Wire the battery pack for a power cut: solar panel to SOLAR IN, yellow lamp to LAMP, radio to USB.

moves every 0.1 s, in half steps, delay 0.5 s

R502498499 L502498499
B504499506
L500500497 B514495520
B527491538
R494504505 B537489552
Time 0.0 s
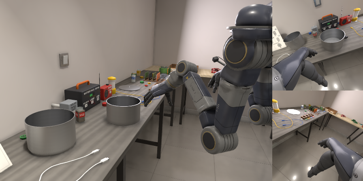C516 R615574539468594508513496599096t515488623i521606624m504606625r487607622l472604602e642583455 L528580480507594535597501477096t515512623i521394624m504394625r487393622l472396602e571584400

B542488558
B541488556
B534490547
B523493533
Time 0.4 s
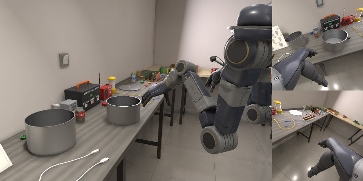C516 R605573542467594507507495600096t515488623i521606624m504606625r487607622l472604602e636583462 L522579478505593535599501483096t515512623i521394624m504394625r487393622l472396602e568584402

B510497516
B507496512
B515490524
B527483541
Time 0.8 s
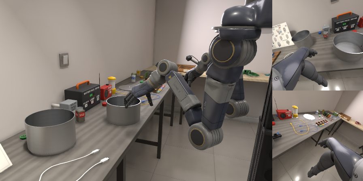C516 R571575554468595500490496599096t515488623i521606624m504606625r487607622l472604602e618583477 L499581476500594535600500500096t515512623i521394624m504394625r487393622l472396602e560584407

B536478553
B539477558
B537478554
B529483542
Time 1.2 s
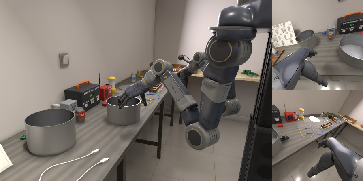C516 R563573553467594500484495599096t515488623i521606624m504606625r487607622l472604602e611583482 L496579471496593536600501506096t515512623i521394624m504394625r487393622l472396602e558584409

R512492489 B516490526
B506496512
B507493515
B516483531
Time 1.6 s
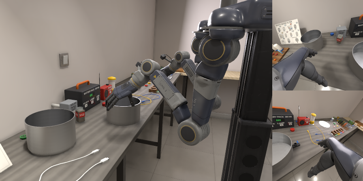C516 R529575561468595493468496595096t515488623i521606624m504606625r487607622l472604602e592583498 L477581470492594534597500523096t515512623i521394624m504394625r487393622l472396602e552584416

B525473547
B531468556
B532468558
B528472551
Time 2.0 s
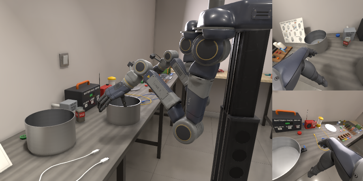C516 R520574560468594492462495592096t515488623i521606624m504606625r487607622l472604602e584582502 L474580465489593534596501529096t515512623i521394624m504394625r487393622l472396602e550584418

B520479538
B510490520
hold
hold
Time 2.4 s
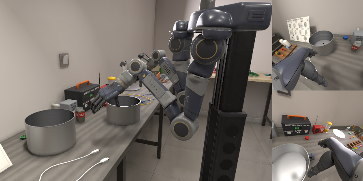C516 R491575563470595486447496585096t515488623i521606624m504606625r487607622l472604602e566583515 L461580463484594531590501544096t515512623i521394624m504394625r487393622l472396602e546584427

hold
hold
hold
hold
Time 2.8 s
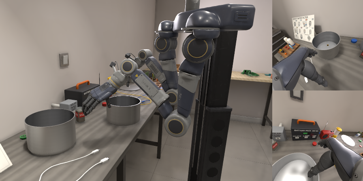C516 R479574561472595484441496581096t515488623i521606624m504606625r487607622l472604602e557582520 L457580458482594530586501551096t515512623i521394624m504394625r487393622l472396602e544584430

hold
hold
hold
hold
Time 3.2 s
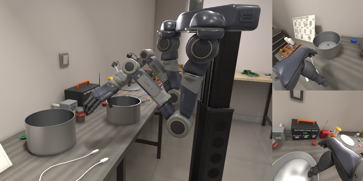C516 R480574561471595484441496581096t515488623i521606624m504606625r487607622l472604602e557583520 L458580458482594530586501551096t515512623i521394624m504394625r487393622l472396602e544584430

Rm500498500
Ri498500500m500481499r500489501l500498501
Ri496500500m500456485r500458494l502476507
Ri495500500m502444462r502436467l506446496
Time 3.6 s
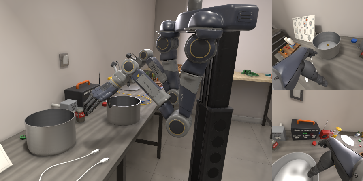C516 R480574561471594484441496581096t515488623i521606624m504606625r487607622l472604602e557583520 L458580458481594530586501551096t515512623i521394624m504394625r487393622l472396602e544584430

Rm502457456r503448447l507438468
Ri498500500m502481468r502475453l504461454
Rl502488462
Rm500499494r500500493
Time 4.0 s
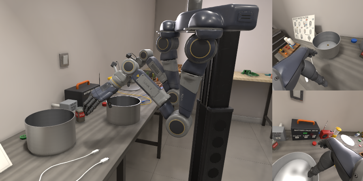C516 R480574561471595484441496581087t515488623i518605624m504574618r487579621l473590608e557583520 L458580459482594530586501551096t515512623i521394624m504394625r487393622l472396602e544584430

Rm500500495r500501497
Rl500500498
hold
Re494500492
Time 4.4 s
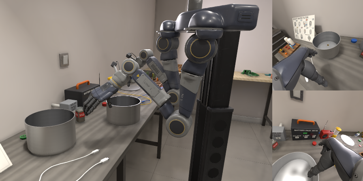C516 R480574561471595484441496581072t515488623i516605624m506544579r490540569l478539566e557583520 L458580458482594530586501551096t515512623i521394624m504394625r487393622l472396602e544584430

R503500500t500504501i500496501
R508504511504500499500t500512501i500489501
R516508526512500499500t500511501i500488501
R529516548522500499500t500512499i499486495
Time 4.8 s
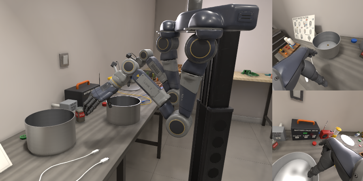C516 R480574561471595484441496581072t515488623i516605624m506544574r490540566l478539560e557583520 L458580459482594530586501551096t515512623i521394624m504394625r487393622l472396602e544584430

R542524568532500499500t500510494i500487488e536474434
R549530578542500500500t500512487i501487483
R551534584549500499500t500512484i501490487e535460425
R551536589548500498500t501510488i501490494e520468442
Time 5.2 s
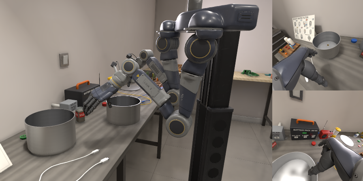C516 R481575564472595488441493581057t515498624i516595625m506544574r490540566l478539560e558582517 L458580458482594530586501551096t515512623i521394624m504394625r487393622l472396602e544584430

R554536592544500496500t501513493i501490498e512482472
R556536598531498495500i501490500
R556538602514496492500t501510499i501495500
R554542602495496486500t500503499i500498499
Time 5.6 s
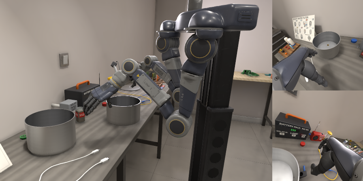C516 R491582582473595516441470575034t516512613i516578609m506544574r490540566l478539560e566575501 L458580458482594530586501551096t515512623i521394624m504394625r487393622l472396602e544584430

R549550595478494484500t501507497i502490495m500500498r500500498l501500498
R540566582468492483500t500499500i500498500m501500500r500499500l501500500
R530582565464492484500t501501501m500500501r500500501
R522586548467494485500t500505499i500496499m500501500r500500499l500500499
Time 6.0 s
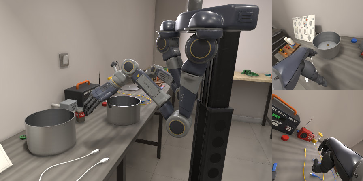C516 R503590604477590537437457565016t517525606i517567608m506544574r490540566l478539560e566576504 L458580458482594530586501551096t515512623i521394624m504394625r487393622l472396602e544584430

R517582534473494487500t502516494i503486493m500500497r500500497l500500497
R515562524483496490500t500499500i500502501m500500501r500500501l500499500
R511536515491498494500m500500501r500500502l500500501
R505516504t499491504m500500502r500500502
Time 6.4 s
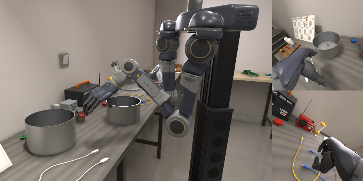C516 R512606622487598514430480568011t517528606i518563607m507543574r490540566l479539560e541585527 L457580459482594530586501551096t515512623i521394624m504394625r487393622l472396602e544584430

R502504499499500498500
hold
hold
hold
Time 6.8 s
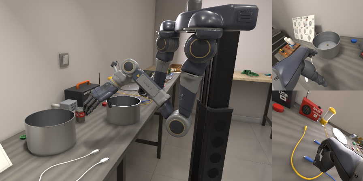C516 R515620628493600499426496568005t518532605i519561607m506544574r490540566l479539559e530584539 L458580459482594530586501551096t515512623i521394624m504394625r487393622l472396602e544584430

hold
hold
hold
hold
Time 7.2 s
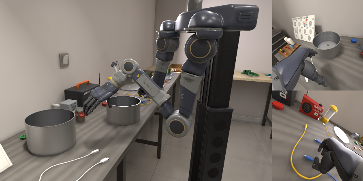C516 R515621628494600498426497568011t517529607i518565608m506544574r490540566l478539559e530583539 L458580459482594530586501551096t515512623i521394624m504394625r487393622l472396602e544584430

hold
hold
hold
R503498498
R506496498
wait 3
R507504493
R514508485
R517512486
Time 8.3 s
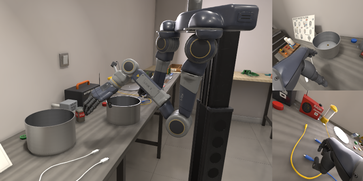C516 R515621628494600498426497568011t517529607i518565608m506544574r490540566l478539559e530583539 L458580459482594530586501551096t515512623i521394624m504394625r487393622l472396602e544584430

R513516488
R510518493
R505518496
R502518499
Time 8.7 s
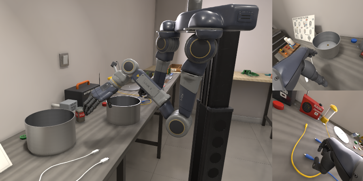C516 R517622626494600498426497568011t517529607i518565608m506544574r490540566l478539559e531584538 L458580459482594530586501551096t515512623i521394624m504394625r487393622l472396602e544584430

R502516499
R502512499
R502508499
R502504499
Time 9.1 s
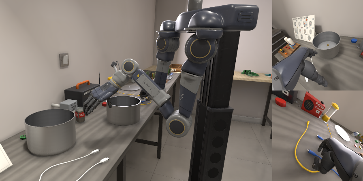C516 R518626625494600498426497568011t517529607i518565608m506544574r490540566l478539559e533584536 L458580459482594530586501551096t515512623i521394624m504394625r487393622l472396602e544584430

hold
hold
R502504499t500504500i500496500
Rt500505500i500495500
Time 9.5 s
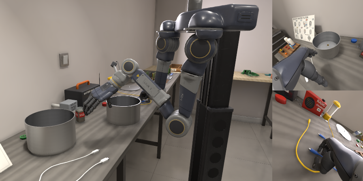C516 R518629625494600498426497568011t517529606i518565608m506544574r490540566l478539559e533584535 L458580459482594530586501551096t515512623i521394624m504394625r487393622l472396602e544584430

R502506499i500495500
Ri500495500
Ri500495500
Rt500501501
Rt500502501i500495501
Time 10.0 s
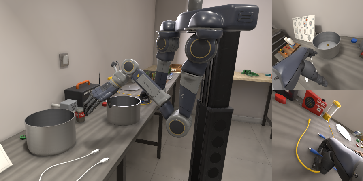C516 R518629625494600498426497568007t517531606i518562608m506544574r490540566l478539559e533584535 L458580458482594530586501551096t515512623i521394624m504394625r487393622l472396602e544584430

Rt500503501
R503500498i500495500
R503496498t500500499i500498499
R503486498t501504497i501495496m500500498r500501498l501500499
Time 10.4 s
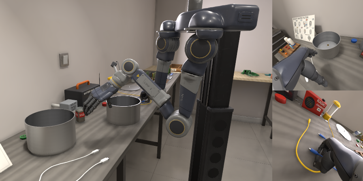C516 R518629625494600499426496568001t517534606i519557607m506544574r490540566l478539559e533584535 L458580458482594530586501551096t515512623i521394624m504394625r487393622l472396602e544584430

R502472499t501509494i502491493m500500497r500500497l501500497
R502456499i502492495m500500497
R502448499t501506498i501495498m500500497r500500497
R502454499t501504499i501496499m500500497r500500497l501500498
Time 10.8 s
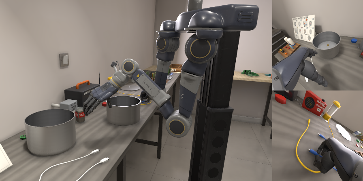C516 R518629625494600498426497568000t517536607i519554609m506544574r490540566l478539559e533584535 L458580459482594530586501551096t515512623i521394624m504394625r487393622l472396602e544584430

R503466498m500500497l501501498
R502482499t501505498i500495498m500500497r500500497l500501498
Rm500500497l500500498
hold
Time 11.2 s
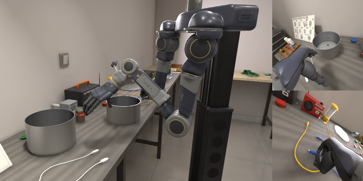C516 R518620625494600499426496568000t517537605i520553607m507544571r490540563l479539557e532584536 L458580459482594530586501551096t515512623i521394624m504394625r487393622l472396602e544584430

Rm500500497r500501497l500501498
R500496497
R494488495501504502500
R486478491502508503500i501495497m500501498r500501499l500501499
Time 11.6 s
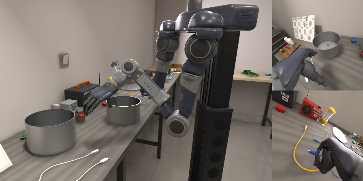C516 R518616625494600498426497568000t517536606i519553608m507544567r490540560l479540554e532584538 L458580459482594530586501551096t515512623i521394624m504394625r487393622l472396602e544584430

R469466485501514504500
R449458477499522506500
R429456470500530507500r499501499l500500499
R414460463501534509500t501506498i501494497
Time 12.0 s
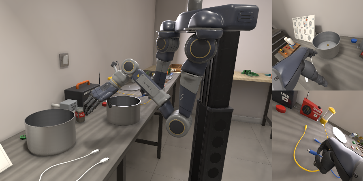C516 R517615625494600499427496569000t517536606i519553608m507544564r490541557l478541552e532584537 L458580459482594530586501551096t515512623i521394624m504394625r487393622l472396602e544584430

R405470457500534510500t501507497i501493496r499501499
R398480455499536513500t501509496i501492495
R398480450498536514500t502510495i502491494r500501500
R400478444497536512500t502511495i502490494
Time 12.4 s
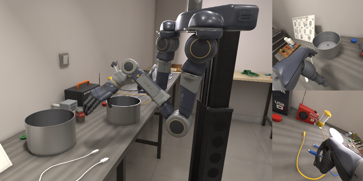C516 R506607620490599500440493579000t517536606i519553608m507545563r490542557l478542551e538585530 L458580459482594530586501551096t515512623i521394624m504394625r487393622l472396602e544584430

R406474437497536512500t502512494i503489493
R412470433497536512500i502489493
R415468430495536511500
R416468428494536512500
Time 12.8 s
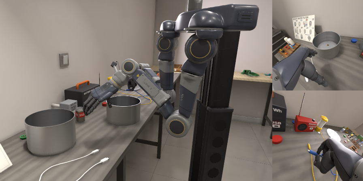C516 R483601610482598504463490592000t517537606i519552608m507545563r489543556l478542551e545585526 L458580459482594530586501551096t515512623i521394624m504394625r487393622l472396602e544584430

R421480424495536514500
R428494421493534515500
R435512416492534513500
R442530413492534513500e455488493
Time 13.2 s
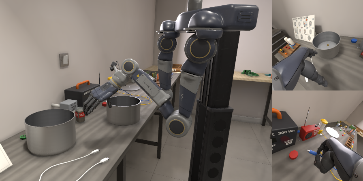C516 R462595596475597507491490599000t517538606i519552608m507545563r490543556l478542551e538585529 L458580459482594530586501551096t515512623i521394624m504394625r487393622l472396602e544584430

R452542416492532513500
R462548426492530513500
R472546441493526510500
R484536457493520507500
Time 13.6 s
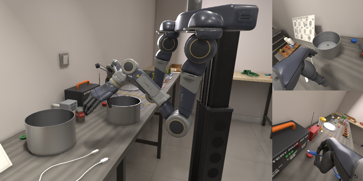C516 R445594578468594510518495598000t517538606i520552608m507545563r490543556l478542551e525583529 L458580459482594530586501551096t515512623i521394624m504394625r487393622l472396602e544584430

R495524476495512506500
R501514492
R503506498498502501500
hold
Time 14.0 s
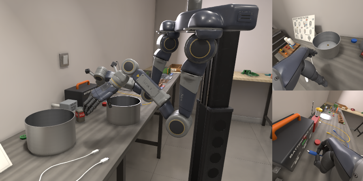C516 R435604562463592514540502592000t517538606i520552608m507545563r490543556l478542551e518581526 L458580458482594530586501551096t515512623i521394624m504394625r487393622l472396602e544584430

hold
hold
hold
R500502500499500498500
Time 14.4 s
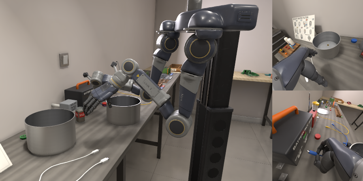C516 R434608559461591514546506589000t517538606i520552608m507545563r490543556l478542551e517580525 L458580459482594530586501551096t515512623i521394624m504394625r487393622l472396602e544584430

R498508501496500495500
R497516502496500491500
R494524502495502486500
R492528503493502483500
R492530503493502483500
R492530503493502483500
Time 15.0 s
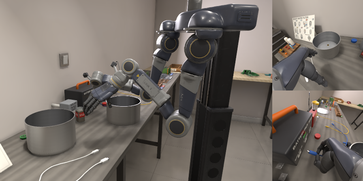C516 R434609559462592513546506589000t517538606i520552608m507545563r490543556l478542551e516580525 L458580458482594530586501551096t515512623i521394624m504394625r487393622l472396602e544584430

R492526503494502485500
R497516502496502491500
R498510501498500494500
hold
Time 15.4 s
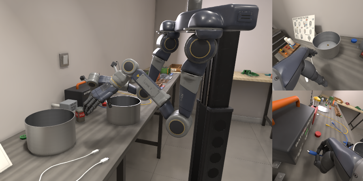C516 R432615559473596509547505588000t517538606i520552608m507545563r490543556l478542551e510577525 L458580458482594530586501551096t515512623i521394624m504394625r487393622l472396602e544584430

hold
hold
R498496501498502494500
R494492502495502486500
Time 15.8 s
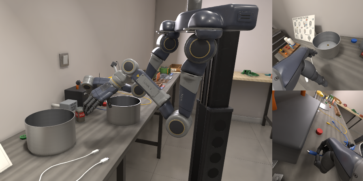C516 R431620560482598506549504587000t517538606i520552608m507545563r490543556l478542551e504574525 L457580459482594530586501551096t515512623i521394624m504394625r487393622l472396602e544584430

R488492504495500486500
R488494504496500491500
R491494504
R494496505499500498500
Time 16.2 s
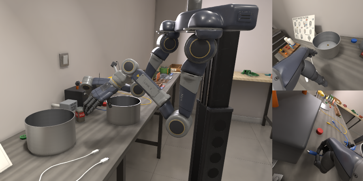C516 R431621560484599505549503587000t517538606i520552608m507545563r490543556l478542551e503573525 L458580459482594530586501551096t515512623i521394624m504394625r487393622l472396602e544584430

R494498502
R491498501
R488498501
R488498501
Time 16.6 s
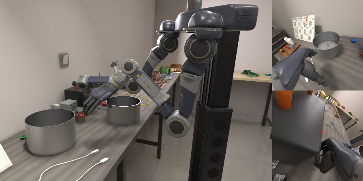C516 R428619561493600502550502587000t517538606i520552608m507545563r490543556l478542551e496569526 L457580459482594530586501551096t515512623i521394624m504394625r487393622l472396602e544584430

R486496501
R482496503
R481496501
R480496502
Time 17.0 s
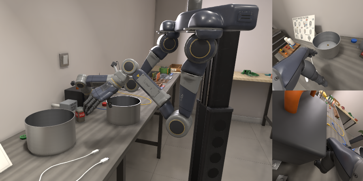C516 R427619561494600502550502587000t516538606i520552608m507545563r490543556l478542551e494567527 L458580458481594530586501551096t515512623i521394624m504394625r487393622l472396602e544584430

R480496502
R480498502
R480498502
hold
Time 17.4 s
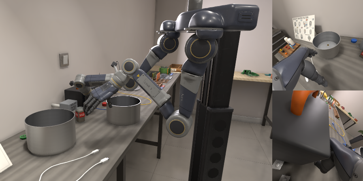C516 R425619562494600502550501586000t515538606i520553608m507545563r490543556l478542551e492565527 L458580458481594530586501551096t515512623i521394624m504394625r487393622l472396602e544584430

hold
R485498503
R490498503
R497498502
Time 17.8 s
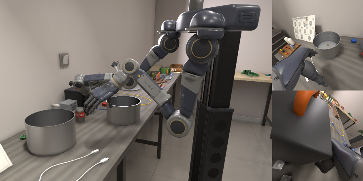C516 R424619561494600502550501586000t515539605i519554608m507545563r490543556l478542551e491564527 L458580458481593530586501551096t515512623i521394624m504394625r487393622l472396602e544584430

R503498500
R507498500
R510498500
hold
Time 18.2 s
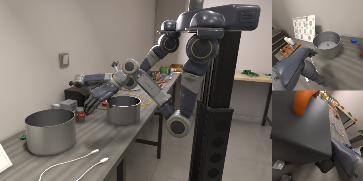C516 R425619561494600502550501586000t515539605i519554608m507545563r490543556l478542551e491565527 L458580458481594530586501551096t515512623i521394624m504394625r487393622l472396602e544584430

Rt502508496i501491495
Rt502509495i501490494
Rt502510494i501489493
Rt502512493i502488492
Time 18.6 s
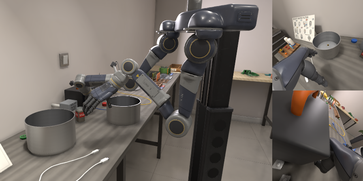C516 R425619561493600502550502587000t516538606i520553608m507545563r490543556l478542551e494567527 L457580458482594530586501551096t515512623i521394624m504394625r487393622l472396602e544584430

Lr500502500
Li501500500m501500500r500520501l501508504
Li502500500r501552487l503537506
Lm502500500r502563458l507561486
Li502500500r502543447l507555457
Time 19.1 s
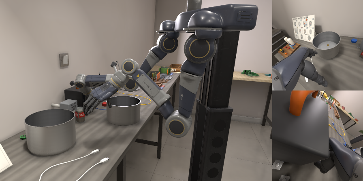C516 R426619562493600502550502587000t517538606i520552608m507545563r490543556l478542551e494567527 L457580459482594530586501551096t515512623i521394624m504394625r487393622l472396602e544584430

Lr502516459l505528453
Lr501502485
Lr500500498l500499493
Rt502512494i502489493 Lt500496501i500507501m500504500r500500497l500499497
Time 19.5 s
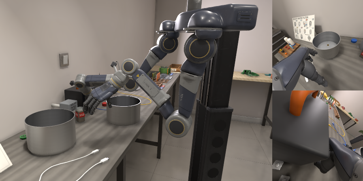C516 R425619562493600502550502587000t517538606i519552608m507545563r490543556l478542551e494567527 L457580459482594530586501551096t515512623i523395624m505394625r488444608l474433608e544584430

Rt502507496i501494496m500500502r500499502l500499501 Lt500488501i500515501m500512500
Rt501498499i499505499m500499508r500498506l501498505 Lt500489501i500514501m500512500l500500498
Rt501492500i498512500m500500508r500498505l501498508 Lt500487500i500511500m500512500
Rt500491501i498513500m500499506r500498507 Lt500495500i500504500m500505500
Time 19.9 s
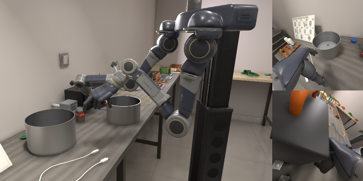C516 R425619562493600502550502587000t517538606i519552608m507545563r490543556l478542551e494567527 L458580459482594530586501551096t515512623i524395624m506394625r490461569l479461562e544584430

Rt500491502m500500502r500499505 Lt500494500i500503500m500505500
R502498499t500497500m500500502l500500502 Lt500495500m500502500
Rm500500504 Lt500483500i499507500m500507500r500499498l500500498
Lt500496500i500501500m500502500r500499500l500500499
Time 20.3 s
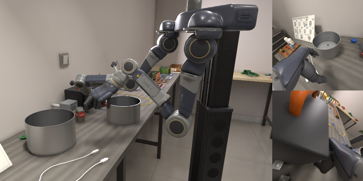C516 R426619562494600502550502587000t518535606i519557607m507544569r490541561l478540555e494567527 L458580459482594530586501551077t515500624i524410626m506406625r490460566l479461560e544584430

Ri500499500 Lt500502500i500499500l500500501
Lm500499500r500500501l500500501
hold
R504496499 L501500502
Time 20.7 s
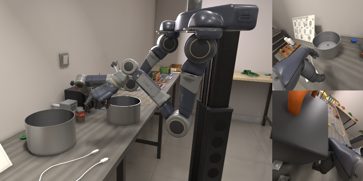C516 R426619562493600502550502587012t517528607i517566608m507544572r490540566l478539559e494567527 L458580459482594530586501551063t515491624i524414626m506412625r490460566l479461559e544584430

R508486497501500502500 L495500511501498504500
R515474494502502503500 L488500524501496509500
R527454490506504508500 L477504546504492516500
R536434489511504512500 L465506567508488524500
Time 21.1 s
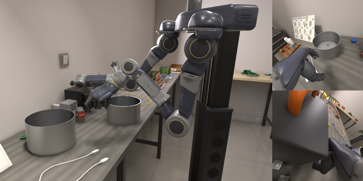C516 R426619561493600502550502587011t518528606i517565608m507544575r490540566l478539560e494567527 L458580459482594530586501551064t515492624i524413626m506413625r490460566l478461560e544584430

R546420496516506518500 L456506583509486530500
R552418507518508524500 L452508594509484533500
R555432529521510529500 L448508599509486530500
R556448553522512534500 L445508599512488523500
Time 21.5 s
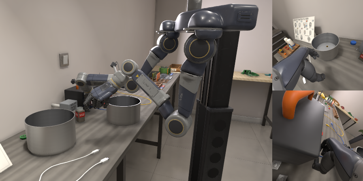C516 R429613560490599504551501586011t518528606i517565608m507544575r490540566l478539560e498570525 L454581464474592531584506554065t515493624i524413626m506413625r490460566l478461560e543584431

R556466578520514535500 L442508598514488512500
R555478596519516533500 L441508596514490499500
R552482603514518529500 L441512592513494488500
R552482603508518524500 L444520587513496481500
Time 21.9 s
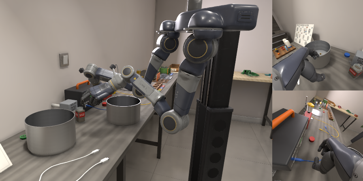C516 R439596563473594518556500583011t518528606i517565608m507544575r490540566l478539560e510577525 L442582485451581532575520564065t515493624i524413626m506413625r490460566l478461560e538582436

R550482604499520516500 L452530574512496482500
R550482604491522509500 L462534560509496486500
R551486601484524499500 L474530539507496490500
R552496596477524489500 L488522521505498494500
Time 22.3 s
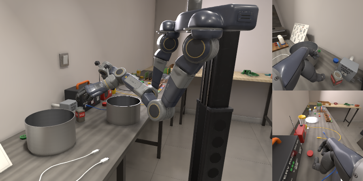C516 R450590584454582534565505576011t518528606i517565608m507544575r490540566l478539560e524583529 L428585507447577536569514571065t515493624i524413626m506413625r490460566l478461560e523573450

R554512582472526481500 L496512508
R556530568469530478500
R561548557468532476500
R564564548470534475500
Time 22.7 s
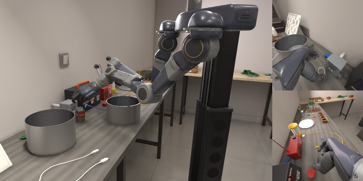C516 R461587608454581537576513564011t518528606i517565608m507544575r490540566l478539560e520581532 L419592522455580540568502573065t515493624i524413626m506413625r490460566l478461560e514561463

R566574544475538476500
R566576541479540478500
R560568536482536481500
R551556530485530486500
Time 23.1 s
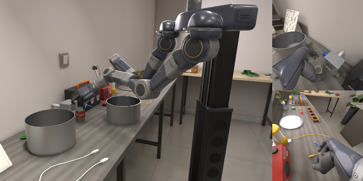C516 R474594624475594524590513542011t518528606i517565608m507544575r490540566l478539560e506574542 L419593523455580541568500573065t515493624i524413626m506413625r490460566l478461560e513559464

R537540520490520490500
R523524511495512494500
R511510502
L502498496
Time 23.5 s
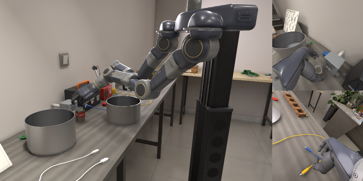C516 R490613634499600509600501510011t518528606i517565608m507544575r490540566l478539560e501567555 L419594523456580541568500573065t515493624i524413626m506413625r490460566l478461560e513559464

R503498498500500500500
hold
hold
hold
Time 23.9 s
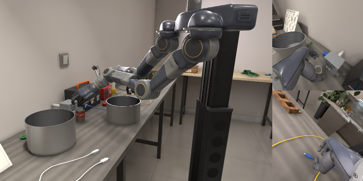C516 R494618636503600505600497502011t518528606i517565608m507544575r490540566l478539560e501563563 L419594523456580541568500573065t515493624i524413626m506413625r490460566l478461560e513559464

hold
L505496496
hold
hold
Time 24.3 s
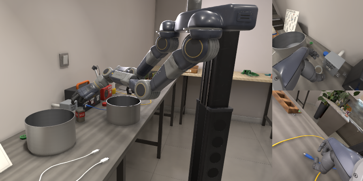C516 R494618636503600505600497502011t518528606i517565608m507544575r490540566l478539560e501563563 L419594523456580541568500573065t515493624i524413626m506413625r490460566l478461560e513559464

hold
L503508498
L503520500500498500500
L503534500
L503542500
L503542500
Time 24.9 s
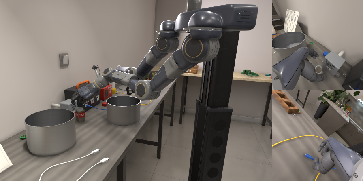C516 R494618636503600505600497502011t518528606i517565608m507544575r490540566l478539560e501563563 L419593523456580541568500573065t515493624i524413626m506413625r490460566l478461560e513560463

L504538499
L503536498
L503534498499500498500
L503526498
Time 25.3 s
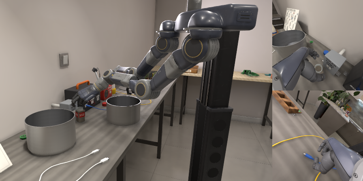C516 R494618636503600505600497502011t518528606i517565608m507544575r490540566l478539560e501563563 L419599523455580540567500574065t515493624i524413626m506413625r490460566l478461560e513559464

L502518496
hold
L503498498
hold
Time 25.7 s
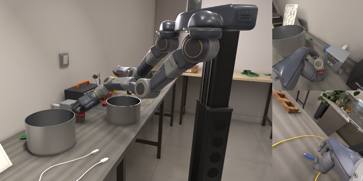C516 R494618636503600505600497502011t518528606i517565608m507544575r490540566l478539560e501563563 L419609523455580540567500574065t515493624i524413626m506413625r490460566l478461560e513557466

hold
Lt500495500i500503500m500504500
Li500504500m500505500
Lt500495500m500505500
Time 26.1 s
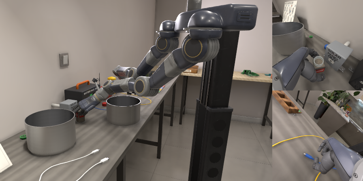C516 R494618636503600505600497502011t518528606i517565608m507544575r490540566l478539560e501563563 L419612523456580540567500574065t515493624i524413626m506413625r490460566l478461560e512556466

Lt500496500i500504500m500505500
Lt500496500i500505500m500505500
Lt500496500m500505500
Lt500496500i500505500m500505500
Lt500496500i500505500m501500500
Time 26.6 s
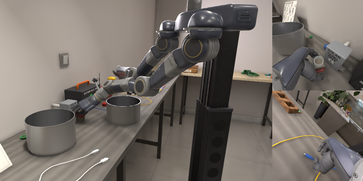C516 R494618636503600505600497502011t518528606i517565608m507544575r490540566l478539560e501563563 L419612523456580540567500574057t515488624i524417626m506417625r490460566l478461560e512556466

Lt500496500i500506500m500499500
Lt500496500i500506500
Lt500496500i500501500
Li500503499m500503499
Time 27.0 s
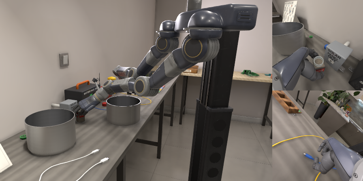C516 R494618636503600505600497502011t518528606i517565608m507544575r490540566l478539560e501563563 L419612523456580540567500574047t515484624i524422626m506422625r490460566l478461560e512556466

Lt500491499i499505499m500505499r500500498l501500498
Lt501487497i499509498m500508498r500500497
Lt501486497m500506499l501499497
L503494498t501486497i499510498m500507499r500500497
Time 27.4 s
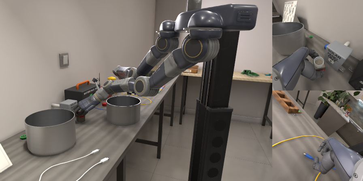C516 R494618636503600505600497502011t518528606i517565608m507544575r490540566l478539560e501563563 L419612523456580540567500574043t515481625i524426626m506422626r490460566l478461560e512556466

L504490495r500500497l501500497
L508486487l500500498
L512486476r500500497l500500498
L519490464l500500498
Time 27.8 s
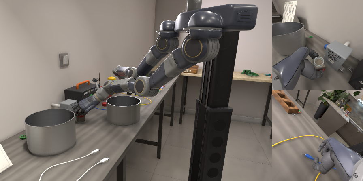C516 R494618636503600505600497502011t518528606i517565608m507544575r490540566l478539560e501563563 L419612523456580540567500574040t515480624i524426625m506424625r490460564l479461557e512556466

L525494452
L527496446r500499497l500499498
L527496446
L527496446
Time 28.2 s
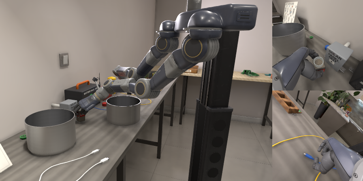C516 R494618636503600505600497502011t518528606i517565608m507544575r490540566l478539560e501563563 L420610521456580540567500574039t515480624i524426625m506425625r490460561l479460555e514561463

L527498446
L524500448t502485497r499499499l500499499
L523502454
L519506464
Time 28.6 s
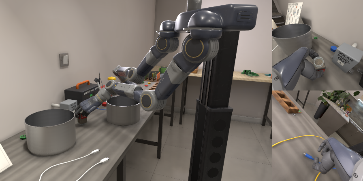C516 R494618636503600505600497502011t518528606i517565608m507544575r490540566l478539560e501563563 L425610510456580540567500574039t515480624i524426625m506425625r490459557l479460552e521571453

L512508479
L506508491
R502498499 L502506496
hold
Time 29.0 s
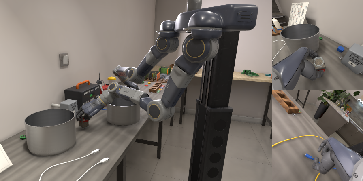C516 R494618636503600505600497502011t518528606i517565608m507544575r490540566l478539560e501563563 L430610499456580540567500574039t515480624i524426625m506425625r490458556l478459551e529578444

hold
hold
Lt501493499i500505499m500503499
Lt499500500i500501500m500501500
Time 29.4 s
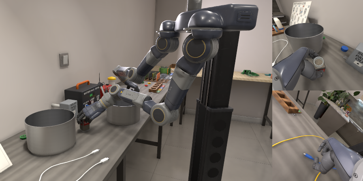C516 R494618636503600505600497502011t518528606i517565608m507544575r490540566l478539560e501563563 L432612496456580540567500574039t515480624i524426625m506425625r490458556l478458551e531579442

Lt500501500i500498500m500498500
Lt500502500i500497500m500497500
Lt500503500i500496500m500496500
Lt500508500i500492500m500492500r500501502l500501501
L503500498t500511500i500490500m500491500l500500503
Lr500501506l500501503
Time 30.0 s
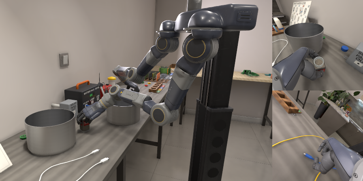C516 R494618636503600505600497502011t518528606i517565608m507544575r490540566l478539560e501563563 L432612496456580540567500574042t515482625i524426625m506424625r490458556l478458551e531579442

Lt500505500r500501504l501502506
hold
L502492499r500500502l500500503
L502480499r500500502l500500502
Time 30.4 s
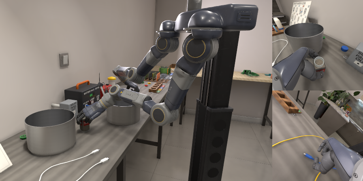C516 R494618636503600505600497502011t518528606i517565608m507544575r490540566l478539560e501563563 L432612496456580540567500574053t515487625i524419625m506418625r490459557l478459552e531579442

L502462499r500500502
L502442499r500500502
L503430498r500500502l501500501
L504424495498502501500r500500502
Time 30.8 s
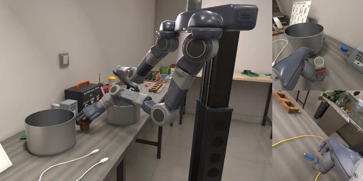C516 R494618636503600505600497502011t518528606i517565608m507544575r490540566l478539560e501563563 L432612496456580540567500574065t515494625i524414625m506413625r490460562l479461558e531579442

L508420484494506505500
L517416466485510511500
L527422446477516516500
L536432427472520520500
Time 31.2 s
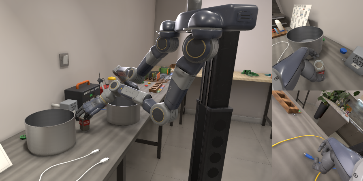C516 R494618636503600505600497502011t518528606i517565608m507544575r490540566l478539560e501563563 L432602496456580540567500574065t515494625i524414625m506413625r490460564l478461559e529578443

L545448411468520521500
L549462401467522519500
L550470398467522519500
L548474399467520519500
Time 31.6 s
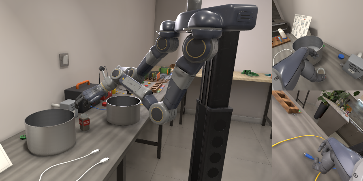C516 R494618636503600505600497502011t518528606i517565608m507544575r490540566l478539560e501563563 L434584491454581536571510569065t515494625i524414625m506413625r490460566l479461560e531579440

L541478414471516514500
L530484439480512510500
L517490466487508507500
L508496487
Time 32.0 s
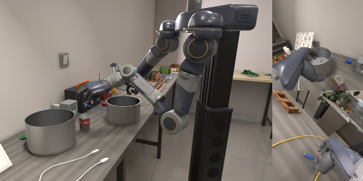C516 R494618636503600505600497502011t518528606i517565608m507544575r490540566l478539560e501563563 L443573470447581525578536551065t515494625i524414625m506413625r490460566l479461560e548584428

L504500495
hold
hold
hold
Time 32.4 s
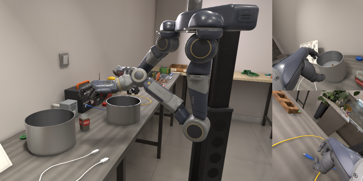C516 R495618636503600505600497502011t518528606i517565608m507544575r490540566l478539560e501563563 L451569453441579516579552534065t515494625i524414625m506413625r490460566l479461560e562585423

hold
L502502499
hold
hold
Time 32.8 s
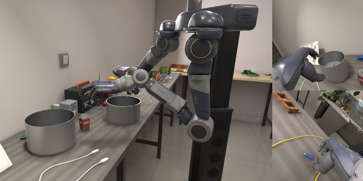C516 R494618636503600505600497502011t518528606i517565608m507544575r490540566l478539560e501563563 L451569452441579515579553532065t515494625i524414625m506413625r490460566l479461560e563585423

hold
R500510497
R498522497
R494532499
R494538499502502499500
R496532498
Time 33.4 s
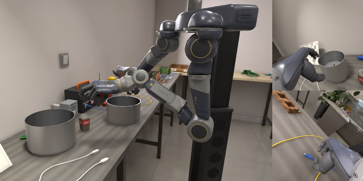C516 R494618636503600505600497502011t518528606i517565608m507544575r490540566l478539560e501563563 L451569452441579515579553532065t515494625i524414625m506413625r490460566l479461560e563584423

R499522498501500502500
R502514499
R503510498
hold
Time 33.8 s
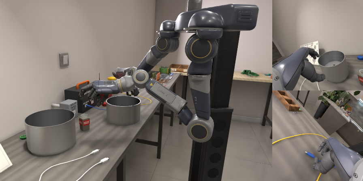C516 R493624636504600505600496501011t518528606i517565608m507544575r490540566l478539560e501562565 L451569452441579515579553532065t515494625i524414625m506413625r490460566l479461560e563584423

Rt500500501
hold
hold
Rt500504501i500495500
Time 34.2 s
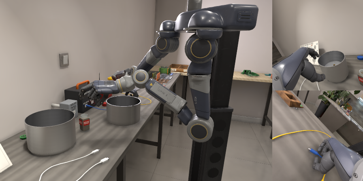C516 R493629636504600506600496501011t517529606i517565608m507544575r490540566l478539560e501561566 L451569452441579515579553532065t515494625i524414625m506413625r490460566l479461560e563584423

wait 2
Rt500503500i500495500
Ri500495500
Rt500502500i500495500
Rt500502500i500495500
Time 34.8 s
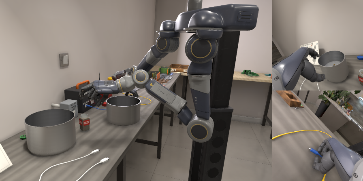C516 R492629636503600506600497501007t517531606i518562608m507544575r490540566l478539560e501561567 L451569452441579515579553532065t515494625i524414625m506413625r490460566l479461560e563584423

Rt500503500i500495500
Rt500499500i500499500
Rt501503498i501497498m500500498r500500499l501500499
Rt501507496i501493495m500500497r500500497l501500497
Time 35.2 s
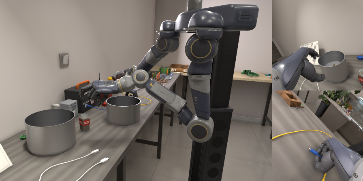C516 R493629636503600506600497501001t517534606i519557608m507544575r490540566l478539560e501561567 L451569452441579515579553532065t515494625i524414625m506413625r490460566l479461560e563585423

Rt502510495i502491494
R503498498t501510495i502490494m500500497r500500497
R503494498t501510495i502491495m500500497r500500497l501500498
R503486498m500500497l501501498
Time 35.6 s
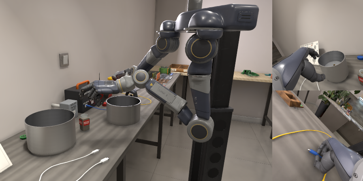C516 R493629636503600506600496501000t517535606i519554607m507544574r490540566l478539559e501561567 L451569452441579515579553532065t515494625i524414625m506413625r490460566l479461560e563585423

R500476497t502510495i502491495m500500497r500500497l501501498
R500464497m500500497r500501497l500500498
R502450499
R502448499t501511495m500500497r500501497l500500498
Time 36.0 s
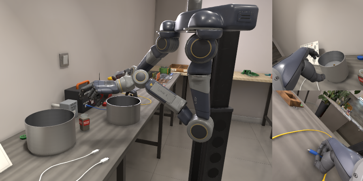C516 R493629636503600505600497501000t517537605i520552606m507544570r490540562l479539556e501561566 L451569453441579515579553532065t515494625i524414625m506413625r490460566l479461560e563585423

R502458499
R503474498i502490495m500500497r500501498l500501498
hold
hold
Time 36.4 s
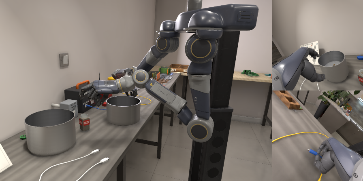C516 R493621636503600506600497501000t518537605i519552606m507544567r490540559l479540554e500562564 L451569452441579515579553532065t515494625i524414625m506413625r490460566l479461560e563585423

Rt502511495i502489494m500501499r499502499l500501499
hold
R499492496501498502500
R493480490500496503500
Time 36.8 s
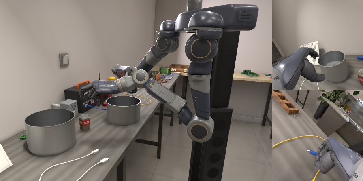C516 R493615636503600505600497501000t517537605i519552607m507544564r490541556l478541552e500562563 L451569452441579515579553532065t515494625i524414625m506413625r490460566l479461560e563585423

R483464480502492506500t502512494i502489493
R471446467504486512500
R456434453508480519500
R444426439514476522500
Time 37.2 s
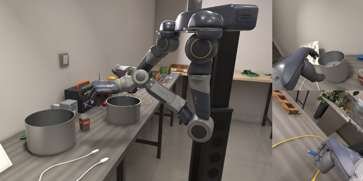C516 R492615636503600506600497502000t517537606i520552608m507545563r490543556l478542551e500563563 L451569453441579515579553532065t515494625i524414625m506413625r490460566l479461560e563585423

R436428428516476526500
R429434423521476529500
R430446420525476531500
R432456413527476530500
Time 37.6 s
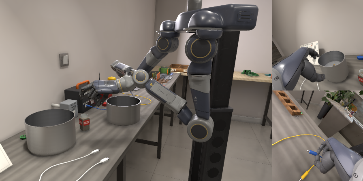C516 R485604629493599509599506512000t517537606i519552608m507545563r490543556l478542551e499567554 L451569453441579515579553532065t515494625i524414625m506413625r490460566l479461560e563584423

R438468404527476527500
R445484397525478524500
R449494391520478520500
R451500387516478516500
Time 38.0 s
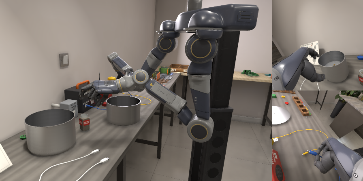C516 R468590613469593521592523533000t517537606i519552608m507545563r490543556l478542551e503573539 L451569452441579515579553532065t515494625i524414625m506413625r490460566l479461560e563585423

R451504387511476509500
R451506387505476504500
R451504387499476498500
R451502387494474492500
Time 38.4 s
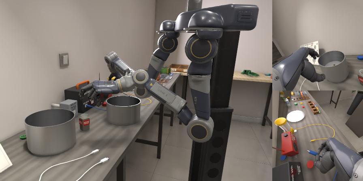C516 R454585590449580531579530554000t517537606i519552608m507545563r490543556l478542551e515580528 L451569452441579515579553532065t515494625i524414625m506413625r490460566l479461560e563585423

R451504390491472487500
R452510396488472487500
R460526403485472486500
R469546412483470487500
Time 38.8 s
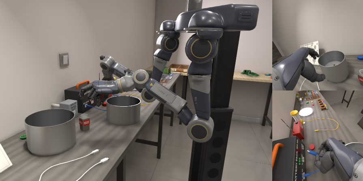C516 R443586565441577525567530568000t517537606i519552608m507545563r490543556l478542551e519581523 L451569452441579515579553532065t515494625i524414625m506413625r490460566l479461560e563585423

R476564426484470492500
R485578444486474495500
R493582463490478497500
R496576478496482501500
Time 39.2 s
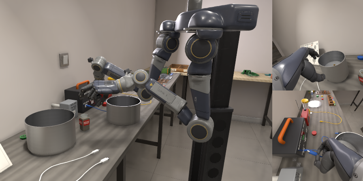C516 R432590541446584506554530579000t517537606i519552608m507545563r490543556l478542551e512578518 L451569452441579515579553532065t515494625i524414625m506413625r490460566l479461560e563585423

R496562488497486502500
R498548497498488504500
R500536503500492503500
R501522502500496503500
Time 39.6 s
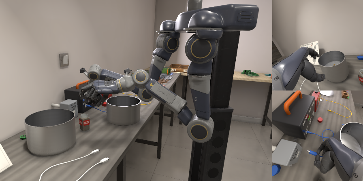C516 R428607526451586487539535585000t517537606i519552608m507545563r490543556l478542551e515579517 L451569452441579515579553532065t515494625i524414625m506413625r490460566l479461560e563585423

R501510502
hold
hold
R503498500
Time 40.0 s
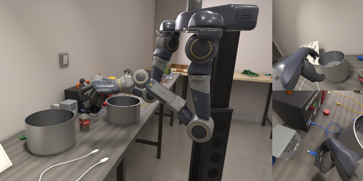C516 R427618525451585482530537588000t517537606i519552608m507545563r490543556l478542551e520581519 L451569452441579515579553532065t515494625i524414625m506413625r490460566l479461560e563585423

hold
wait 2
R494500502498500494500
R485500506494500485500
R475498510491502474500
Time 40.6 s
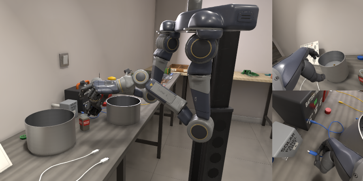C516 R427620525450585481530537588000t517537606i519552608m507545563r490543556l478542551e520581520 L451569452441579515579553532065t515494625i524414625m506413625r490460566l479461560e563585423

R468498511489504468500
R473498510489502474500
R483498507493500483500
R495498504497500492500
hold
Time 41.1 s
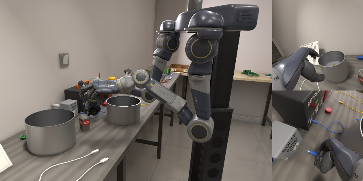C516 R424620526457588479533537587000t517537606i519552608m507545563r490543556l478542551e512577518 L451569452441579515579553532065t515494625i524414625m506413625r490460566l479461560e563585423

R503498500500502500500
R503498500
hold
R497496502498500494500
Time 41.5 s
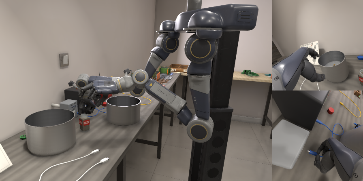C516 R419620527473592473540536584000t517537606i519552608m507545563r490543556l478542551e500571517 L451569452441579515579553532065t515494625i524414625m506413625r490460566l479461560e563584423

R492494503495500486500
R491492504495500486500
R491494504497500490500
R491496504
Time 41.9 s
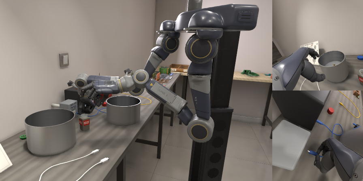C516 R420620527473592473541536584000t517537606i519552608m507545563r490543556l478542551e500571517 L451569452441579515579553532065t515494625i524414625m506413625r490460566l479461560e563584423

R492496503
R492498503
R492498503
R490496503
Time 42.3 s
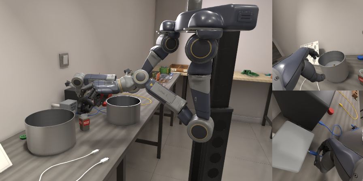C516 R418619528481594470544535583000t517537606i519552608m507545563r490543556l478542551e493565518 L451569452441579515579553532065t515494625i524414625m506413625r490460566l479461560e563584423

R485496503
R484496504
R481496504
R478494504
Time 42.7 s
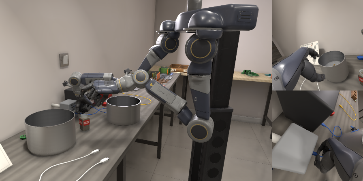C516 R416619529483594470545534582000t516537606i519552608m507545563r490543556l478542551e491563518 L451569452441579515579553532065t515494625i524414625m506413625r490460566l479461560e563584423

R476492505500500503500
R475492506
R476494505
hold
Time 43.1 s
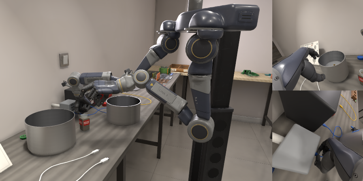C516 R415619529483594470545534582000t515538606i519553608m507545563r490543556l478542551e489561519 L451569452441579515578553532065t515494625i524414625m506413625r490460566l479461560e563585423

hold
hold
R484496504
R490496503
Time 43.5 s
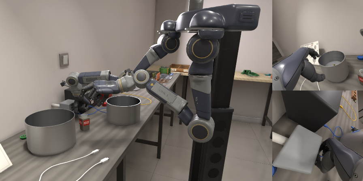C516 R413619529484594470546534582000t514539605i519554609m507545563r490543556l478542551e487559519 L452569452440579515578553532065t515494625i524414625m506413625r490460566l479461560e563584423

R495496504
R502498503
R506498501
R508498501
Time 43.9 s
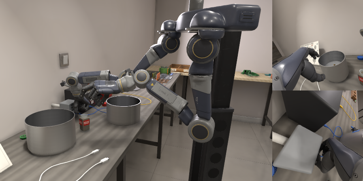C516 R413619529483594470546534582000t514539605i519554609m507545563r490543556l478542551e487559519 L452569452440579515578553533065t515494625i524414625m506413625r490460566l479461560e563585423

R507498500
hold
hold
hold
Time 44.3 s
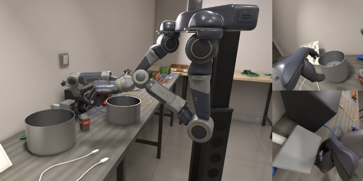C516 R414619529482594470545535582000t515538606i519553609m507545563r490543556l478542551e489561519 L451569452441579515579553533065t515494625i524414625m506413625r490460566l479461560e563585423

hold
Rt502507496i501494495m499500502r500499502l500499501
Rt502498499i500504498m499499507r500498506l501498505
Rt501492500i499512499r500499506l500499506
Rt501491501i499513500m500499509r500498508l501499507
Rt500491501i499510501
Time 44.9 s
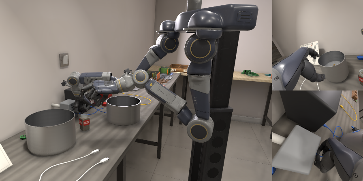C516 R414619529482594470545535582000t516538606i519553608m507545563r490543556l478542551e490562519 L451569452441579515579553532065t515494625i524414625m506413625r490460566l479461560e563584423

Rt500497500i499503500l501499503
hold
R503496500i500499500r500500501
R510486497501500502500
R518470494505500504500
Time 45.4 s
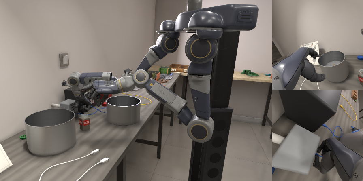C516 R415619529482594470545535582009t518530606i518564607m506543572r490541564l478540558e490562519 L451569452441579515579553532065t515494625i524414625m506413625r490460566l479461560e563584423

R529446489510502507500
R539426486515502511500 L501500502
R550416498522502516500 L498504511504498499500
R558416515528504522500 L491510526510494500500
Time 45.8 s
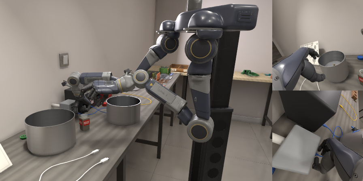C516 R415618529482594470545535582011t518528606i518565608m506543574r490540566l479539560e491563518 L451569452441579515579553532065t515494625i524414625m506413625r490460566l479461560e563584423

R559430541531506527500 L481520548517488500500
R558446567534506530500 L470530571525484497500
R557460592534504530500 L462538587531482495500
R556470608533504528500 L459542596533480491500
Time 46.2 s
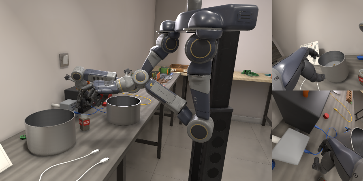C516 R421605527475595480544530585011t518528606i518565608m506543574r490540566l479539560e500570516 L451570453441579516578553533065t515494625i524414625m506413625r490460566l479461560e562585423

R555474611529506523500 L459546596534480483500
R557474610526504519500 L459548591534482475500
R556474608519502509500 L464548577532484472500
R553478607513502501500 L470546564527486473500
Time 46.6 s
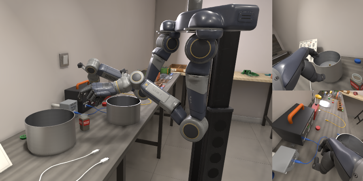C516 R435590542453588506542516589011t518528606i518565608m506543574r490540566l479539560e515579521 L444576468440577523575543551065t515494625i524413625m506413625r490460566l479461560e551585427

R552492606505502489500 L480536544520490480500
R551512601498502480500 L490524524512494489500
R549534595492500471500 L497512510505498494500
R548554591487498465500 L500502500
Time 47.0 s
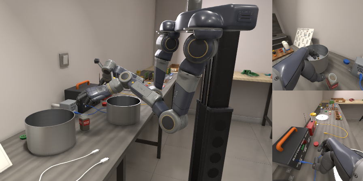C516 R445585565442578522542506591011t518528606i518565608m506543574r490540566l479539560e531584527 L436586487448578534571519568065t515494625i524413625m506413625r490460566l479461560e533580438

R547564589486498463500
R546572588486500463500
R546574588488500467500
R546572585491498470500
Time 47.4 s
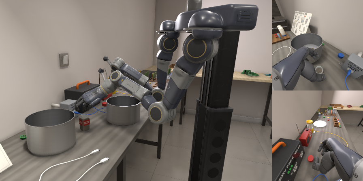C516 R456585589451584523543500590011t518528606i518565608m506543574r490540566l479539560e532584529 L432594496455580540568500574065t515494625i524413625m506413625r490460566l479461560e527577443

R542564576491498474500
R537554565495500479500
R526538543498500487500
R516522526499500491500
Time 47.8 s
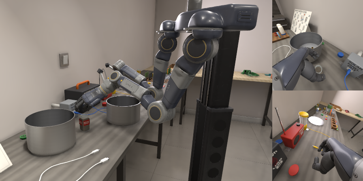C516 R467601609476596512542499591011t518528606i518565608m506543574r490540566l479539560e525583533 L432594496456580541568500574065t515494625i524413625m506413625r490460566l479461560e527577443

R508508511
R503500500502500499500
hold
R502498499
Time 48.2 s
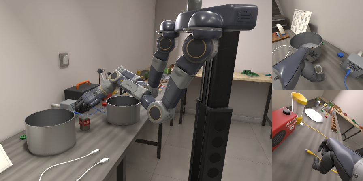C516 R477615625494600505541498591011t518528606i518565608m506543574r490540566l479539560e519581538 L432594496456580541568500574065t515494625i524413625m506413625r490460566l479461560e527577443

L502500499
L502508499
L502520499
L502534499
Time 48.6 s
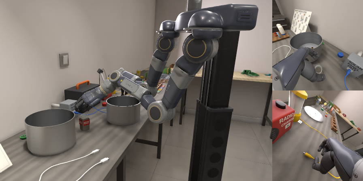C516 R478617627497600505540497591011t518528606i518565608m506543574r490540566l479539560e518580539 L432594496456580541568500574065t515494625i524413625m506413625r490460566l479461560e527577443

L502542499
L502542496501500502500
L502540496
L503538498
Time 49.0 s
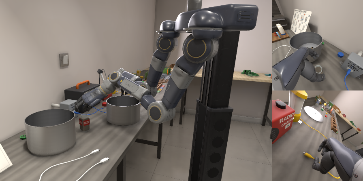C516 R478618627497600505540497591011t518528606i518565608m506543574r490540566l479539560e518580539 L432595496456580541568500574065t515494625i524413625m506413625r490460566l479461560e528577443

L502534499
L502528499
L503518498
L504508499
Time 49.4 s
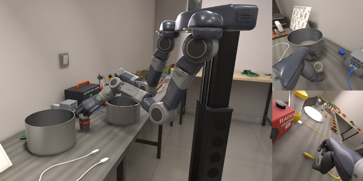C516 R478617627497600505541497591011t518528606i518565608m506543574r490540566l479539560e518580539 L431604496456580541568500574065t515494625i524413625m506413625r490460566l479461560e529578442

hold
hold
hold
hold
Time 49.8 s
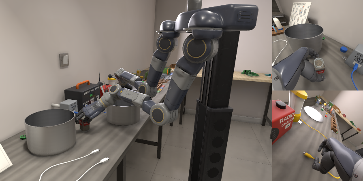C516 R478617627497600505541497591011t518528606i518565608m506543574r490540566l479539560e518580539 L431612496456580541568500574065t515494625i524413625m506413625r490460566l479461560e530579441

L500498497
L500496497
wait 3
Lt500496500i500505500m500505500
hold
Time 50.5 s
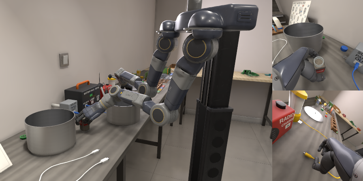C516 R478617627497600505541497591011t518528606i518565608m506543574r490540566l479539560e518580539 L431612496456580541568500574065t515494625i524413625m506413625r490460566l479461560e530579441

Lt500496500i500505500m500505500
Lt500496500i500505500m500505500
Lt500496500i500505500m500505500
Lt500496500i500505500m500505500
Lt500496500i500505500m500505500
Lt500496500i500505500m500505500
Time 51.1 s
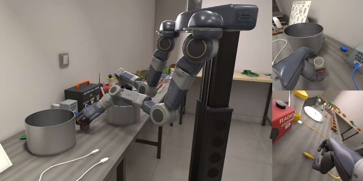C516 R478617627497600505541497591011t518528606i518565608m506543574r490540566l479539560e518580539 L431612496456580541568500574058t515491625i524418625m506417625r490460566l479461560e530579441

Lt500496500i500505500m500505500
Lt500496500i500505500m500499500
Lt499500500i500502500m500498500
Lt500494499i499502499m500503499l500500499
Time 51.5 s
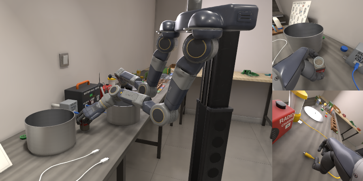C516 R478617627497600505541497591011t518528606i518565608m506543574r490540566l479539560e518580539 L431612496456580541568500574048t515486625i524423625m506423625r490460566l479461560e530579441

Lt501489498i499505499m500507498r500500497l500500497
Lt501485497i499507498m500509498
L502496499i499508499r500500497
L502492499t501485498i499508499r500500497l501499498
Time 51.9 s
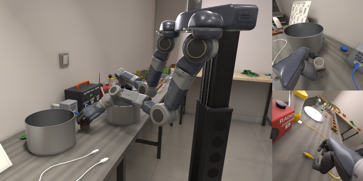C516 R478617627497600505541497591011t518528606i518565608m506543574r490540566l479539560e518580539 L431612496456580541568500574042t515484625i524428626m506425626r490460566l479461560e530579441

L498488504l501499498
L493486510r500500497l501499498
L485488523r500500497l500500498
L476490535
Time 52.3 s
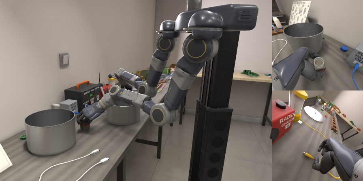C516 R478617627497600505541497591011t518528606i518565608m506543574r490540566l479539560e518580539 L431612496456580541568500574040t515482624i524428625m506427625r490460563l479461557e530579441

L470494544r500499497l500500498
L467496546
L468496545
L470498541r500499499l500499498
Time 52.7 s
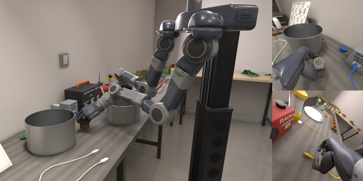C516 R478617627497600505541497591011t518528606i518565608m506543574r490540566l479539560e518580539 L430610498456580541568500574039t515482625i523428626m506427625r490460560l479460555e527577444

L476502532
L486504522
L494506509t502485497r500499499
L501506502
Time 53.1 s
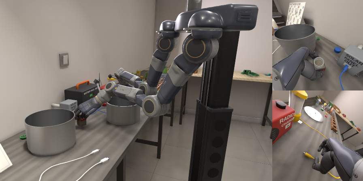C516 R478618627497600505541497591011t518528606i518565608m506543574r490540566l479539560e518580539 L422610508456580541568500574039t515482625i523428626m506427625r490459557l479460553e519569453

L502502499
hold
L503498498
hold
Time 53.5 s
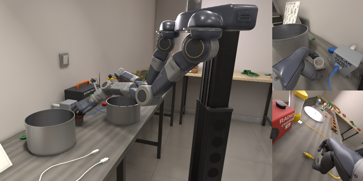C516 R478618627497600505541497591011t518528606i518565608m506543574r490540566l479539560e518580539 L417611515456580541568500574039t515482625i523428626m506427625r490458557l478459551e514563459

hold
hold
L503498498t501489499i500506499m500506499
Lt500496500i500502500m500502500
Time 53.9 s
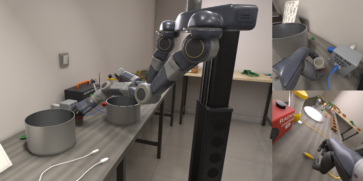C516 R478618627497600505541497591011t518528606i518565608m506543574r490540566l479539560e518580539 L417612515456580541568500574039t515482624i523428626m506427625r490458556l478459551e514563459

Lt500501500i500499500m500499500
Lt500502500i500497500m500498500
Lt500503500i500496500m500496500
Lt500504500i500496500m500495500
Lt500510500i500487500m500488500r500500503l500500503
Lt500508500r500501504l500501503
Lr500502508l501502506
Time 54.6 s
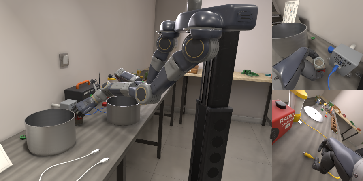C516 R478617627497600505541497591011t518528606i518565608m506543574r490540566l479539560e518580539 L417612515456580541568500574043t515484625i524427626m506426626r490458556l478459551e514563459

Ll500501504
L503496498l500500503
L503486498r500500502l500500502
L502470499r500500502
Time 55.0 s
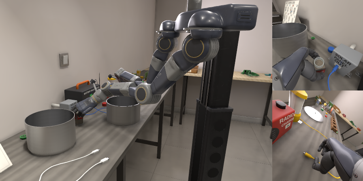C516 R478617627497600505541497591011t518528606i518565608m506543574r490540566l479539560e518580539 L417612515456580541568500574062t515492625i524415626m506415626r490458558l478459553e514563459

L502450499t500499500
L502432496l500500501
L505424494498502501500
L509422486495504504500
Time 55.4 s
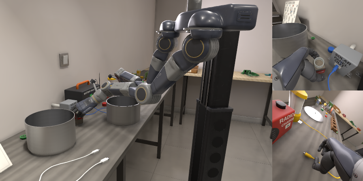C516 R478617627497600505541497591011t518528606i518565608m506543574r490540566l479539560e518580539 L417611515456580541568500574066t515494625i524413626m506413626r490460564l478460557e514563459

L521422465489510508500l501501501
L535426443481516511500
L548438423474522516500
L556452410471524518500
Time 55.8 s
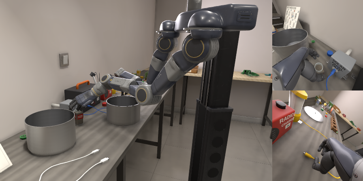C516 R478617627497600505541497591011t518528606i518565608m506543574r490540566l479539560e518580539 L418597515456580541568500573065t515493625i524413626m506413626r490460566l478460559e514564458

L562472401470526517500
L564488397469526515500
L564496394469526515500
L566498396469528515500
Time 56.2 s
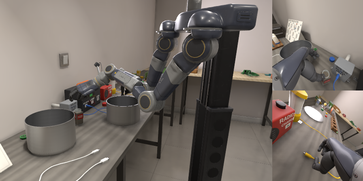C516 R478617627497600505541497591011t518528606i518565608m506543574r490540566l479539560e518580539 L426580501453581534577519561065t515493625i524413626m506413626r490460566l479461560e520572448

L567498395468528513500
L564498394468526513500
L564498397468526511500
L560498402470524509500
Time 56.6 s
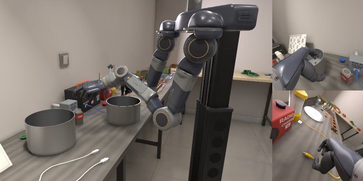C516 R478617627497600505541497591011t518528606i518565608m506543574r490540566l479539560e518580539 L438578480449582526583538541065t515493625i524413626m506413626r490460566l479461560e539583432

L547496424476518508500
L531498451482512506500
L514500475
L504500492498502501500
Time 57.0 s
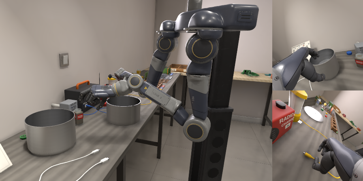C516 R478617627497600505541497591011t518528606i518565608m506543574r490540566l479539560e518580539 L452577457446583517584552512065t515493625i524413626m506413626r490460566l479461560e566584423

hold
hold
hold
hold
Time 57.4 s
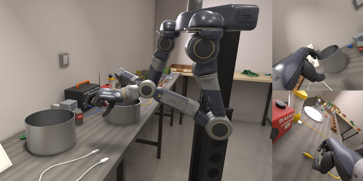C516 R478617627497600505541497591011t518528606i518565608m506543574r490540566l479539560e518580539 L459577445444582511582557497065t515493625i524413626m506413626r490460566l479461560e579581423

L503502500
hold
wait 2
R500510497
R498524497
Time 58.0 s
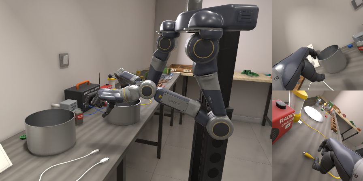C516 R478617627497600505541497591011t518528606i518565608m506543574r490540566l479539560e518580539 L459577445443582512582557497065t515493625i524413626m506413626r490460566l479461560e579581423

R496536495
R498540497501500502500
R499534498
R500524497
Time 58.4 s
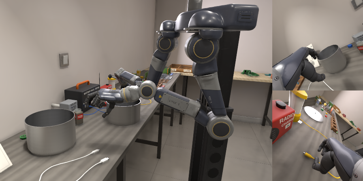C516 R478618627497600505541497591011t518528606i518565608m506543574r490540566l479539560e518580539 L459577445443582512582557497065t515493625i524413626m506413626r490460566l479461560e579581423

R502514499
R502508499
hold
Rt500500501
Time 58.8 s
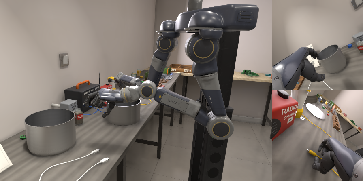C516 R477627627496600505541496591011t518528606i518565608m506543574r490540566l479539560e519581538 L459577445444582512582557497065t515493625i524413626m506413626r490460566l479461560e579581423

hold
hold
Rt500504501i500495500
hold
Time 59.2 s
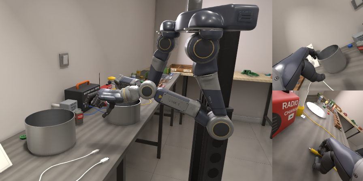C516 R477629626496600506541496591010t517529606i518565608m506543574r490540566l479539560e519581538 L459577445443582512582557497065t515493625i524413626m506413626r490460566l479461560e579581423

Ri500495500
Rt500503500i500495500
Ri500495500
Rt500502500i500495500
Rt500502500i500495500
Rt500503500i500495500
hold
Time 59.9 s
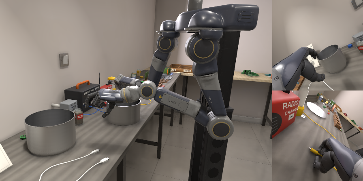C516 R477629626496600506541496591005t517532606i518560608m506543574r490540566l479539560e519581538 L459577445443582512582557497065t515493625i524413626m506413626r490460566l479461560e579581423

Rt501502499i501497498r500500499l500500499
Rt501506496i501493495m500500497r500500497l500500497
Rt501510494i502490493l501500497
R502500499t501511495i502489494m500500497r500500497
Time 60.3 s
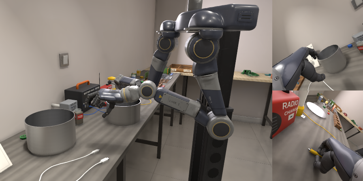C516 R477629627496600506541496591000t517535606i519555608m506543574r490540566l479539560e519581538 L459577445443582512582557497065t515493625i524413626m506413626r490460566l479461560e579581423

R502494499m500500497r500500497l501501497
R502486499t501508497i500492496m500500497
R502476499t501505498i500494497m500500497r500500497
R502464499i500495498m500500497r500501497l500500498
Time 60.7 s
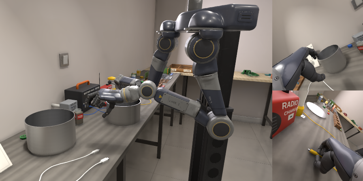C516 R477629627496600506541496591000t517536605i519553607m506543572r490540564l478539558e519581538 L459577445444582512582557497065t515493625i524413626m506413626r490460566l479461560e579581423

R502450499m500500497l500500498
R502448499m500500497r500501497l500501498
R502460499i501494497m500500497l500501498
R502476499
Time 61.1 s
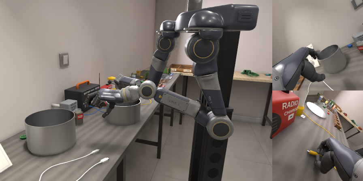C516 R477627626496600505541496591000t517537605i519553608m506543568r490540561l479540555e519581538 L459577445443582512582557497065t515493625i524413626m506413626r490460566l479461560e579581423

Rm500501499r500501499l500501499
R502496499
hold
Rm500501499r500501499
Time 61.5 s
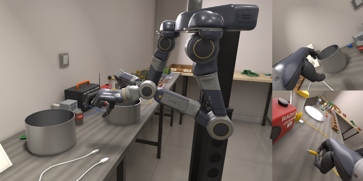C516 R477618626496600506541496591000t517537606i519553608m506543565r490541558l479540552e518580539 L459577445443582512582557497065t515493625i524413626m506413626r490460566l479461560e579581423

R499492496502500503500
R497480490506500508500
R491464477512500516500
R484446464520500525500
R475444449528500532500
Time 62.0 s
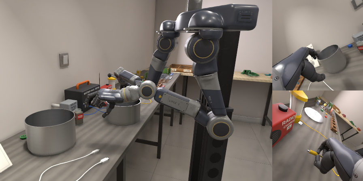C516 R477616626496600505541496591000t517537606i519553608m507544563r490542557l478542551e517580539 L459577445444582512582557497065t515493625i524413626m506413626r490460566l479461560e579581423

R468454435532500538500i501494496r499501500
R458472424532500541500t502507497i502492495
R448492414525500538500t502509496
R442506409511500529500t501507497
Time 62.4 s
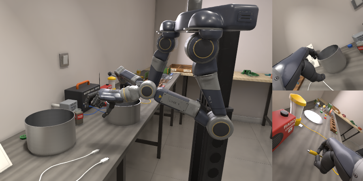C516 R475610623487598513541494591000t517537606i519553608m507545562r490542556l478542551e523582535 L459577445444582511582557497065t515493625i524413626m506413626r490460566l479461560e579581423

R435512406494498516500t501506497i499494496
R435512409476494505500t502505498i498495497
R438512417462492495500t502506497i498493496
R447518430459490490500t502508497i500492495
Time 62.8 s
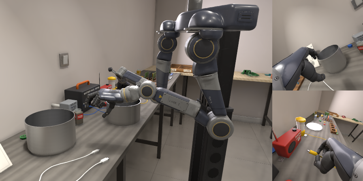C516 R465601609461585535544484588000t517537606i520552608m507545562r490543556l478542551e540585529 L459577445443582512582557497065t515493625i524413626m506413626r490460566l479461560e579581423

R463524448463492490500t502509496i502491494
R481532467470494492500t502510495i502490493
R497536485480496497500t502511494i502489492
R502532496487498499500t502512494i502488493
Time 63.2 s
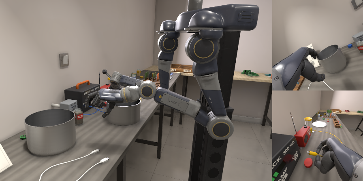C516 R450604588451583526543497590000t516537606i520553608m506545562r490543556l478542551e534584529 L459577445444582512582557497065t515493625i524413626m506413626r490460566l479461560e579581423

R504522499493498500500
R503512500i501489493
R503504500t503510495i501490494
Rt502507497i500493496
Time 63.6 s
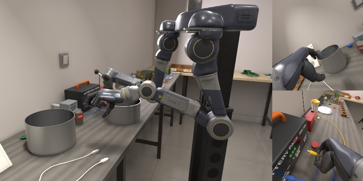C516 R443610577456590502539517591000t517537606i520552608m507545562r489543556l478542551e527583529 L459577445444582512582557497065t515493625i524413626m506413626r490460566l479461560e579581423

Rt502506498i501494497
hold
hold
R497502500495502494500t502507497i501494496
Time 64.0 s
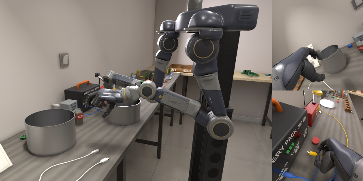C516 R443615577457590497538521590000t516537606i520552608m507545562r489543556l478542551e527583529 L459577445443582512582557497065t515493625i524413626m506413626r490460566l479461560e579581423

R491508501491504484500
R483516507489508474500
R479520508487510468500
R482516506487508472500i501493495
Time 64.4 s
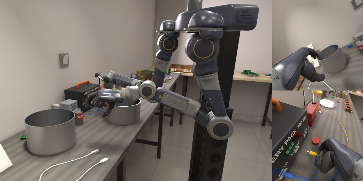C516 R443615577456590497538521590000t516537607i520552609m507545562r489543556l478542551e527583529 L459577445443582512582557497065t515493625i524413626m506413626r490460566l479461560e579581423

R491510504490506480500
R500502503
hold
hold
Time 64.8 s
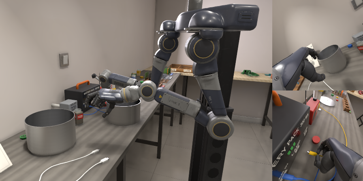C516 R440618577470595492545521587000t516537607i519552609m507545562r489543556l478542551e513579530 L459577445443582512582557497065t515493625i524413626m506413626r490460566l479461560e579581423

hold
R496498501499498498500
R490496503498498494500
R486494505500498493500
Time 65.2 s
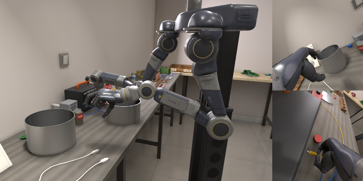C516 R439620578482598487551520584000t516537607i519552608m507545562r489543556l478542551e507576531 L459577445443582512582557497065t515493625i524413626m506413626r490460566l479461560e579581423

R485492506500498493500
R486494505499498496500
R490496503
R492498503500500500500
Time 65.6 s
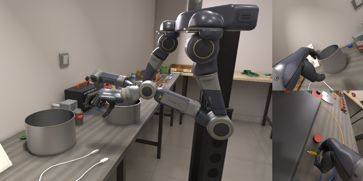C516 R438620578483598487550520584000t516537607i519552608m507545562r489543556l478542551e504575532 L459577445443582512582557497065t515493625i524413626m506413626r490460566l479461560e579581423

R492498503
R492498503
R491498501t502508496
R490498500t503509496i502491495
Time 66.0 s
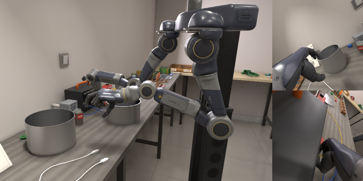C516 R434619580488598486550518585000t516537607i519552608m507545562r489543556l478542551e500572533 L459577445444582512582557497065t515493625i524413626m506413626r490460566l479461560e579581423

R488496501t503510495i502490494
Rt504511494i503489493
Rt504512494i503488492
Rt504512493
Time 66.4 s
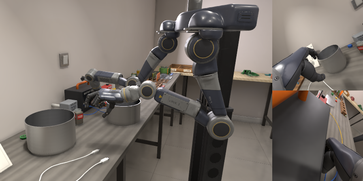C516 R433619580488598486550518585000t515537607i519552608m507545562r489543556l478542551e498570534 L459577445443582512582557497065t515493625i524413626m506413626r490460566l479461560e579581423

hold
Ri503487491
R490496503
R484496502
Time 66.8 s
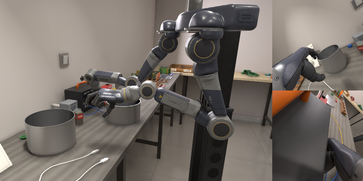C516 R432619580488598486550518584000t515538606i519552609m507545562r489543556l478542551e497570534 L459577445443582512582557497065t515493625i524413626m506413626r490460566l479461560e579581423

R481496501
R477494502
R472494503
R472494503
hold
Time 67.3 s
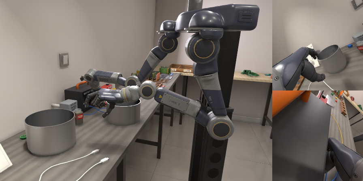C516 R432619580488598486550518584000t514538606i519553609m507545562r489543556l478542551e497569534 L459577445443582512582557497065t515493625i524413626m506413626r490460566l479461560e579581423

hold
R478496504
hold
R480496502
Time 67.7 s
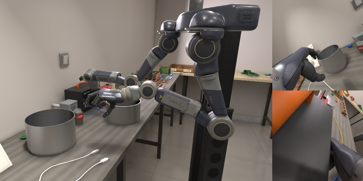C516 R431619580489598486551518584000t514539606i519553609m507545562r489543556l478542551e495568535 L459577445443582512582557497065t515493625i524413626m506413626r490460566l479461560e579581423

R484496502
R488496501
R494498499
R500498500
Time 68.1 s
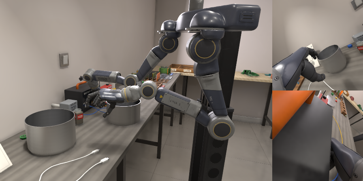C516 R431619580489598486551518584000t514539606i519553609m507545562r489543556l478542551e495568535 L459577445443581512582557497065t515493625i524413626m506413626r490460566l479461560e579581423

R504498499
R506498498
R506498498
Rt503510494i502489493
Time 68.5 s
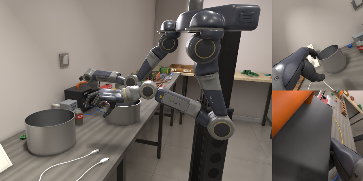C516 R431619580488598486551518584000t514539606i519553609m507545562r489543556l478542551e496569535 L459577445443582512582557497065t515493625i524413626m506413626r490460566l479461560e579581423

Rt503507497i502492496
Rt502506497i501494496
hold
Rt501508496i498492495
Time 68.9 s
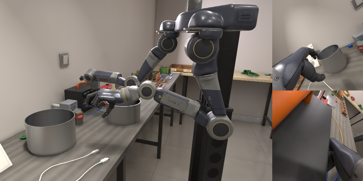C516 R431619580488598486550518585000t516538606i519552608m507545562r489543556l478542551e497570534 L458577445444582512582557497065t515493625i524413626m506413626r490460566l479461560e579581423

R500498500t501506497i500493496
hold
hold
R503498500
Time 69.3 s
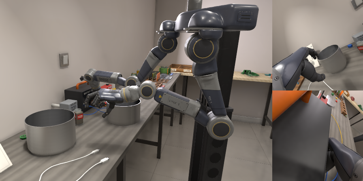C516 R432619580488598486550518585000t517537607i521552609m507545562r489543556l478542551e497570534 L459577445443582512582557497065t515493625i524413626m506413626r490460566l479461560e579581423

R504498499
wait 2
Lt500501500m500501500
Lt500505500i498495500m499512496
Lt500511500i495488500m498534479
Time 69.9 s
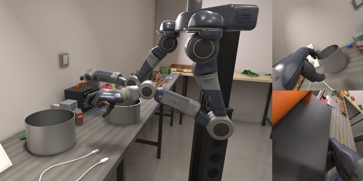C516 R432619580488598486550518585000t516537607i519552608m507545562r489543556l478542551e497570534 L459577445444582512582557497065t515493625i524413626m506413626r490460566l479461560e579581423

Lt500516499i493484499m499540461
Lt500514498i493487498m501529459
hold
Lm501503489
Lm501501494
Lm500500495
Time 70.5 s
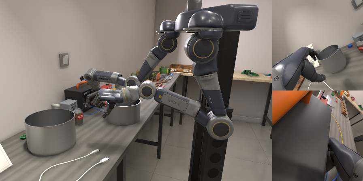C516 R432619580488598486550518585000t516537607i519552608m507545562r489543556l478542551e497570534 L459577445444582512582557497065t515501625i521404626m504437614r490460566l479461560e579581423

Rt502506497i501495497m500500501 L504502495499502498500t500488501i500506501
Rt501502498i500501498m500500503r500498502l501499502 L505510489494506495500t500484500i500512501
R506496498500498500500t501495500i499509499m500497506r500499504l501499503 L508524480487512489500t500484497i500512501
R510486497502494503500t501492500i499513500m500500507r500499506l501498505 L511544465480522482500t500488491i500507499
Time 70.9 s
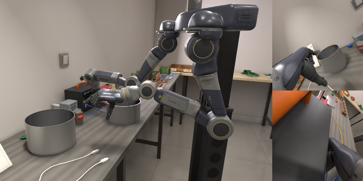C516 R432619580488598486550518585000t516537607i519552608m507545562r489543556l478542551e497570534 L459577445444582512582557497070t515512623i515396624m506457579r490460566l479461560e580581423

R515470494506486505500t501491501i499512501m500499505r500499505 L515558452474530474500t501488484i500508490
R525454490512476506500t500495500i499506500m500500506 L515568449473536470500t501490486i500510485
R533436488516466508500t500499500m500500505r500500502l500500502 L512576452477540468500t501488491i501510483
R539420486521458509500r500500502l500500502 L510584459484544464500t501489497i502509490
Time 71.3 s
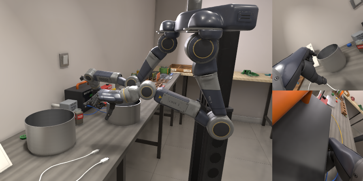C516 R432619580488598486550518585000t517536606i519553608m507545564r490542557l478541552e498570534 L459579443446584511584554492053t515499624i515406627m506457575r490460566l479461560e579581423

R541412488526454509500r500500502 L507584468491544464500t501489499i501510496
R539408496527454507500r500500502l500500502 L506580474495542466500t501492499i501510499
R536404506527452507500 L505568479499536471500t500501499i500501499
R533404515528452505500r500499501l501500501 L503546488500524480500t499502499i500501499m500500498r500500499l500499499
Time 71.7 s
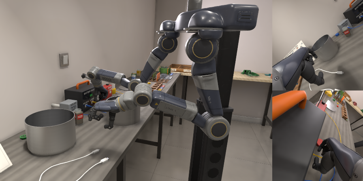C516 R436611579485598491536514592011t518528607i518565608m507543572r490541563l479539556e508576532 L462594433466594504587533463032t516485608i515419615m506457574r490460566l479461560e570583425

R531402522528452505500 L504526495499514488500t500503500i501504500m501500500r499500500l500499500
R529400526526452506500 L505512496t500498500i500504500
R528400529525450507500 Lt501497501i501504501m500500501l500500501
R529400531523450508500 Lt500499500i500501500
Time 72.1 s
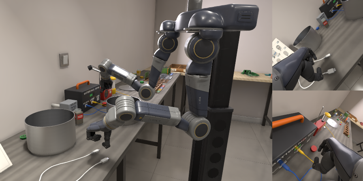C516 R444591578480598504502496600011t517529607i517566607m507544574r490541565l478539559e522582531 L464612426493600505575509435014t517473606i517431608m506457574r490460566l479461560e552585429

R529400531521450509500e476492532 Lt500497499i500504499m500500498r500500498l500500498
R529400531521450509500 Lt500499500i500501500m500499500r501500500l500501500
R529398531523450511500 Lt500498499i500503499m500500499r500500499l500500499
R531400529523450511500 Lt500500501i500499501m500500501r500500501l500500501
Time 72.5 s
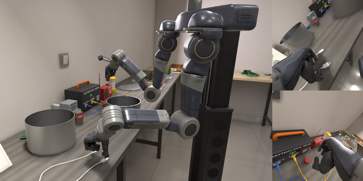C516 R450569583472595515465476591011t517529607i517566607m507544574r490540566l479539560e525583533 L465618425501600506569503428014t517474606i517433607m507457574r490460566l479460559e548584429

R530404528524452510500
R525416521523460508500
R519434516519470506500
R513456511512478503500 Ll501500500
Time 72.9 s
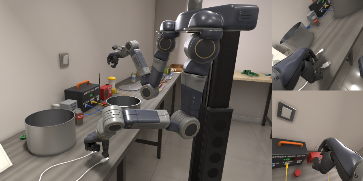C516 R456547590460590517437459566011t517529607i517566607m507544574r490540566l479539560e517579542 L465618425501600506570503428011t517472606i518435607m506456573r490460565l478461559e548584429

R509474506507488503500
R506488501
R503496498501498502500
hold
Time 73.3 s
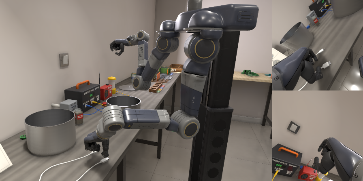C516 R461527596448584518424445534011t517529607i517566607m507544574r490540566l479539560e507569559 L465617425501600505570503428011t517472607i518435608m506457574r490460566l478461559e548584429

hold
hold
hold
hold
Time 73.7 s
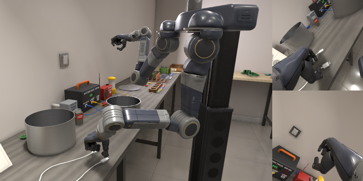C516 R462522598446582518422443525011t517529607i517566607m507544574r490540566l479539560e506567562 L465617425501600505570503428011t517472607i518435608m506457574r490460566l479461559e548584429

R506498498
hold
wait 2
L500512497
L499524496
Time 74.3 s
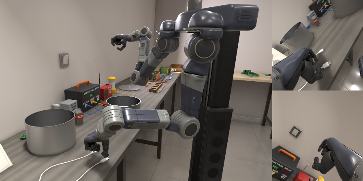C516 R463522597445582517422442525011t517529607i517566607m507544574r490540566l479539560e506567562 L465617425501600505570503428011t517472607i518435608m506457574r490460566l479461559e548584429

L500536493502498499500
L500542493
L499534496
L500524497
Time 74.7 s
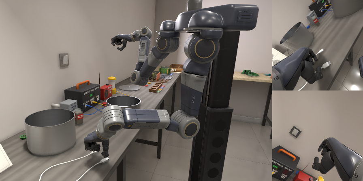C516 R463522598445582518422442525011t517529607i517566607m507544574r490540566l479539560e506567562 L465619425501600505570503428011t517472607i518435608m506457574r490460566l479461559e548584429

L502516499
L504510499
L502504499
L502504499
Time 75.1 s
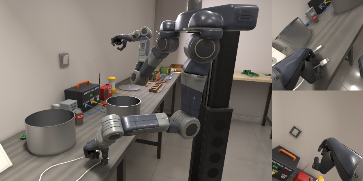C516 R463522597445582518422442525011t517529607i517566607m507544574r490540566l479539560e506567562 L464627424502600506570503429011t517472607i518435608m506457574r490460566l479461559e549585429

Lt501500500
hold
Lt500496501i500504500
Li500505500
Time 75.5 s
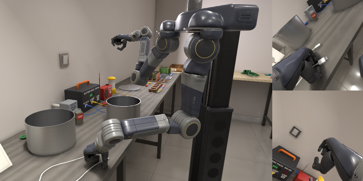C516 R463522598445582518422442525011t517529607i517566607m507544574r490540566l479539560e506567562 L464629424502600506570503429011t517471606i518435608m506457574r490460566l479461559e549585429

Lt500496501
Lt500497500i500505500
Li500505500
Lt500498500i500505500
Lt500498500i500505500
Lt500497500i500505500
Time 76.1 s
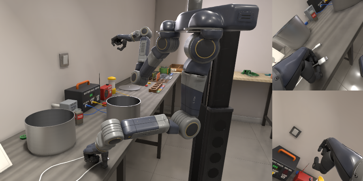C516 R463522598445582517422442525011t517529607i517566607m507544574r490540566l479539560e506567562 L464629423502600506570503429006t517469606i518438608m506457574r490460566l479461559e549585429

hold
Lt500497500i500504500
Lt501498498i501503498r500500499
Lt501493496i501508495m500500497r500500497l500500497
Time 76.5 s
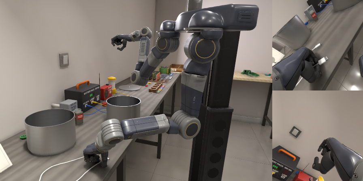C516 R463522598445582517422442525011t517529607i517566607m507544574r490540566l479539560e506567562 L464629424502600506570503429001t517466606i519443608m507457574r490460566l479461559e549585429

Lt502489494i503511493
L503498498m500500497r500500497
L504494499t501491496i502508496m500500497r500500497l501499498
L502482499t501493497i501506497m500500497l501499498
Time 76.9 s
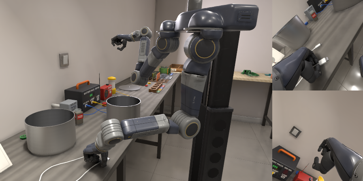C516 R463522598445582518422442525011t517529607i517566607m507544574r490540566l479539560e506567562 L464629424502600506570503429000t517464606i519447608m507457574r490460566l479461559e549585429

L502470499501500502500t501492497i502507497m500500497r500500497l501499498
L502454499t501493497i501507497m500500497r500500497l500500498
L504442499500498503500t500495498i500505498m500500497l500500498
L510428500499490508500m500500497r500499498l500500498
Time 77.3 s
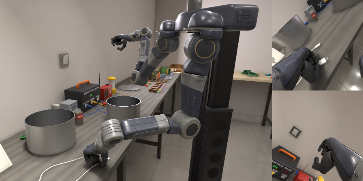C516 R463522598445582518422442525011t517529607i517566607m507544574r490540566l479539560e506567562 L464629424502600506570503429000t518463605i519448607m507457571r490460563l479461557e549585429

L517418503501480514500t501494498i501505497m500500497r500499498l500499498
L522410504501472522500t501493497i501506496m500499498
L528404505501468529500t502492496i502507495r500499498
L528402505503466532500t502491496i502508495m500499499l500499499
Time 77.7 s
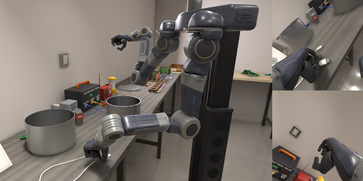C516 R463522597445582518422442525011t517529607i517566607m507544574r490540566l479539560e506567562 L464621424501600506570504429000t517463606i520448608m507456567r490460559l479460554e549585429

L528404505505464531500t502490495i502509494r500499499
L528406505508466531500r499498500
L526410506509468530500e578478486
L520432503506476523500t502489494i502510493m500500501
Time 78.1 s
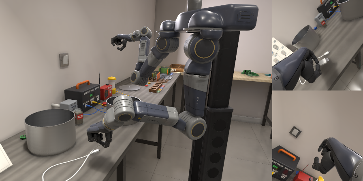C516 R463522598445582518422442525011t517529607i517566607m507544574r490540566l479539560e506567562 L467602424486599505580514442000t517463606i519448608m507456564r490459557l478459552e562585428

L513456501506484515500i502511493
L507478500t503488493
Lt502490494m500500499r500500499
L502500499498500501500t501493497i500507496
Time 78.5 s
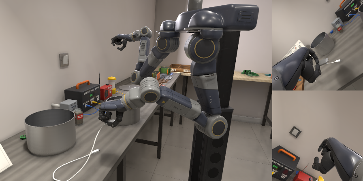C516 R463522598445582518422442525011t517529607i517566607m507544574r490540566l479539560e506567562 L473580425462593502587536466000t516462606i519448608m507455563r490458556l478458551e580581425

Lt501494497i500506496
hold
L503500498
hold
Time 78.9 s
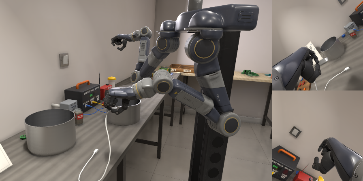C516 R463522598445582517422442525011t517529607i517566607m507544574r490540566l479539560e506567562 L475572426454589501586545476000t517462606i520448608m507455564r489457557l478458551e585579425

hold
hold
B500499499
B499492489
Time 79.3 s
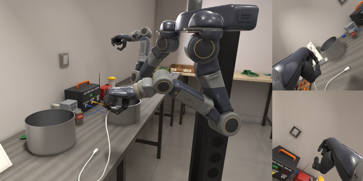C516 R463522598445582518422442525011t517529607i517566607m507544574r490540566l479539560e506567562 L474572426453588501586546476000t517463606i519448608m507455563r490457556l478458551e585579425

B497480473
R503502508 B495467456
R503506518497500500500 B494458445
B493456442
B494460447
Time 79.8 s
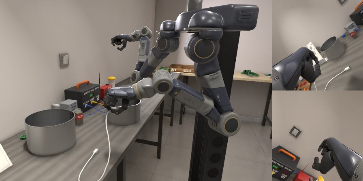C516 R463522598445582518422442525011t517529607i517566607m507544574r490540566l479539560e507567564 L474572426453588501586546475000t517463606i519448608m507455563r490457556l478458551e584579426

B495469459
B497483476
B499493489
B502489484
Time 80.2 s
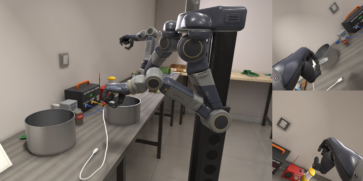C516 R482522628449582525426443536011t517529607i517566607m507544574r490540566l479539560e522567590 L468572456454588508581546463000t517463606i519448608m507455563r490457556l478458551e577579441

B504476467
B504463451
B504456443
B504456443
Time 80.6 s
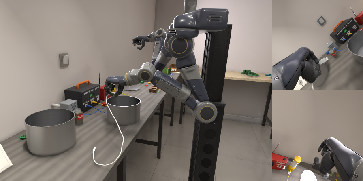C516 R499522649451582530431443544011t517529607i517566607m507544574r490540566l479539560e531567604 L467572480455588512577545455000t517463606i519448608m507455563r490457556l478458551e574579450

R509498499 B504462451
B502474465
B501488483
B502493489
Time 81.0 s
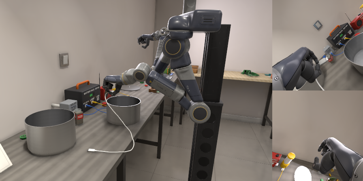C516 R514521666456582536436443551011t517529607i517566607m507544574r490540566l479539560e545567623 L463572502457588518571546447000t517463606i519448608m507455563r490457556l478458551e566579465

B506486478
B511473461
B514462448
B515457443
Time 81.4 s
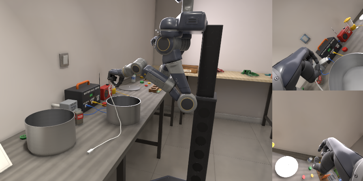C516 R539523690460582541444443560011t517529607i517566607m507544574r490540566l479539560e559567638 L466572534459588522563545437000t517463606i519448608m507455563r490457556l478458551e562579478

B514460446
B511469456
B507481472
hold
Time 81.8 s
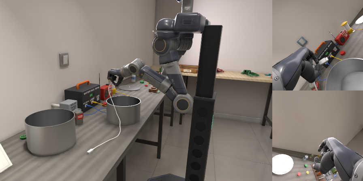C516 R551520697465582546449442564011t517529607i517566607m507544574r490540566l479539560e570567650 L465572548462588528558546433000t517463606i519448608m507455563r490457556l478458551e556579491

hold
hold
hold
hold
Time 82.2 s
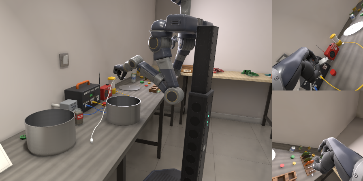C516 R579523721471582549459443572011t517529607i517566607m507544574r490540566l479539560e587567665 L472572587466589531546545424000t517463606i519448608m507455563r490457556l478458551e552579509

hold
hold
hold
hold
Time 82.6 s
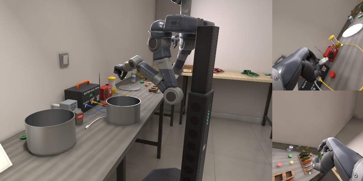C516 R579521717472582550459442571011t517529607i517566607m507544574r490540566l479539560e587567664 L470572584466588533546546424000t517463606i519448608m507455563r490457556l478458551e551579509

hold
hold
hold
L500504500500494497500
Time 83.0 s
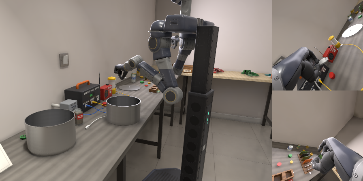C516 R580522719472582550460443572011t517529607i517566607m507544574r490540566l479539560e587567664 L471572586466588532546545424000t517463606i519448608m507455563r490457556l478458551e551579509

L497510500504486495500
L494520499507476490500
L491528501508466484500
L489536505509456481500
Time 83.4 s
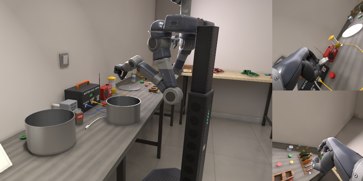C516 R580522719472582550460443571011t517529607i517566607m507544574r490540566l479539560e587567664 L471572586466588532546546424000t517463606i519448608m507455563r490457556l478458551e551579509

L487540507510450480500
L486540505512446479500
L484540504511446477500t502493496i502507495
L484542504509446479500t502492496i502508495
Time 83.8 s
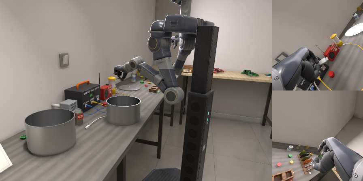C516 R580522719472582550460443571011t517529607i517566607m507544574r490540566l479539560e587567664 L470576586468589531559544433000t517463606i519448608m507455563r490457556l478458551e553578508

L485542503510444480500t502490495i502510494
L485540503510442483500t501492496i499508495
L485540503508442484500t501490495i498508495
L485542503509444486500t503489494i502510493
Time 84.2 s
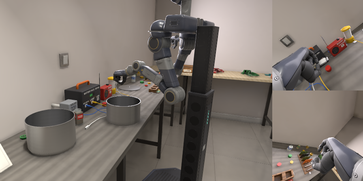C516 R580522719472582550460443572011t517529607i517566607m507544574r490540566l479539560e587567664 L467585588472592526586536464000t517463606i519448608m507455563r490457556l478458551e551580513

L485544506511444487500t503488493i503511492
L485542506512442489500i502512492
L484540504513442491500
L482542506511444492500
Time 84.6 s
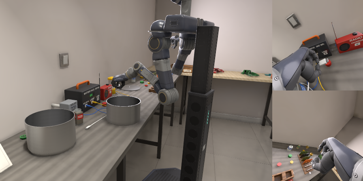C516 R580522719472582550460443572011t517529607i517566607m507544574r490540566l479539560e587567664 L464594589475595521597524507000t516463606i519448608m507455563r490457556l478458551e541584520

L480540507513444493500
L477538506513442493500
L477536506513444493500
L479532505513450493500
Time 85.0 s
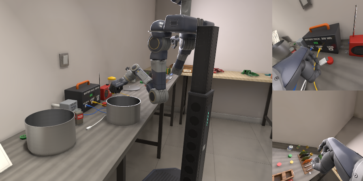C516 R580522719472582550460443572011t517529607i517566607m507544574r490540566l479539560e587567664 L460604591475595518586513550000t516462606i519448608m507455563r490457556l478458551e529585529

L481526504511458495500
L487518502508470497500
L493510500505482496500t502491495i502509494
L498504497502492499500t502494497i501506496
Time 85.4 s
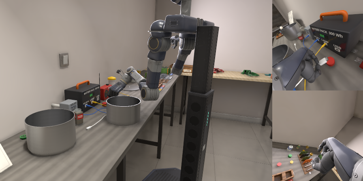C516 R580522719472582550460443572011t517529607i517566607m507544574r490540566l479539560e587567664 L455613593472595515556503582000t516462606i519448608m507455563r490457556l478458551e517583540

L500500497
hold
hold
hold
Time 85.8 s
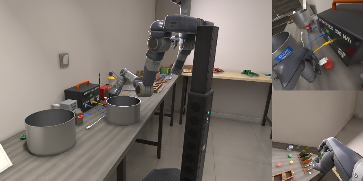C516 R580522719472582550460443572011t517529607i517566607m507544574r490540566l479539560e587567664 L452619594472595513531496595000t516462606i519448608m507455563r490457556l478458551e513581547

hold
L493500500500500493500
L484500502497502485500
L476498505492504476500
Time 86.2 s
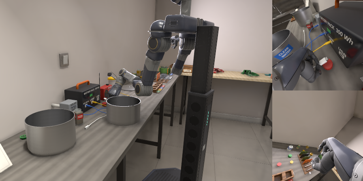C516 R580522719472582550460443571011t517529607i517566607m507544574r490540566l479539560e587567664 L451619594472595513529496596000t517463607i519448608m507455563r490457556l478458551e512581547

L471498508491506470500
L473498507491506474500
L482500503494504482500
L493500500
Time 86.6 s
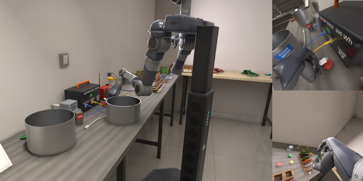C516 R580522719472582550460443571011t517529607i517566607m507544574r490540566l479539560e587567664 L450619595475596513529495596000t517463607i519448608m507455563r490457556l478458551e510580549

L499498498499500498500
hold
hold
L496496498499500496500
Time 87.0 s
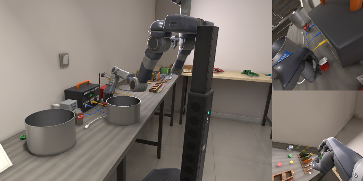C516 R579522719472582550460443572011t517529607i517566607m507544574r490540566l479539560e587567664 L445619596495600506532496595000t517463607i519448608m507455563r490457556l478458551e502574556

L490494500496502491500
L484494502495504489500
L484494502496502491500
L487496502498500494500
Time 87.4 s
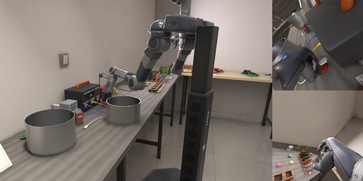C516 R580522719472582550460443571011t517529607i517566607m507544574r490540566l479539560e587567664 L445619596497600505532496595000t517463607i519448608m507455563r490457556l478458551e501574557

L491498501
L491498501
L491498501
L488498504i501507496
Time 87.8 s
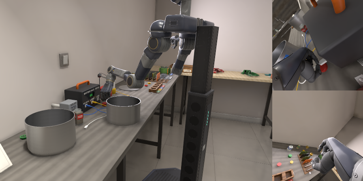C516 R580522719472582550460443571011t517529607i517566607m507544574r490540566l479539560e587567664 L442619597504600502533497594000t517463607i519448608m507455563r490457556l478458551e497570561

L486498505t502492496i502508495
L483498507t502490495i502509494
L479498508t503489494i502511493
L474496511t503488493i501512492
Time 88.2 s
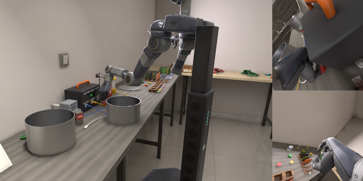C516 R580522719472582550460443571011t517529607i517566607m507544574r490540566l479539560e587567664 L441618598506600501533497594000t517463607i519448608m507455563r490457556l478458551e496568562

L472496513t503487493i502513491
L471496514
L471496514
L469496512
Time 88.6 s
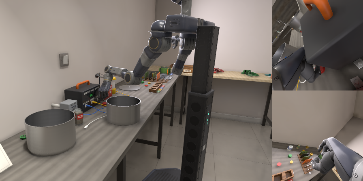C516 R580522719472582550460443571011t517529607i517566607m507544574r490540566l479539560e587567664 L440619598506600501533497595000t516463607i520448609m507455563r490457556l478458551e494567564

L471496511
hold
hold
L485498506
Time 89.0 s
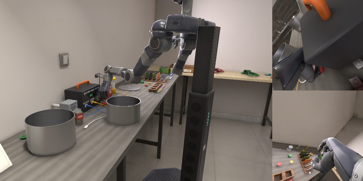C516 R581522719472582550460443571011t517529607i517566607m507544574r490540566l479539560e587567664 L440619599507600500532498595000t515462607i519447609m507455563r490457556l478458551e494565565

L488500504
L494500499
L500500497
L504500495
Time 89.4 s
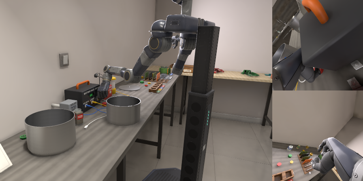C516 R580522719472582550460443571011t517529607i517566607m507544574r490540566l479539560e587567664 L438618599506600501532497595000t515462607i519447610m507455563r490457556l478458551e493565565

L507500493
hold
L505500494
hold
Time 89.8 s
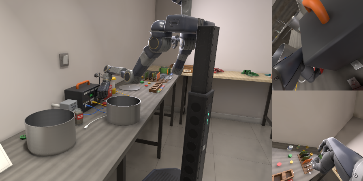C516 R580522719472582550460443572011t517529607i517566607m507544574r490540566l479539560e587567664 L438618599505600502533497594000t515462607i519447609m507455563r490457556l478458551e494567564

hold
Lt502487493
Lt501493496i501507494m500500503r500501502l500501501
Lt501503499i499494498m500501506r500501504l501502505
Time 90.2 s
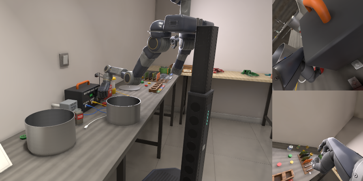C516 R579522719472582550460443572011t517529607i517566607m507544574r490540566l479539560e587567665 L439618599505600502533497594000t517462607i519447609m507455563r490457556l478458551e495567563

Lt500511501i498485499m499501510r501503507l501503506
Lt500513500i498484499r500502508l501502507
Lr500501505
Lt500504499i500496500m500500502r500499503l500500502
Lm500500502r500500501l500500501
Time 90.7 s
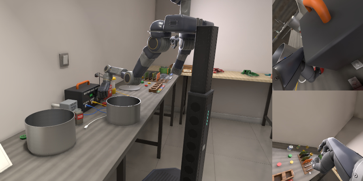C516 R580522719472582550460443572011t517529607i517566607m507544574r490540566l479539560e587567665 L439618599505600502533497594000t517463607i519447608m507456565r490458558l478459552e495567563

L500496497r500500501
L506486495502504503500
L513474493505508506500
L516454491509512513500
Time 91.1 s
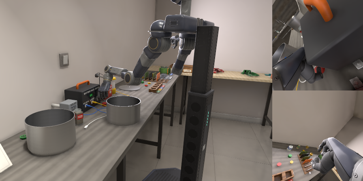C516 R580522719472582550460443571011t517529607i517566607m507544574r490540566l479539560e587567664 L439618598505600501533497594016t517475607i517431607m506456573r490460565l479461559e495568563

R502498496 L517432490511516519500
L517410493513520525500
L515394497515524528500
L507388503515526531500
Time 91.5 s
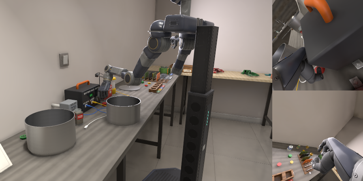C516 R580522719472582550460443572011t517529607i517566607m507544574r490540566l479539560e587567664 L440616598504600502535496594016t517474606i517431608m506457575r490460566l478461559e497570560

L499386508515524534500
L492388513513524535500
L490392517510524535500e482492498
L492404516509520530500
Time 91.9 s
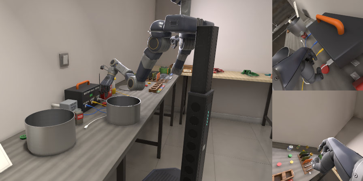C516 R580522719472582550460443571011t517529607i517566607m507544574r490540566l479539560e587567664 L443599597489599513549494587016t517474606i517431608m506457575r490460566l478461559e502576553

L494420512509516526500
L496444508504512519500
L497466502504508512500
L497484500
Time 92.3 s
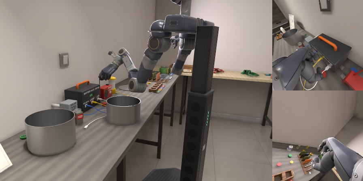C516 R580522719472582550460443572011t517529607i517566607m507544574r490540566l479539560e587567664 L442574601468591527565500576016t517474606i517431608m506457575r490460566l478461559e501576551

L499496498501500502500
hold
hold
B500500501
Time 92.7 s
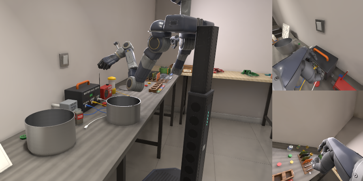C516 R580522719472582550460443572011t517529607i517566607m507544574r490540566l479539560e587567664 L440558604457583535573509568016t517474606i517431608m506457575r490460566l478461559e499574552

B499504509
B496512525
B493520541
B491525554
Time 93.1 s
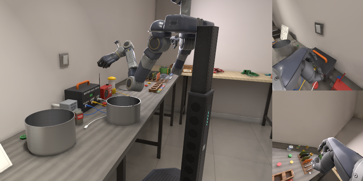C516 R580522719472582550460443572011t517529607i517566607m507544574r490540566l479539560e587567664 L440557604455582537573509568016t517474606i517431608m506457575r490460566l478461559e499574552

B490528561
B490530563
B491528560
B492523551
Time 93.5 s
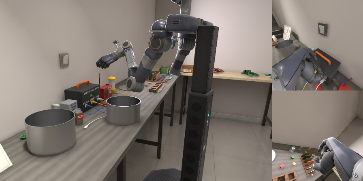C516 R568523716468582547455443569011t517529607i517566607m507544574r490540566l479539560e578567660 L436557591453582533568510573016t517474606i517431608m506457575r490460566l478461559e498574541

B494517538
B496510521
B499504510
B500506515
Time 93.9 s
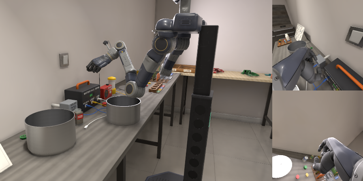C516 R534522695460582541442443558011t517529607i517566607m507544574r490540566l479539560e556567645 L429557548448582524553509584016t517474606i517431608m506457575r490460566l478461559e500574513

B501515531
B501523547
B500529557
B499532563
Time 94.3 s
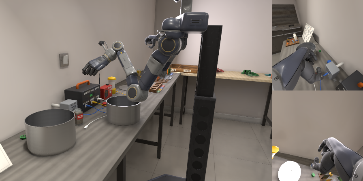C516 R522522686457582537438443553011t517529607i517566607m507544574r490540566l479539560e548567638 L429557530446582519545509589016t517474606i517431608m506457575r490460566l478461559e502574502

B500531563
B500528557
B500522546
B500515532
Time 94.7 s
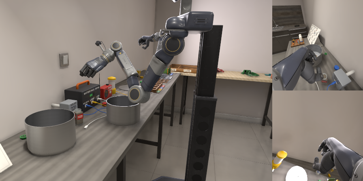C516 R500522671452582531431443545011t517529607i517566607m507544574r490540566l479539560e532567625 L428557504444582512534510594016t517474606i517431608m506457575r490460566l478461559e505574484

B500506515
hold
hold
hold
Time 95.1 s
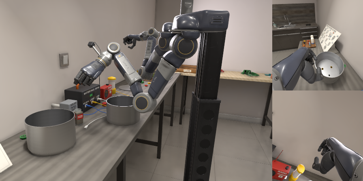C516 R476522642448582523425443532011t517529607i517566607m507544574r490540566l479539560e515567604 L434557466442582502517509598016t517474606i517431608m506457575r490460566l478461559e513574461

hold
hold
hold
hold
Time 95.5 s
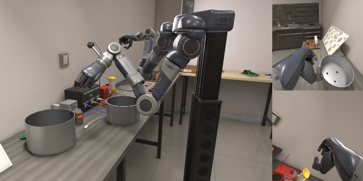C516 R472522639447582521424443530011t517529607i517566607m507544574r490540566l479539560e513567601 L436557462442582501514509599016t517474606i517431608m506457575r490460566l478461559e514574458

hold
L502506513498506501500
L500514527494514502500
L495526548489526505500
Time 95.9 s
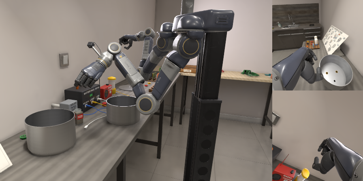C516 R472522639447582521424443530011t517529607i517566607m507544574r490540566l479539560e513567601 L435557461442582501514509599016t517474606i517431608m506457575r490460566l478461559e514574458

L493540569484536509500
L492550582481544514500
L494558583479548515500
L495568572478548511500
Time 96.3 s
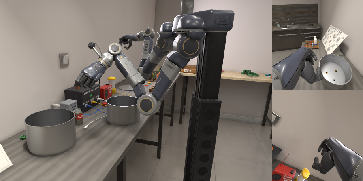C516 R472522639447582521424443530011t517529607i517566607m507544574r490540566l479539560e513567601 L435559465442581502519512597016t517474606i517431608m506457575r490460566l478461559e516575458

L495576558478546504500
R502498496 L494584539480546492500
L493586525479544481500
L494582516479542471500
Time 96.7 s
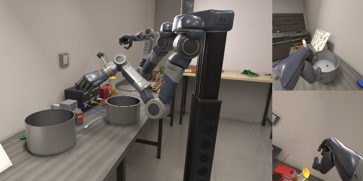C516 R472522639447582521424443530011t517529607i517566607m507544574r490540566l479539560e513567601 L433570482437577510547528584016t517474606i517431608m506457575r490460566l478461559e529581458

L495576514481540467500
L492574513484540464500e466492483
L492574513487540465500
L494570512491540467500
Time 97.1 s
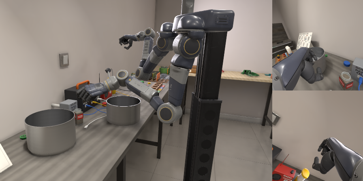C516 R472522639447582521424443530011t517529607i517566607m507544574r490540566l479539560e513567601 L432591494450585517577535553016t517474606i517431608m506457575r490460566l478461559e540584457

L497562512495536472500
L499546508497526482500
L501528504497516490500
L501510502499508496500
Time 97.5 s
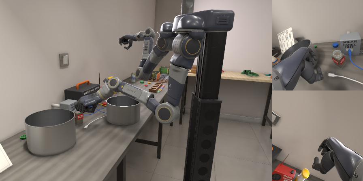C516 R472522639447582521424443530011t517529607i517566607m507544574r490540566l479539560e513567601 L431606497476596518595519526016t517474606i517431608m506457575r490460566l478461559e534582454

L502502499
hold
hold
hold
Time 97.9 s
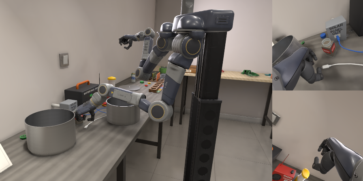C516 R472522639447582521424443530011t517529607i517566607m507544574r490540566l479539560e513567601 L431617499495598517600504505016t517474606i517431608m506457575r490460566l478461559e527580452

L502508503500502500500
L503518510500504500500
L502526513500504500500
L503528510500504500500
L502526506
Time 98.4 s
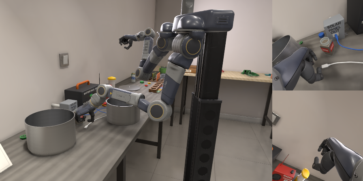C516 R472522639447582521424443530011t517529607i517566607m507544574r490540566l479539560e513567601 L431618499496598517600504504016t517474606i517431608m506457575r490460566l478461559e527580452

L503522500
L503518498
L503518498
L502514499
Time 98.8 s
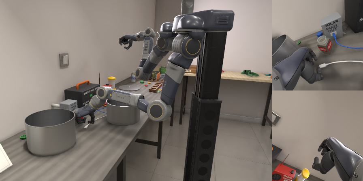C516 R472522639447582521424443530011t517529607i517566607m507544574r490540566l479539560e513567601 L431623502497598517600503502016t517474606i517431608m506457575r490460566l478461559e526580452

L502510499
hold
hold
Lt500500501
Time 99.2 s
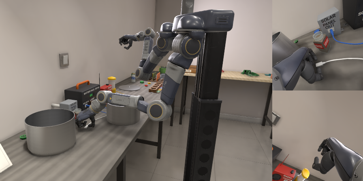C516 R472522639447582521424443530011t517529607i517566607m507544574r490540566l479539560e513567601 L431628502497598517600503501016t517474606i517431608m506457575r490460566l478461559e527580453

hold
Lt500497501i500504500
Lt500496501i500505500
Li500505500
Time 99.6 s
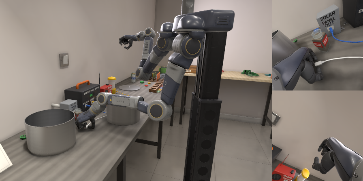C516 R473522639447582521424443530011t517529607i517566607m507544574r490540566l479539560e513567601 L431629502497598517600503501015t517474605i517431608m506457575r490460566l478461559e527580453

Lt500497501i500505500
Li501505500
Lt500498501i501505500
Lt500497501i501505500
Lt500496501i500505500
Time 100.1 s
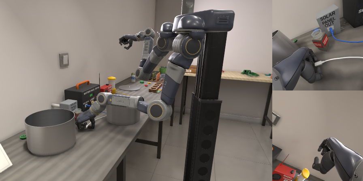C516 R473522639447582521424443530011t517529607i517566607m507544574r490540566l479539560e513567601 L431629502497598517600503501011t517472606i518435608m506457575r490460566l478461559e527580453

Lt500496500i500505500
hold
Lt500499499i501503498m500500499
Lt500496498i501505496m500500497r500500497l501499498
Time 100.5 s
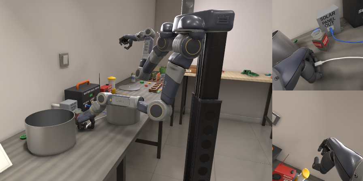C516 R473522639447582521424443530011t517529607i517566607m507544574r490540566l479539560e513567601 L431629502497598517600503501006t518470606i519441608m506457574r490460566l478461559e527580453

Lt501493497i502507495
L503500498m500500497r500500497l501499497
L504496495500502500500t500493497i501509495m500500497r500500497
L514490485500506500500t500495498i501508496m500500497r500500497l500500498
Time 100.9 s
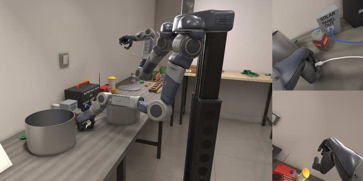C516 R472522639447582521424443530011t517529607i517566607m507544574r490540566l479539560e513567601 L431629502496598517600503501003t518468606i518443609m506457574r490460566l478461559e527580453

L529484472500510500500t499498499i500506498m500500497r500500497l500500498
L544488456500514500500i501505498m500500497r500500497l500500498
L553494447500518500500m500500497l500499498
L543502457500514500500i501506496m500500497r500499498l500499498
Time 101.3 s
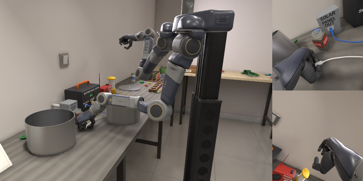C516 R472522639447582521424443530011t517529607i517566607m507544574r490540566l479539560e513567601 L431629502497598517600503500002t518466606i519443608m506457570r490460563l479460557e527580453

L525510472500508500500t500497498r500499498l500499498
L511512487500504500500m500499498l500499498
L502508496t499498498i501505497r500499499
Lm500499500
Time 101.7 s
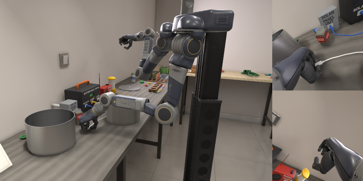C516 R472522639447582521424443530011t517529607i517566607m507544574r490540566l479539560e513567601 L439627493499598517599503490002t518467606i518443609m506456567r490460559l479460554e539583452

L502500499l501501501
hold
hold
hold
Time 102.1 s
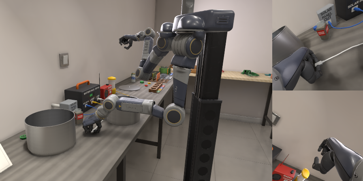C516 R472522639447582521424443530011t517529607i517566607m507544574r490540566l479539560e513567601 L442629490499598517599503486002t518467606i518443609m506456564r490459557l478458552e543584453

R499506486499500498500 Lt500499499i501505498
R497514468498498497500 L503498498i500502499
R491526443496498495500 L505488496500500503500t500501500i500499500
R486536422495496494500 L505474494496500505500t500502500i500498500
R484546406496496491500 L510454480493498510500t500504501i500497500
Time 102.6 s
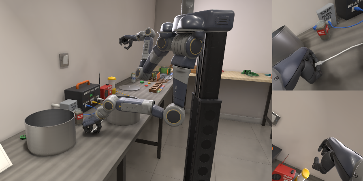C516 R472522639447582521424443530011t517529607i517566607m507544574r490540566l479539560e513567601 L442629490499598517599503486003t518466606i518443608m506455564r490458557l479459552e543584453

R482552397495496489500 L519438464492496516500t500505500i500496500
R482552392492494489500 L527428446489494523500i499494499m500501504r500502502l500501502
R482552392490494490500 L534420431487494529500t499501500m500501507r500503503l500501504
R481554395491494491500 L538420423486492532500m500501507r500501506l500501503
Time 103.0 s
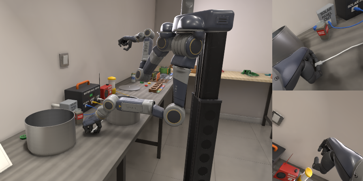C516 R470527630449584519422446531011t517529607i517566607m507544574r490540566l479539560e514572594 L443627490498599517599504486004t518467606i518442609m506455564r490458557l479459552e544584453

R480554396490494490500 L540422419485492533500m500500505
R478554395490494490500 L542424418484490536500m500500503r500500503l500500502e567478573
R478554395491494491500 L541424416486490535500m500500502r500500502e558476564
R480554394493496490500 L540424415487488534500r500500502
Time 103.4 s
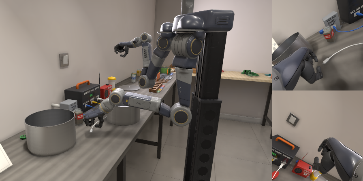C516 R466539607456589512416454530011t517529607i517566607m507544574r490540566l479539560e523580578 L446613480483598509598518489011t518472606i518436608m506456567r490459558l479460553e558585461

R480554394493496490500 L541426416488488531500l500500502
R478554395493494490500 L538426416491488526500r500500502
R480556396495494489500 L538424416495488521500
R478556395497496490500 L538422416498488514500
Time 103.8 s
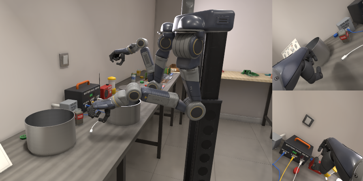C516 R461551583462592504412463530011t517529607i517566607m507544574r490540566l479539560e536584569 L454595461457590496590542492011t517471607i517434608m506457573r491460564l478461557e573581476

R480554394499496491500 L536422417501486509500
R481554395499496491500 L535422415504486505500
R481554395499496491500 L535420415506486498500
R480554394500496490500 L535420415508484494500
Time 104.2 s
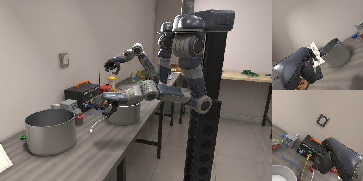C516 R456564559470595498408471528011t517529607i517566607m507544574r490540566l479539560e541585567 L462577442440578485579561497011t517471607i517434608m506457574r490460566l478461559e578578480

R478554395502496489500 L534422414509482491500
R480558401500496490500 L535420415509482491500
R483566408500496490500 L535420415510480493500e405478364
R487578423497496490500 L536420417509480496500
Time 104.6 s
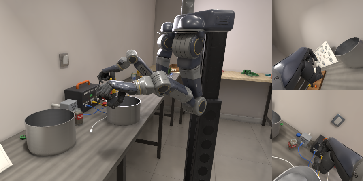C516 R452577535477597497406479525011t517529607i517566607m507544574r490540566l479539560e535584565 L470560423437575480576565505011t517471607i517434608m506457574r490460566l478460559e564583474

R488588439497496490500 L536422420507480500500
R492592454499496491500 L533428432506482501500
R494586467497496492500 L526440444504486499500
R496564481496496495500 L519458462503490500500
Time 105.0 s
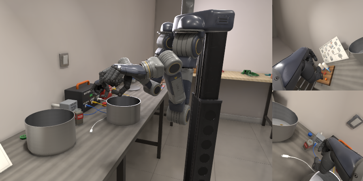C516 R447590512485599498404486523011t517529607i517566607m507544574r490540566l479539560e524581559 L477542403444580477577560520011t517471607i517434608m506457574r490460566l478460559e541583447

R497540490498498497500 L512474476501492502500
R500518497 L507486490500496500500
hold
hold
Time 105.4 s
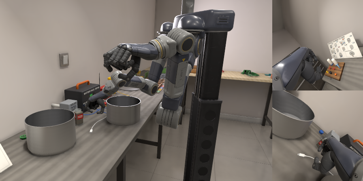C516 R444610498493600497402494520011t517529607i517566607m507544574r490540566l479539560e521579556 L484526386448582474574558534011t517471607i517434608m506457574r490460566l478460559e531571424

hold
hold
L501498504
R501498504 L502496506
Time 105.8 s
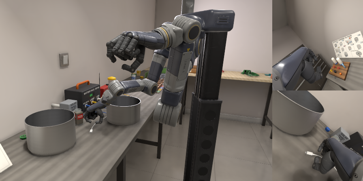C516 R444618496496600496402496519011t517529607i517566607m507544574r490540566l479539560e521579555 L487522380450582473572557539011t517471607i517434608m506457574r490460566l478460559e529568420

L502496506
hold
R502500503
hold
R501500502500498500500
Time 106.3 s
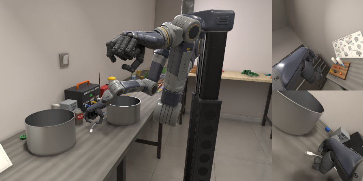C516 R444618496496600496402496519011t517529607i517566607m507544574r490540566l479539560e521579555 L486522381450582473572557539011t517471607i517434608m506457574r490460566l478460559e529568420

R497506502498488501500
R494514505498476501500
R489522505500468500500
R486528505500464500500
R492528503498474501500
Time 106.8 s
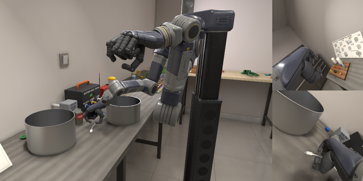C516 R444618496496600496402496518011t517529607i517566607m507544574r490540566l479539560e521579555 L486521381450582473572557538011t517471607i517434608m506457574r490460566l478460559e529568420

R500524503
R501520502
R501518502500500500500
R503516500
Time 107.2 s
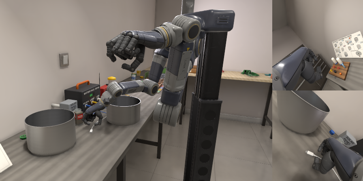C516 R441623497497600495400497495011t517529607i517566607m507544574r490540566l479539560e523580559 L486521381450582473572557538011t517471607i517434608m506457574r490460566l478460559e529568420

R501510502
R502506503
R502506503
hold
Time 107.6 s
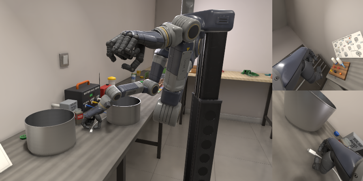C516 R440628497497600494400496491011t517529607i517566607m507544574r490540566l479539560e523581560 L486521381450582473572557538011t517471607i517434608m506457574r490460566l478460559e529568420

hold
Rt500504501i500495500
hold
Ri501495500
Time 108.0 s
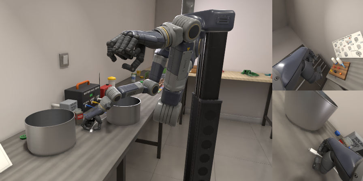C516 R441629497497600494400496491011t517529606i517566607m507544574r490540566l479539560e523581560 L486521381450582473572557538011t517471607i517434608m506457574r490460566l478460559e529568420

Ri501495500
Ri501495500
Rt500502500i500495500
Rt500503500i500495500
Rt500503501i500495500
Rt501503501
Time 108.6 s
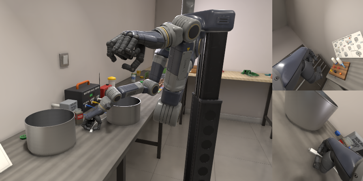C516 R441629496497600494400496491005t517532606i518560608m507544574r490540566l479539560e523581560 L486521381450582473572557538011t517471607i517434608m506457574r490460566l478460559e529568420

Rt501499500i500501500
Rt501504498i501496498m500500499r500501499l500500499
Rt501508496i501492495m500500497r500500497l500500497
Rt501511495i502489494
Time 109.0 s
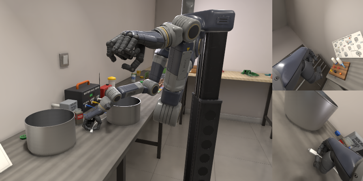C516 R440629496497600494400496491000t517535606i519554607m507544574r490540566l479539560e523581560 L486521381450582473572557538011t517471607i517434608m506457574r490460566l478460559e529568420

Rm500500497r500500497
Rt501508496i501492496m500500497r500500497l501501498
R504498502t501505498i501495498m500500497l501501498
R504490502t501504499i499496498m500500497r500501497l500501498
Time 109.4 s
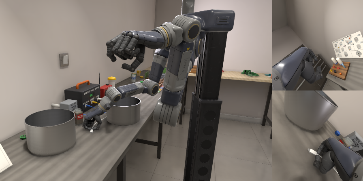C516 R440629497497600494400496491000t517536605i519553607m507544573r490540565l479539558e523581560 L486521381450582473572557538011t517471607i517434608m506457574r490460566l478460559e529568420

R502480503m500500497l500500498
R502466503t501503499i499496499m500500499l500500499
R501452502t501504498i501496498m500500499r500501499
R501448502t501505498i501495498m500501498r500501499l500501499
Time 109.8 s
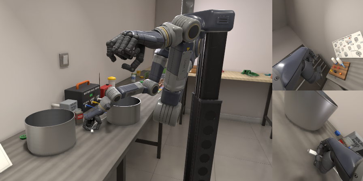C516 R440629497497600494400496491000t517537605i523551607m507544569r490540561l479540555e523581560 L486521381450582473572557538011t517471607i517434608m506457574r490460566l478460559e529568420

R501458502t501506498i501495497m500500497r500501498l500501498
R501474502m500500497
R501488502 L502500503
Rt501506497i500494497m500501499r500501498l500500499
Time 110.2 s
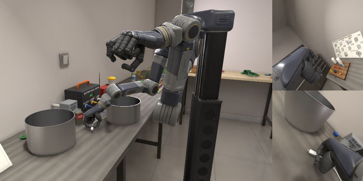C516 R441622497497600494400496491000t517536606i519552608m507544567r490541559l479540554e523581560 L486521381450582473572557538011t517471607i517434608m506457574r490460566l478460559e529568420

hold
hold
hold
R503486508498504501500
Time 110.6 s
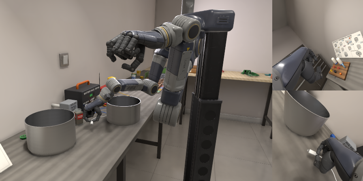C516 R440616497497600494400496491000t517537606i520552608m507544564r490542557l478541552e522580559 L486522381450582473572557539011t517471607i517434608m506457574r490460566l478460559e529568420

R503468515500510503500
R506444525500520507500
R510420537499528513500
R512404551497534520500t501507497m500500499
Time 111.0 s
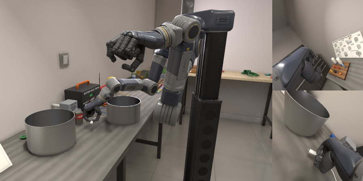C516 R440616497497600494400496491000t517537606i519552608m507545563r490543556l478541551e522580559 L486522381450582473572557538011t517471607i517434608m506457574r490460566l478460559e529568420

R513400562495540524500t501508496i501493495e509504509
R517414579493542527500t501509495i502491494
R522434592492540530500t501510495i502490494
R528460608492540533500t502511494i503489493
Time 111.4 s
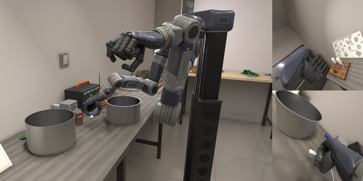C516 R441604502490599495401491505000t517537606i519552608m507545563r490543556l478541551e523581559 L486522381450582473572557538011t517471607i517434608m506457574r490460566l478460559e529568420

R534482619487540534500t502513493
R536496625485540533500i502488492
R535502628483538532500
R534504626481536526500
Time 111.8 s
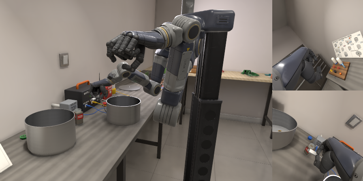C516 R444585518468595495411472536000t517537606i519552608m507545562r490543556l478541551e530583563 L486522381450582473572557538011t517471607i517434608m506457574r490460566l478460559e529568420

R532502627481534521500
R532502627479534515500t501511494i501490493
R532504627478534511500t501510495i501491494
R528510625476534505500t501506497i500494496r499501500l500501499
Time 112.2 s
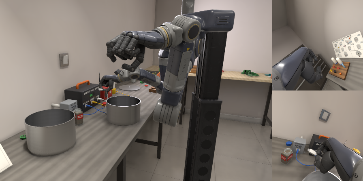C516 R450582546445583498435458564000t517537607i520552608m507545562r490543556l478541551e556584570 L486521381450582473572557538011t517471607i517434608m506457574r490460566l478460559e529568420

R527516623476534498500t501507497i500493496
R523526621477534489500t501506497i501494496
R520536621478534486500t501507497i501493496
R519544619478534484500t502508496i502492495
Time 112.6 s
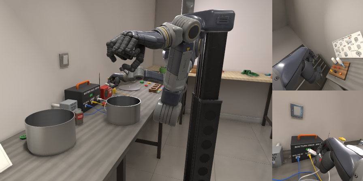C516 R457583574435576501459464584000t517537607i520552608m507545562r490543556l478541551e574580570 L486522381450582473572557538011t517471607i517434608m506457574r490460566l478460559e529568420

R518548618479534481500t502509495i502491494
R518548618480536480500t502511494i502490493
R517550616482536481500t502512494i503489493
R517550609482534486500t502513493i502488492
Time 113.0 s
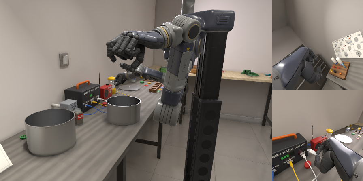C516 R462589601440580503482482597000t517537607i519552608m507545562r489543556l478542550e572581564 L486522381450582473572557538011t517471607i517434608m506457574r490460566l478460559e529568420

R516550597485534489500
R511550573490530493500
R506552550492526496500
R501548526493520497500
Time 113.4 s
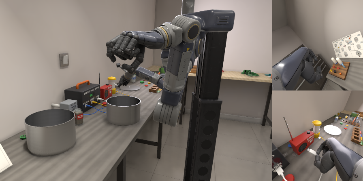C516 R466600627453588504507499600000t517537607i519552608m507545562r489543556l478542550e554585563 L486522381450582473572557538011t517471607i517434608m506457574r490460566l478460559e529568420

R499540508494514499500
R498528501498510501500t502511494i502489493
R498516501498506501500t501507496i501492495
R500508500t501506497i501494496
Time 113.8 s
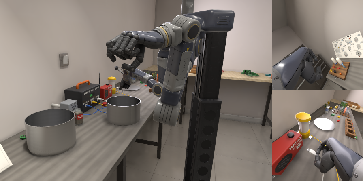C516 R469612644459591505530509595000t517537607i520552608m507545562r489543556l478542550e540585567 L486521381450582473572557538011t517471607i517434608m506457574r490460566l478460559e529568420

hold
hold
hold
hold
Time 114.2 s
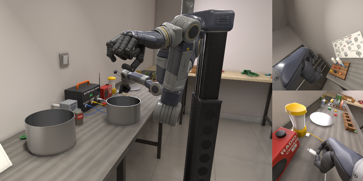C516 R468619645460591505538512592000t517537607i519552609m507545562r489543556l478542550e538584568 L486521381450582473572557538011t517471607i517434608m506457574r490460566l478460559e529568420

hold
hold
R502500499
hold
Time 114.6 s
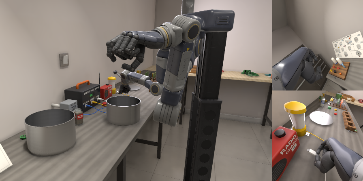C516 R468620645460591505538512592000t517537607i520552609m507545562r489543556l478542550e538584568 L486521381450582473572557538011t517471607i517434608m506457574r490460566l478460559e529568420

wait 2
R498500504499500496500
R494498505499498491500
R485498506496496484500
R475498510494496477500
R473498510493494473500
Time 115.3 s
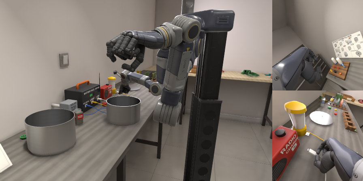C516 R468620645460591505538512592000t517537607i520552609m507545562r489543556l478542550e538584568 L486521381450582473572557538011t517471607i517434608m506457574r490460566l478460559e529568420

R474498509493494473500
R483498507496496481500
R492496506499498488500
R497496502498500494500
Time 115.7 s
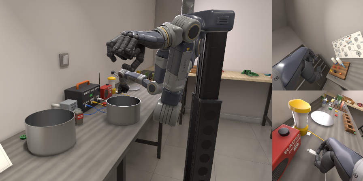C516 R464620647473596501537510592000t517537607i520552609m507545562r489543556l478542550e530583571 L486521381450582473572557538011t517471607i517434608m506457574r490460566l478460559e529568420

R500498500499500498500
L503498500
R503500500
R501500502
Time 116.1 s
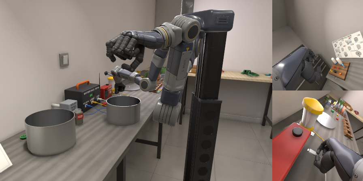C516 R461620648486599497535507593000t517537607i520552609m507545562r489543556l478542550e520579575 L486522381450582473572557538011t517471607i517434608m506457574r490460566l478460559e529568420

R497498502498500494500
R491494504493500487500
R486496505493500487500
R486496505497500490500
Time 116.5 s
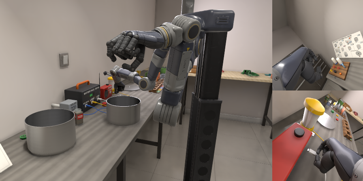C516 R461619648487599497535508593000t517537607i520552609m507545562r489543556l478542550e519579576 L486521381450582473572557538011t517471607i517434608m506457574r490460566l478460559e529568420

R491496504
R492498503
R491498504
R488498504
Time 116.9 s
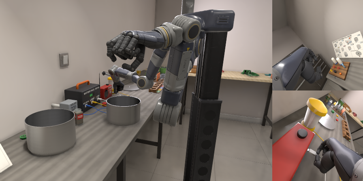C516 R459619648494600494536508593000t517537607i520552609m507545562r489543556l478542550e514576578 L486521381450582473572557538011t517471607i517434608m506457574r490460566l478460559e529568420

R485498503t502508496i501492495
R481498501t502509495i501491494
R477496502t503510494i502490493
R474496504t503511494i502489492
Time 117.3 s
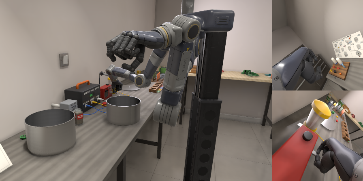C516 R457619649497600493536507593000t517537607i519552609m507545562r489543556l478542550e511575580 L487521381450582473572557538011t517471607i517434608m506457574r490460566l478460559e529568420

R475496503t503512493i501488492
R477496502t504513493i503487491
Ri503487491
hold
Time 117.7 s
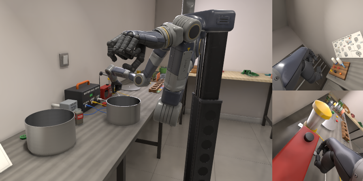C516 R456619649497600493537507593000t516537607i521552609m507545562r489543556l478542550e510574580 L487521381449582473572557538011t517471607i517434608m506457574r490460566l478460559e529568420

hold
R482498503
R487498502
R494500502
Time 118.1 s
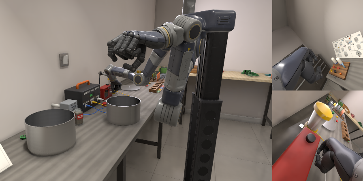C516 R455618649497600493537507593000t515538606i519553609m507545562r489543556l478542550e509573581 L487521381449582473572557538011t517471607i517434608m506457574r490460566l478460559e529568420

R500500500
R504500499
R507500500
R507500500
Rt503510494i503488492
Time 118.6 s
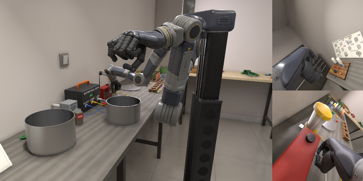C516 R455618649496600494537507593000t515538606i519553609m507545562r489543556l478542550e510574580 L487521381450582473572557539011t517471607i517434608m506457574r490460566l478460559e529568420

Rt502507496i502491494
Rt502508496
Rt502509495i502490493l500499500
Rt502505497i501496496m500500502r500499502l500499501
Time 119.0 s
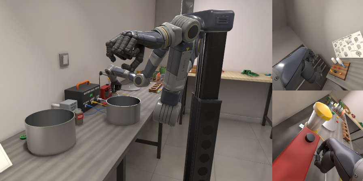C516 R455618649496600494536507593000t516538607i519553609m507545562r489543556l478542550e511574580 L486521381450582473572557539011t517471607i517434608m506457574r490460566l478460559e529568420

Rt501497499i499505498m500498507r500499503l501498505
Rt500492500i498512499m499499507r501497508l501498507
Rt500491501i498513500r500499505l501498505
Rt500493501i499509501m500500503l501500502
Rt500497500m500500502r500500502l501500502
Rm500500505r500500502
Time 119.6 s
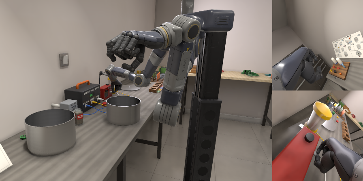C516 R456618649496600493536507593000t517537606i519553608m507544565r490543557l477541552e511574580 L486521381450582473572557538011t517471607i517434608m506457574r490460566l478460559e529568420

R502498499r500500502l500499502
R509486496502504503500r500500502
R520470493507508507500l500500501
R532446489517516513500i500499500r500499501
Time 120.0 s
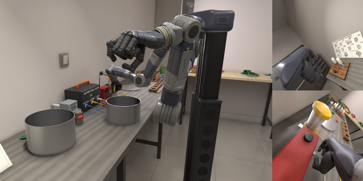C516 R456619649496600493536507593011t517528607i518566608m506543570r490541563l479540557e511574580 L486521381450582473572557538011t517471607i517434608m506457574r490460566l478460559e529568420

R544426483523524518500
R557412476528530525500
R569404473531534529500
R579410470533534535500
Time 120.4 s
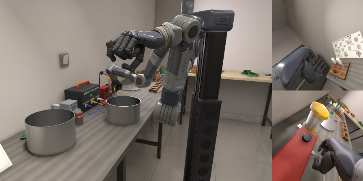C516 R458615648494600496539506592012t517528606i518566608m506544574r490541565l478539559e513576578 L486521381450582473572557538011t517471607i517434608m506457574r490460566l478460559e529568420

R585420468532532538500
R581434472527528535500
R570448477522524531500
R552466483516516523500
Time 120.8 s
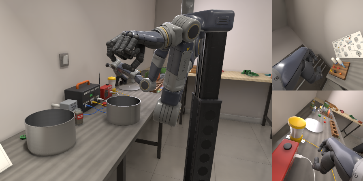C516 R469596644477595520558496581011t517528606i518565608m506544574r490540566l478539560e524581571 L486521381450582473572557538011t517471607i517434608m506457574r490460566l478460559e529568420

R532480489511510515500
R515490497
hold
R501500502500500500500
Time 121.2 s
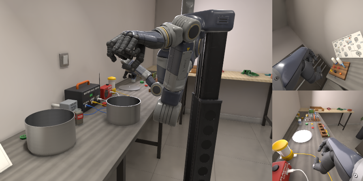C516 R486581639461579546575498566011t517528606i518565608m506544574r490540566l478539560e542585566 L487521381450582473572557538011t517471607i517434608m506457574r490460566l478460559e529568420

hold
hold
hold
hold
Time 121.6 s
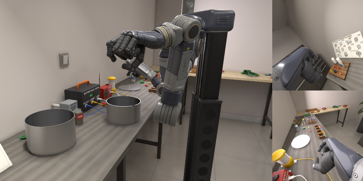C516 R490577637458574552578500563011t517528606i518565608m506544574r490540566l478539560e547585565 L486521381450582473572557538011t517471607i517434608m506457574r490460566l478460559e529568420

hold
hold
hold
hold
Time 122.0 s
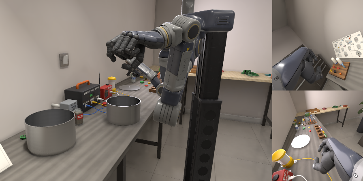C516 R490577637458574552578500563011t517528606i518565608m506544574r490540566l478539560e547585565 L486521381450582473572557538011t517471607i517434608m506457574r490460566l478460559e529568420

hold
hold
hold
hold
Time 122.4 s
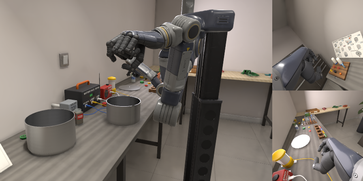C516 R490577637458574552578500563011t517528606i518565608m506544574r490540566l478539560e547585565 L486521381450582473572557538011t517471607i517434608m506457574r490460566l478460559e529568420

done
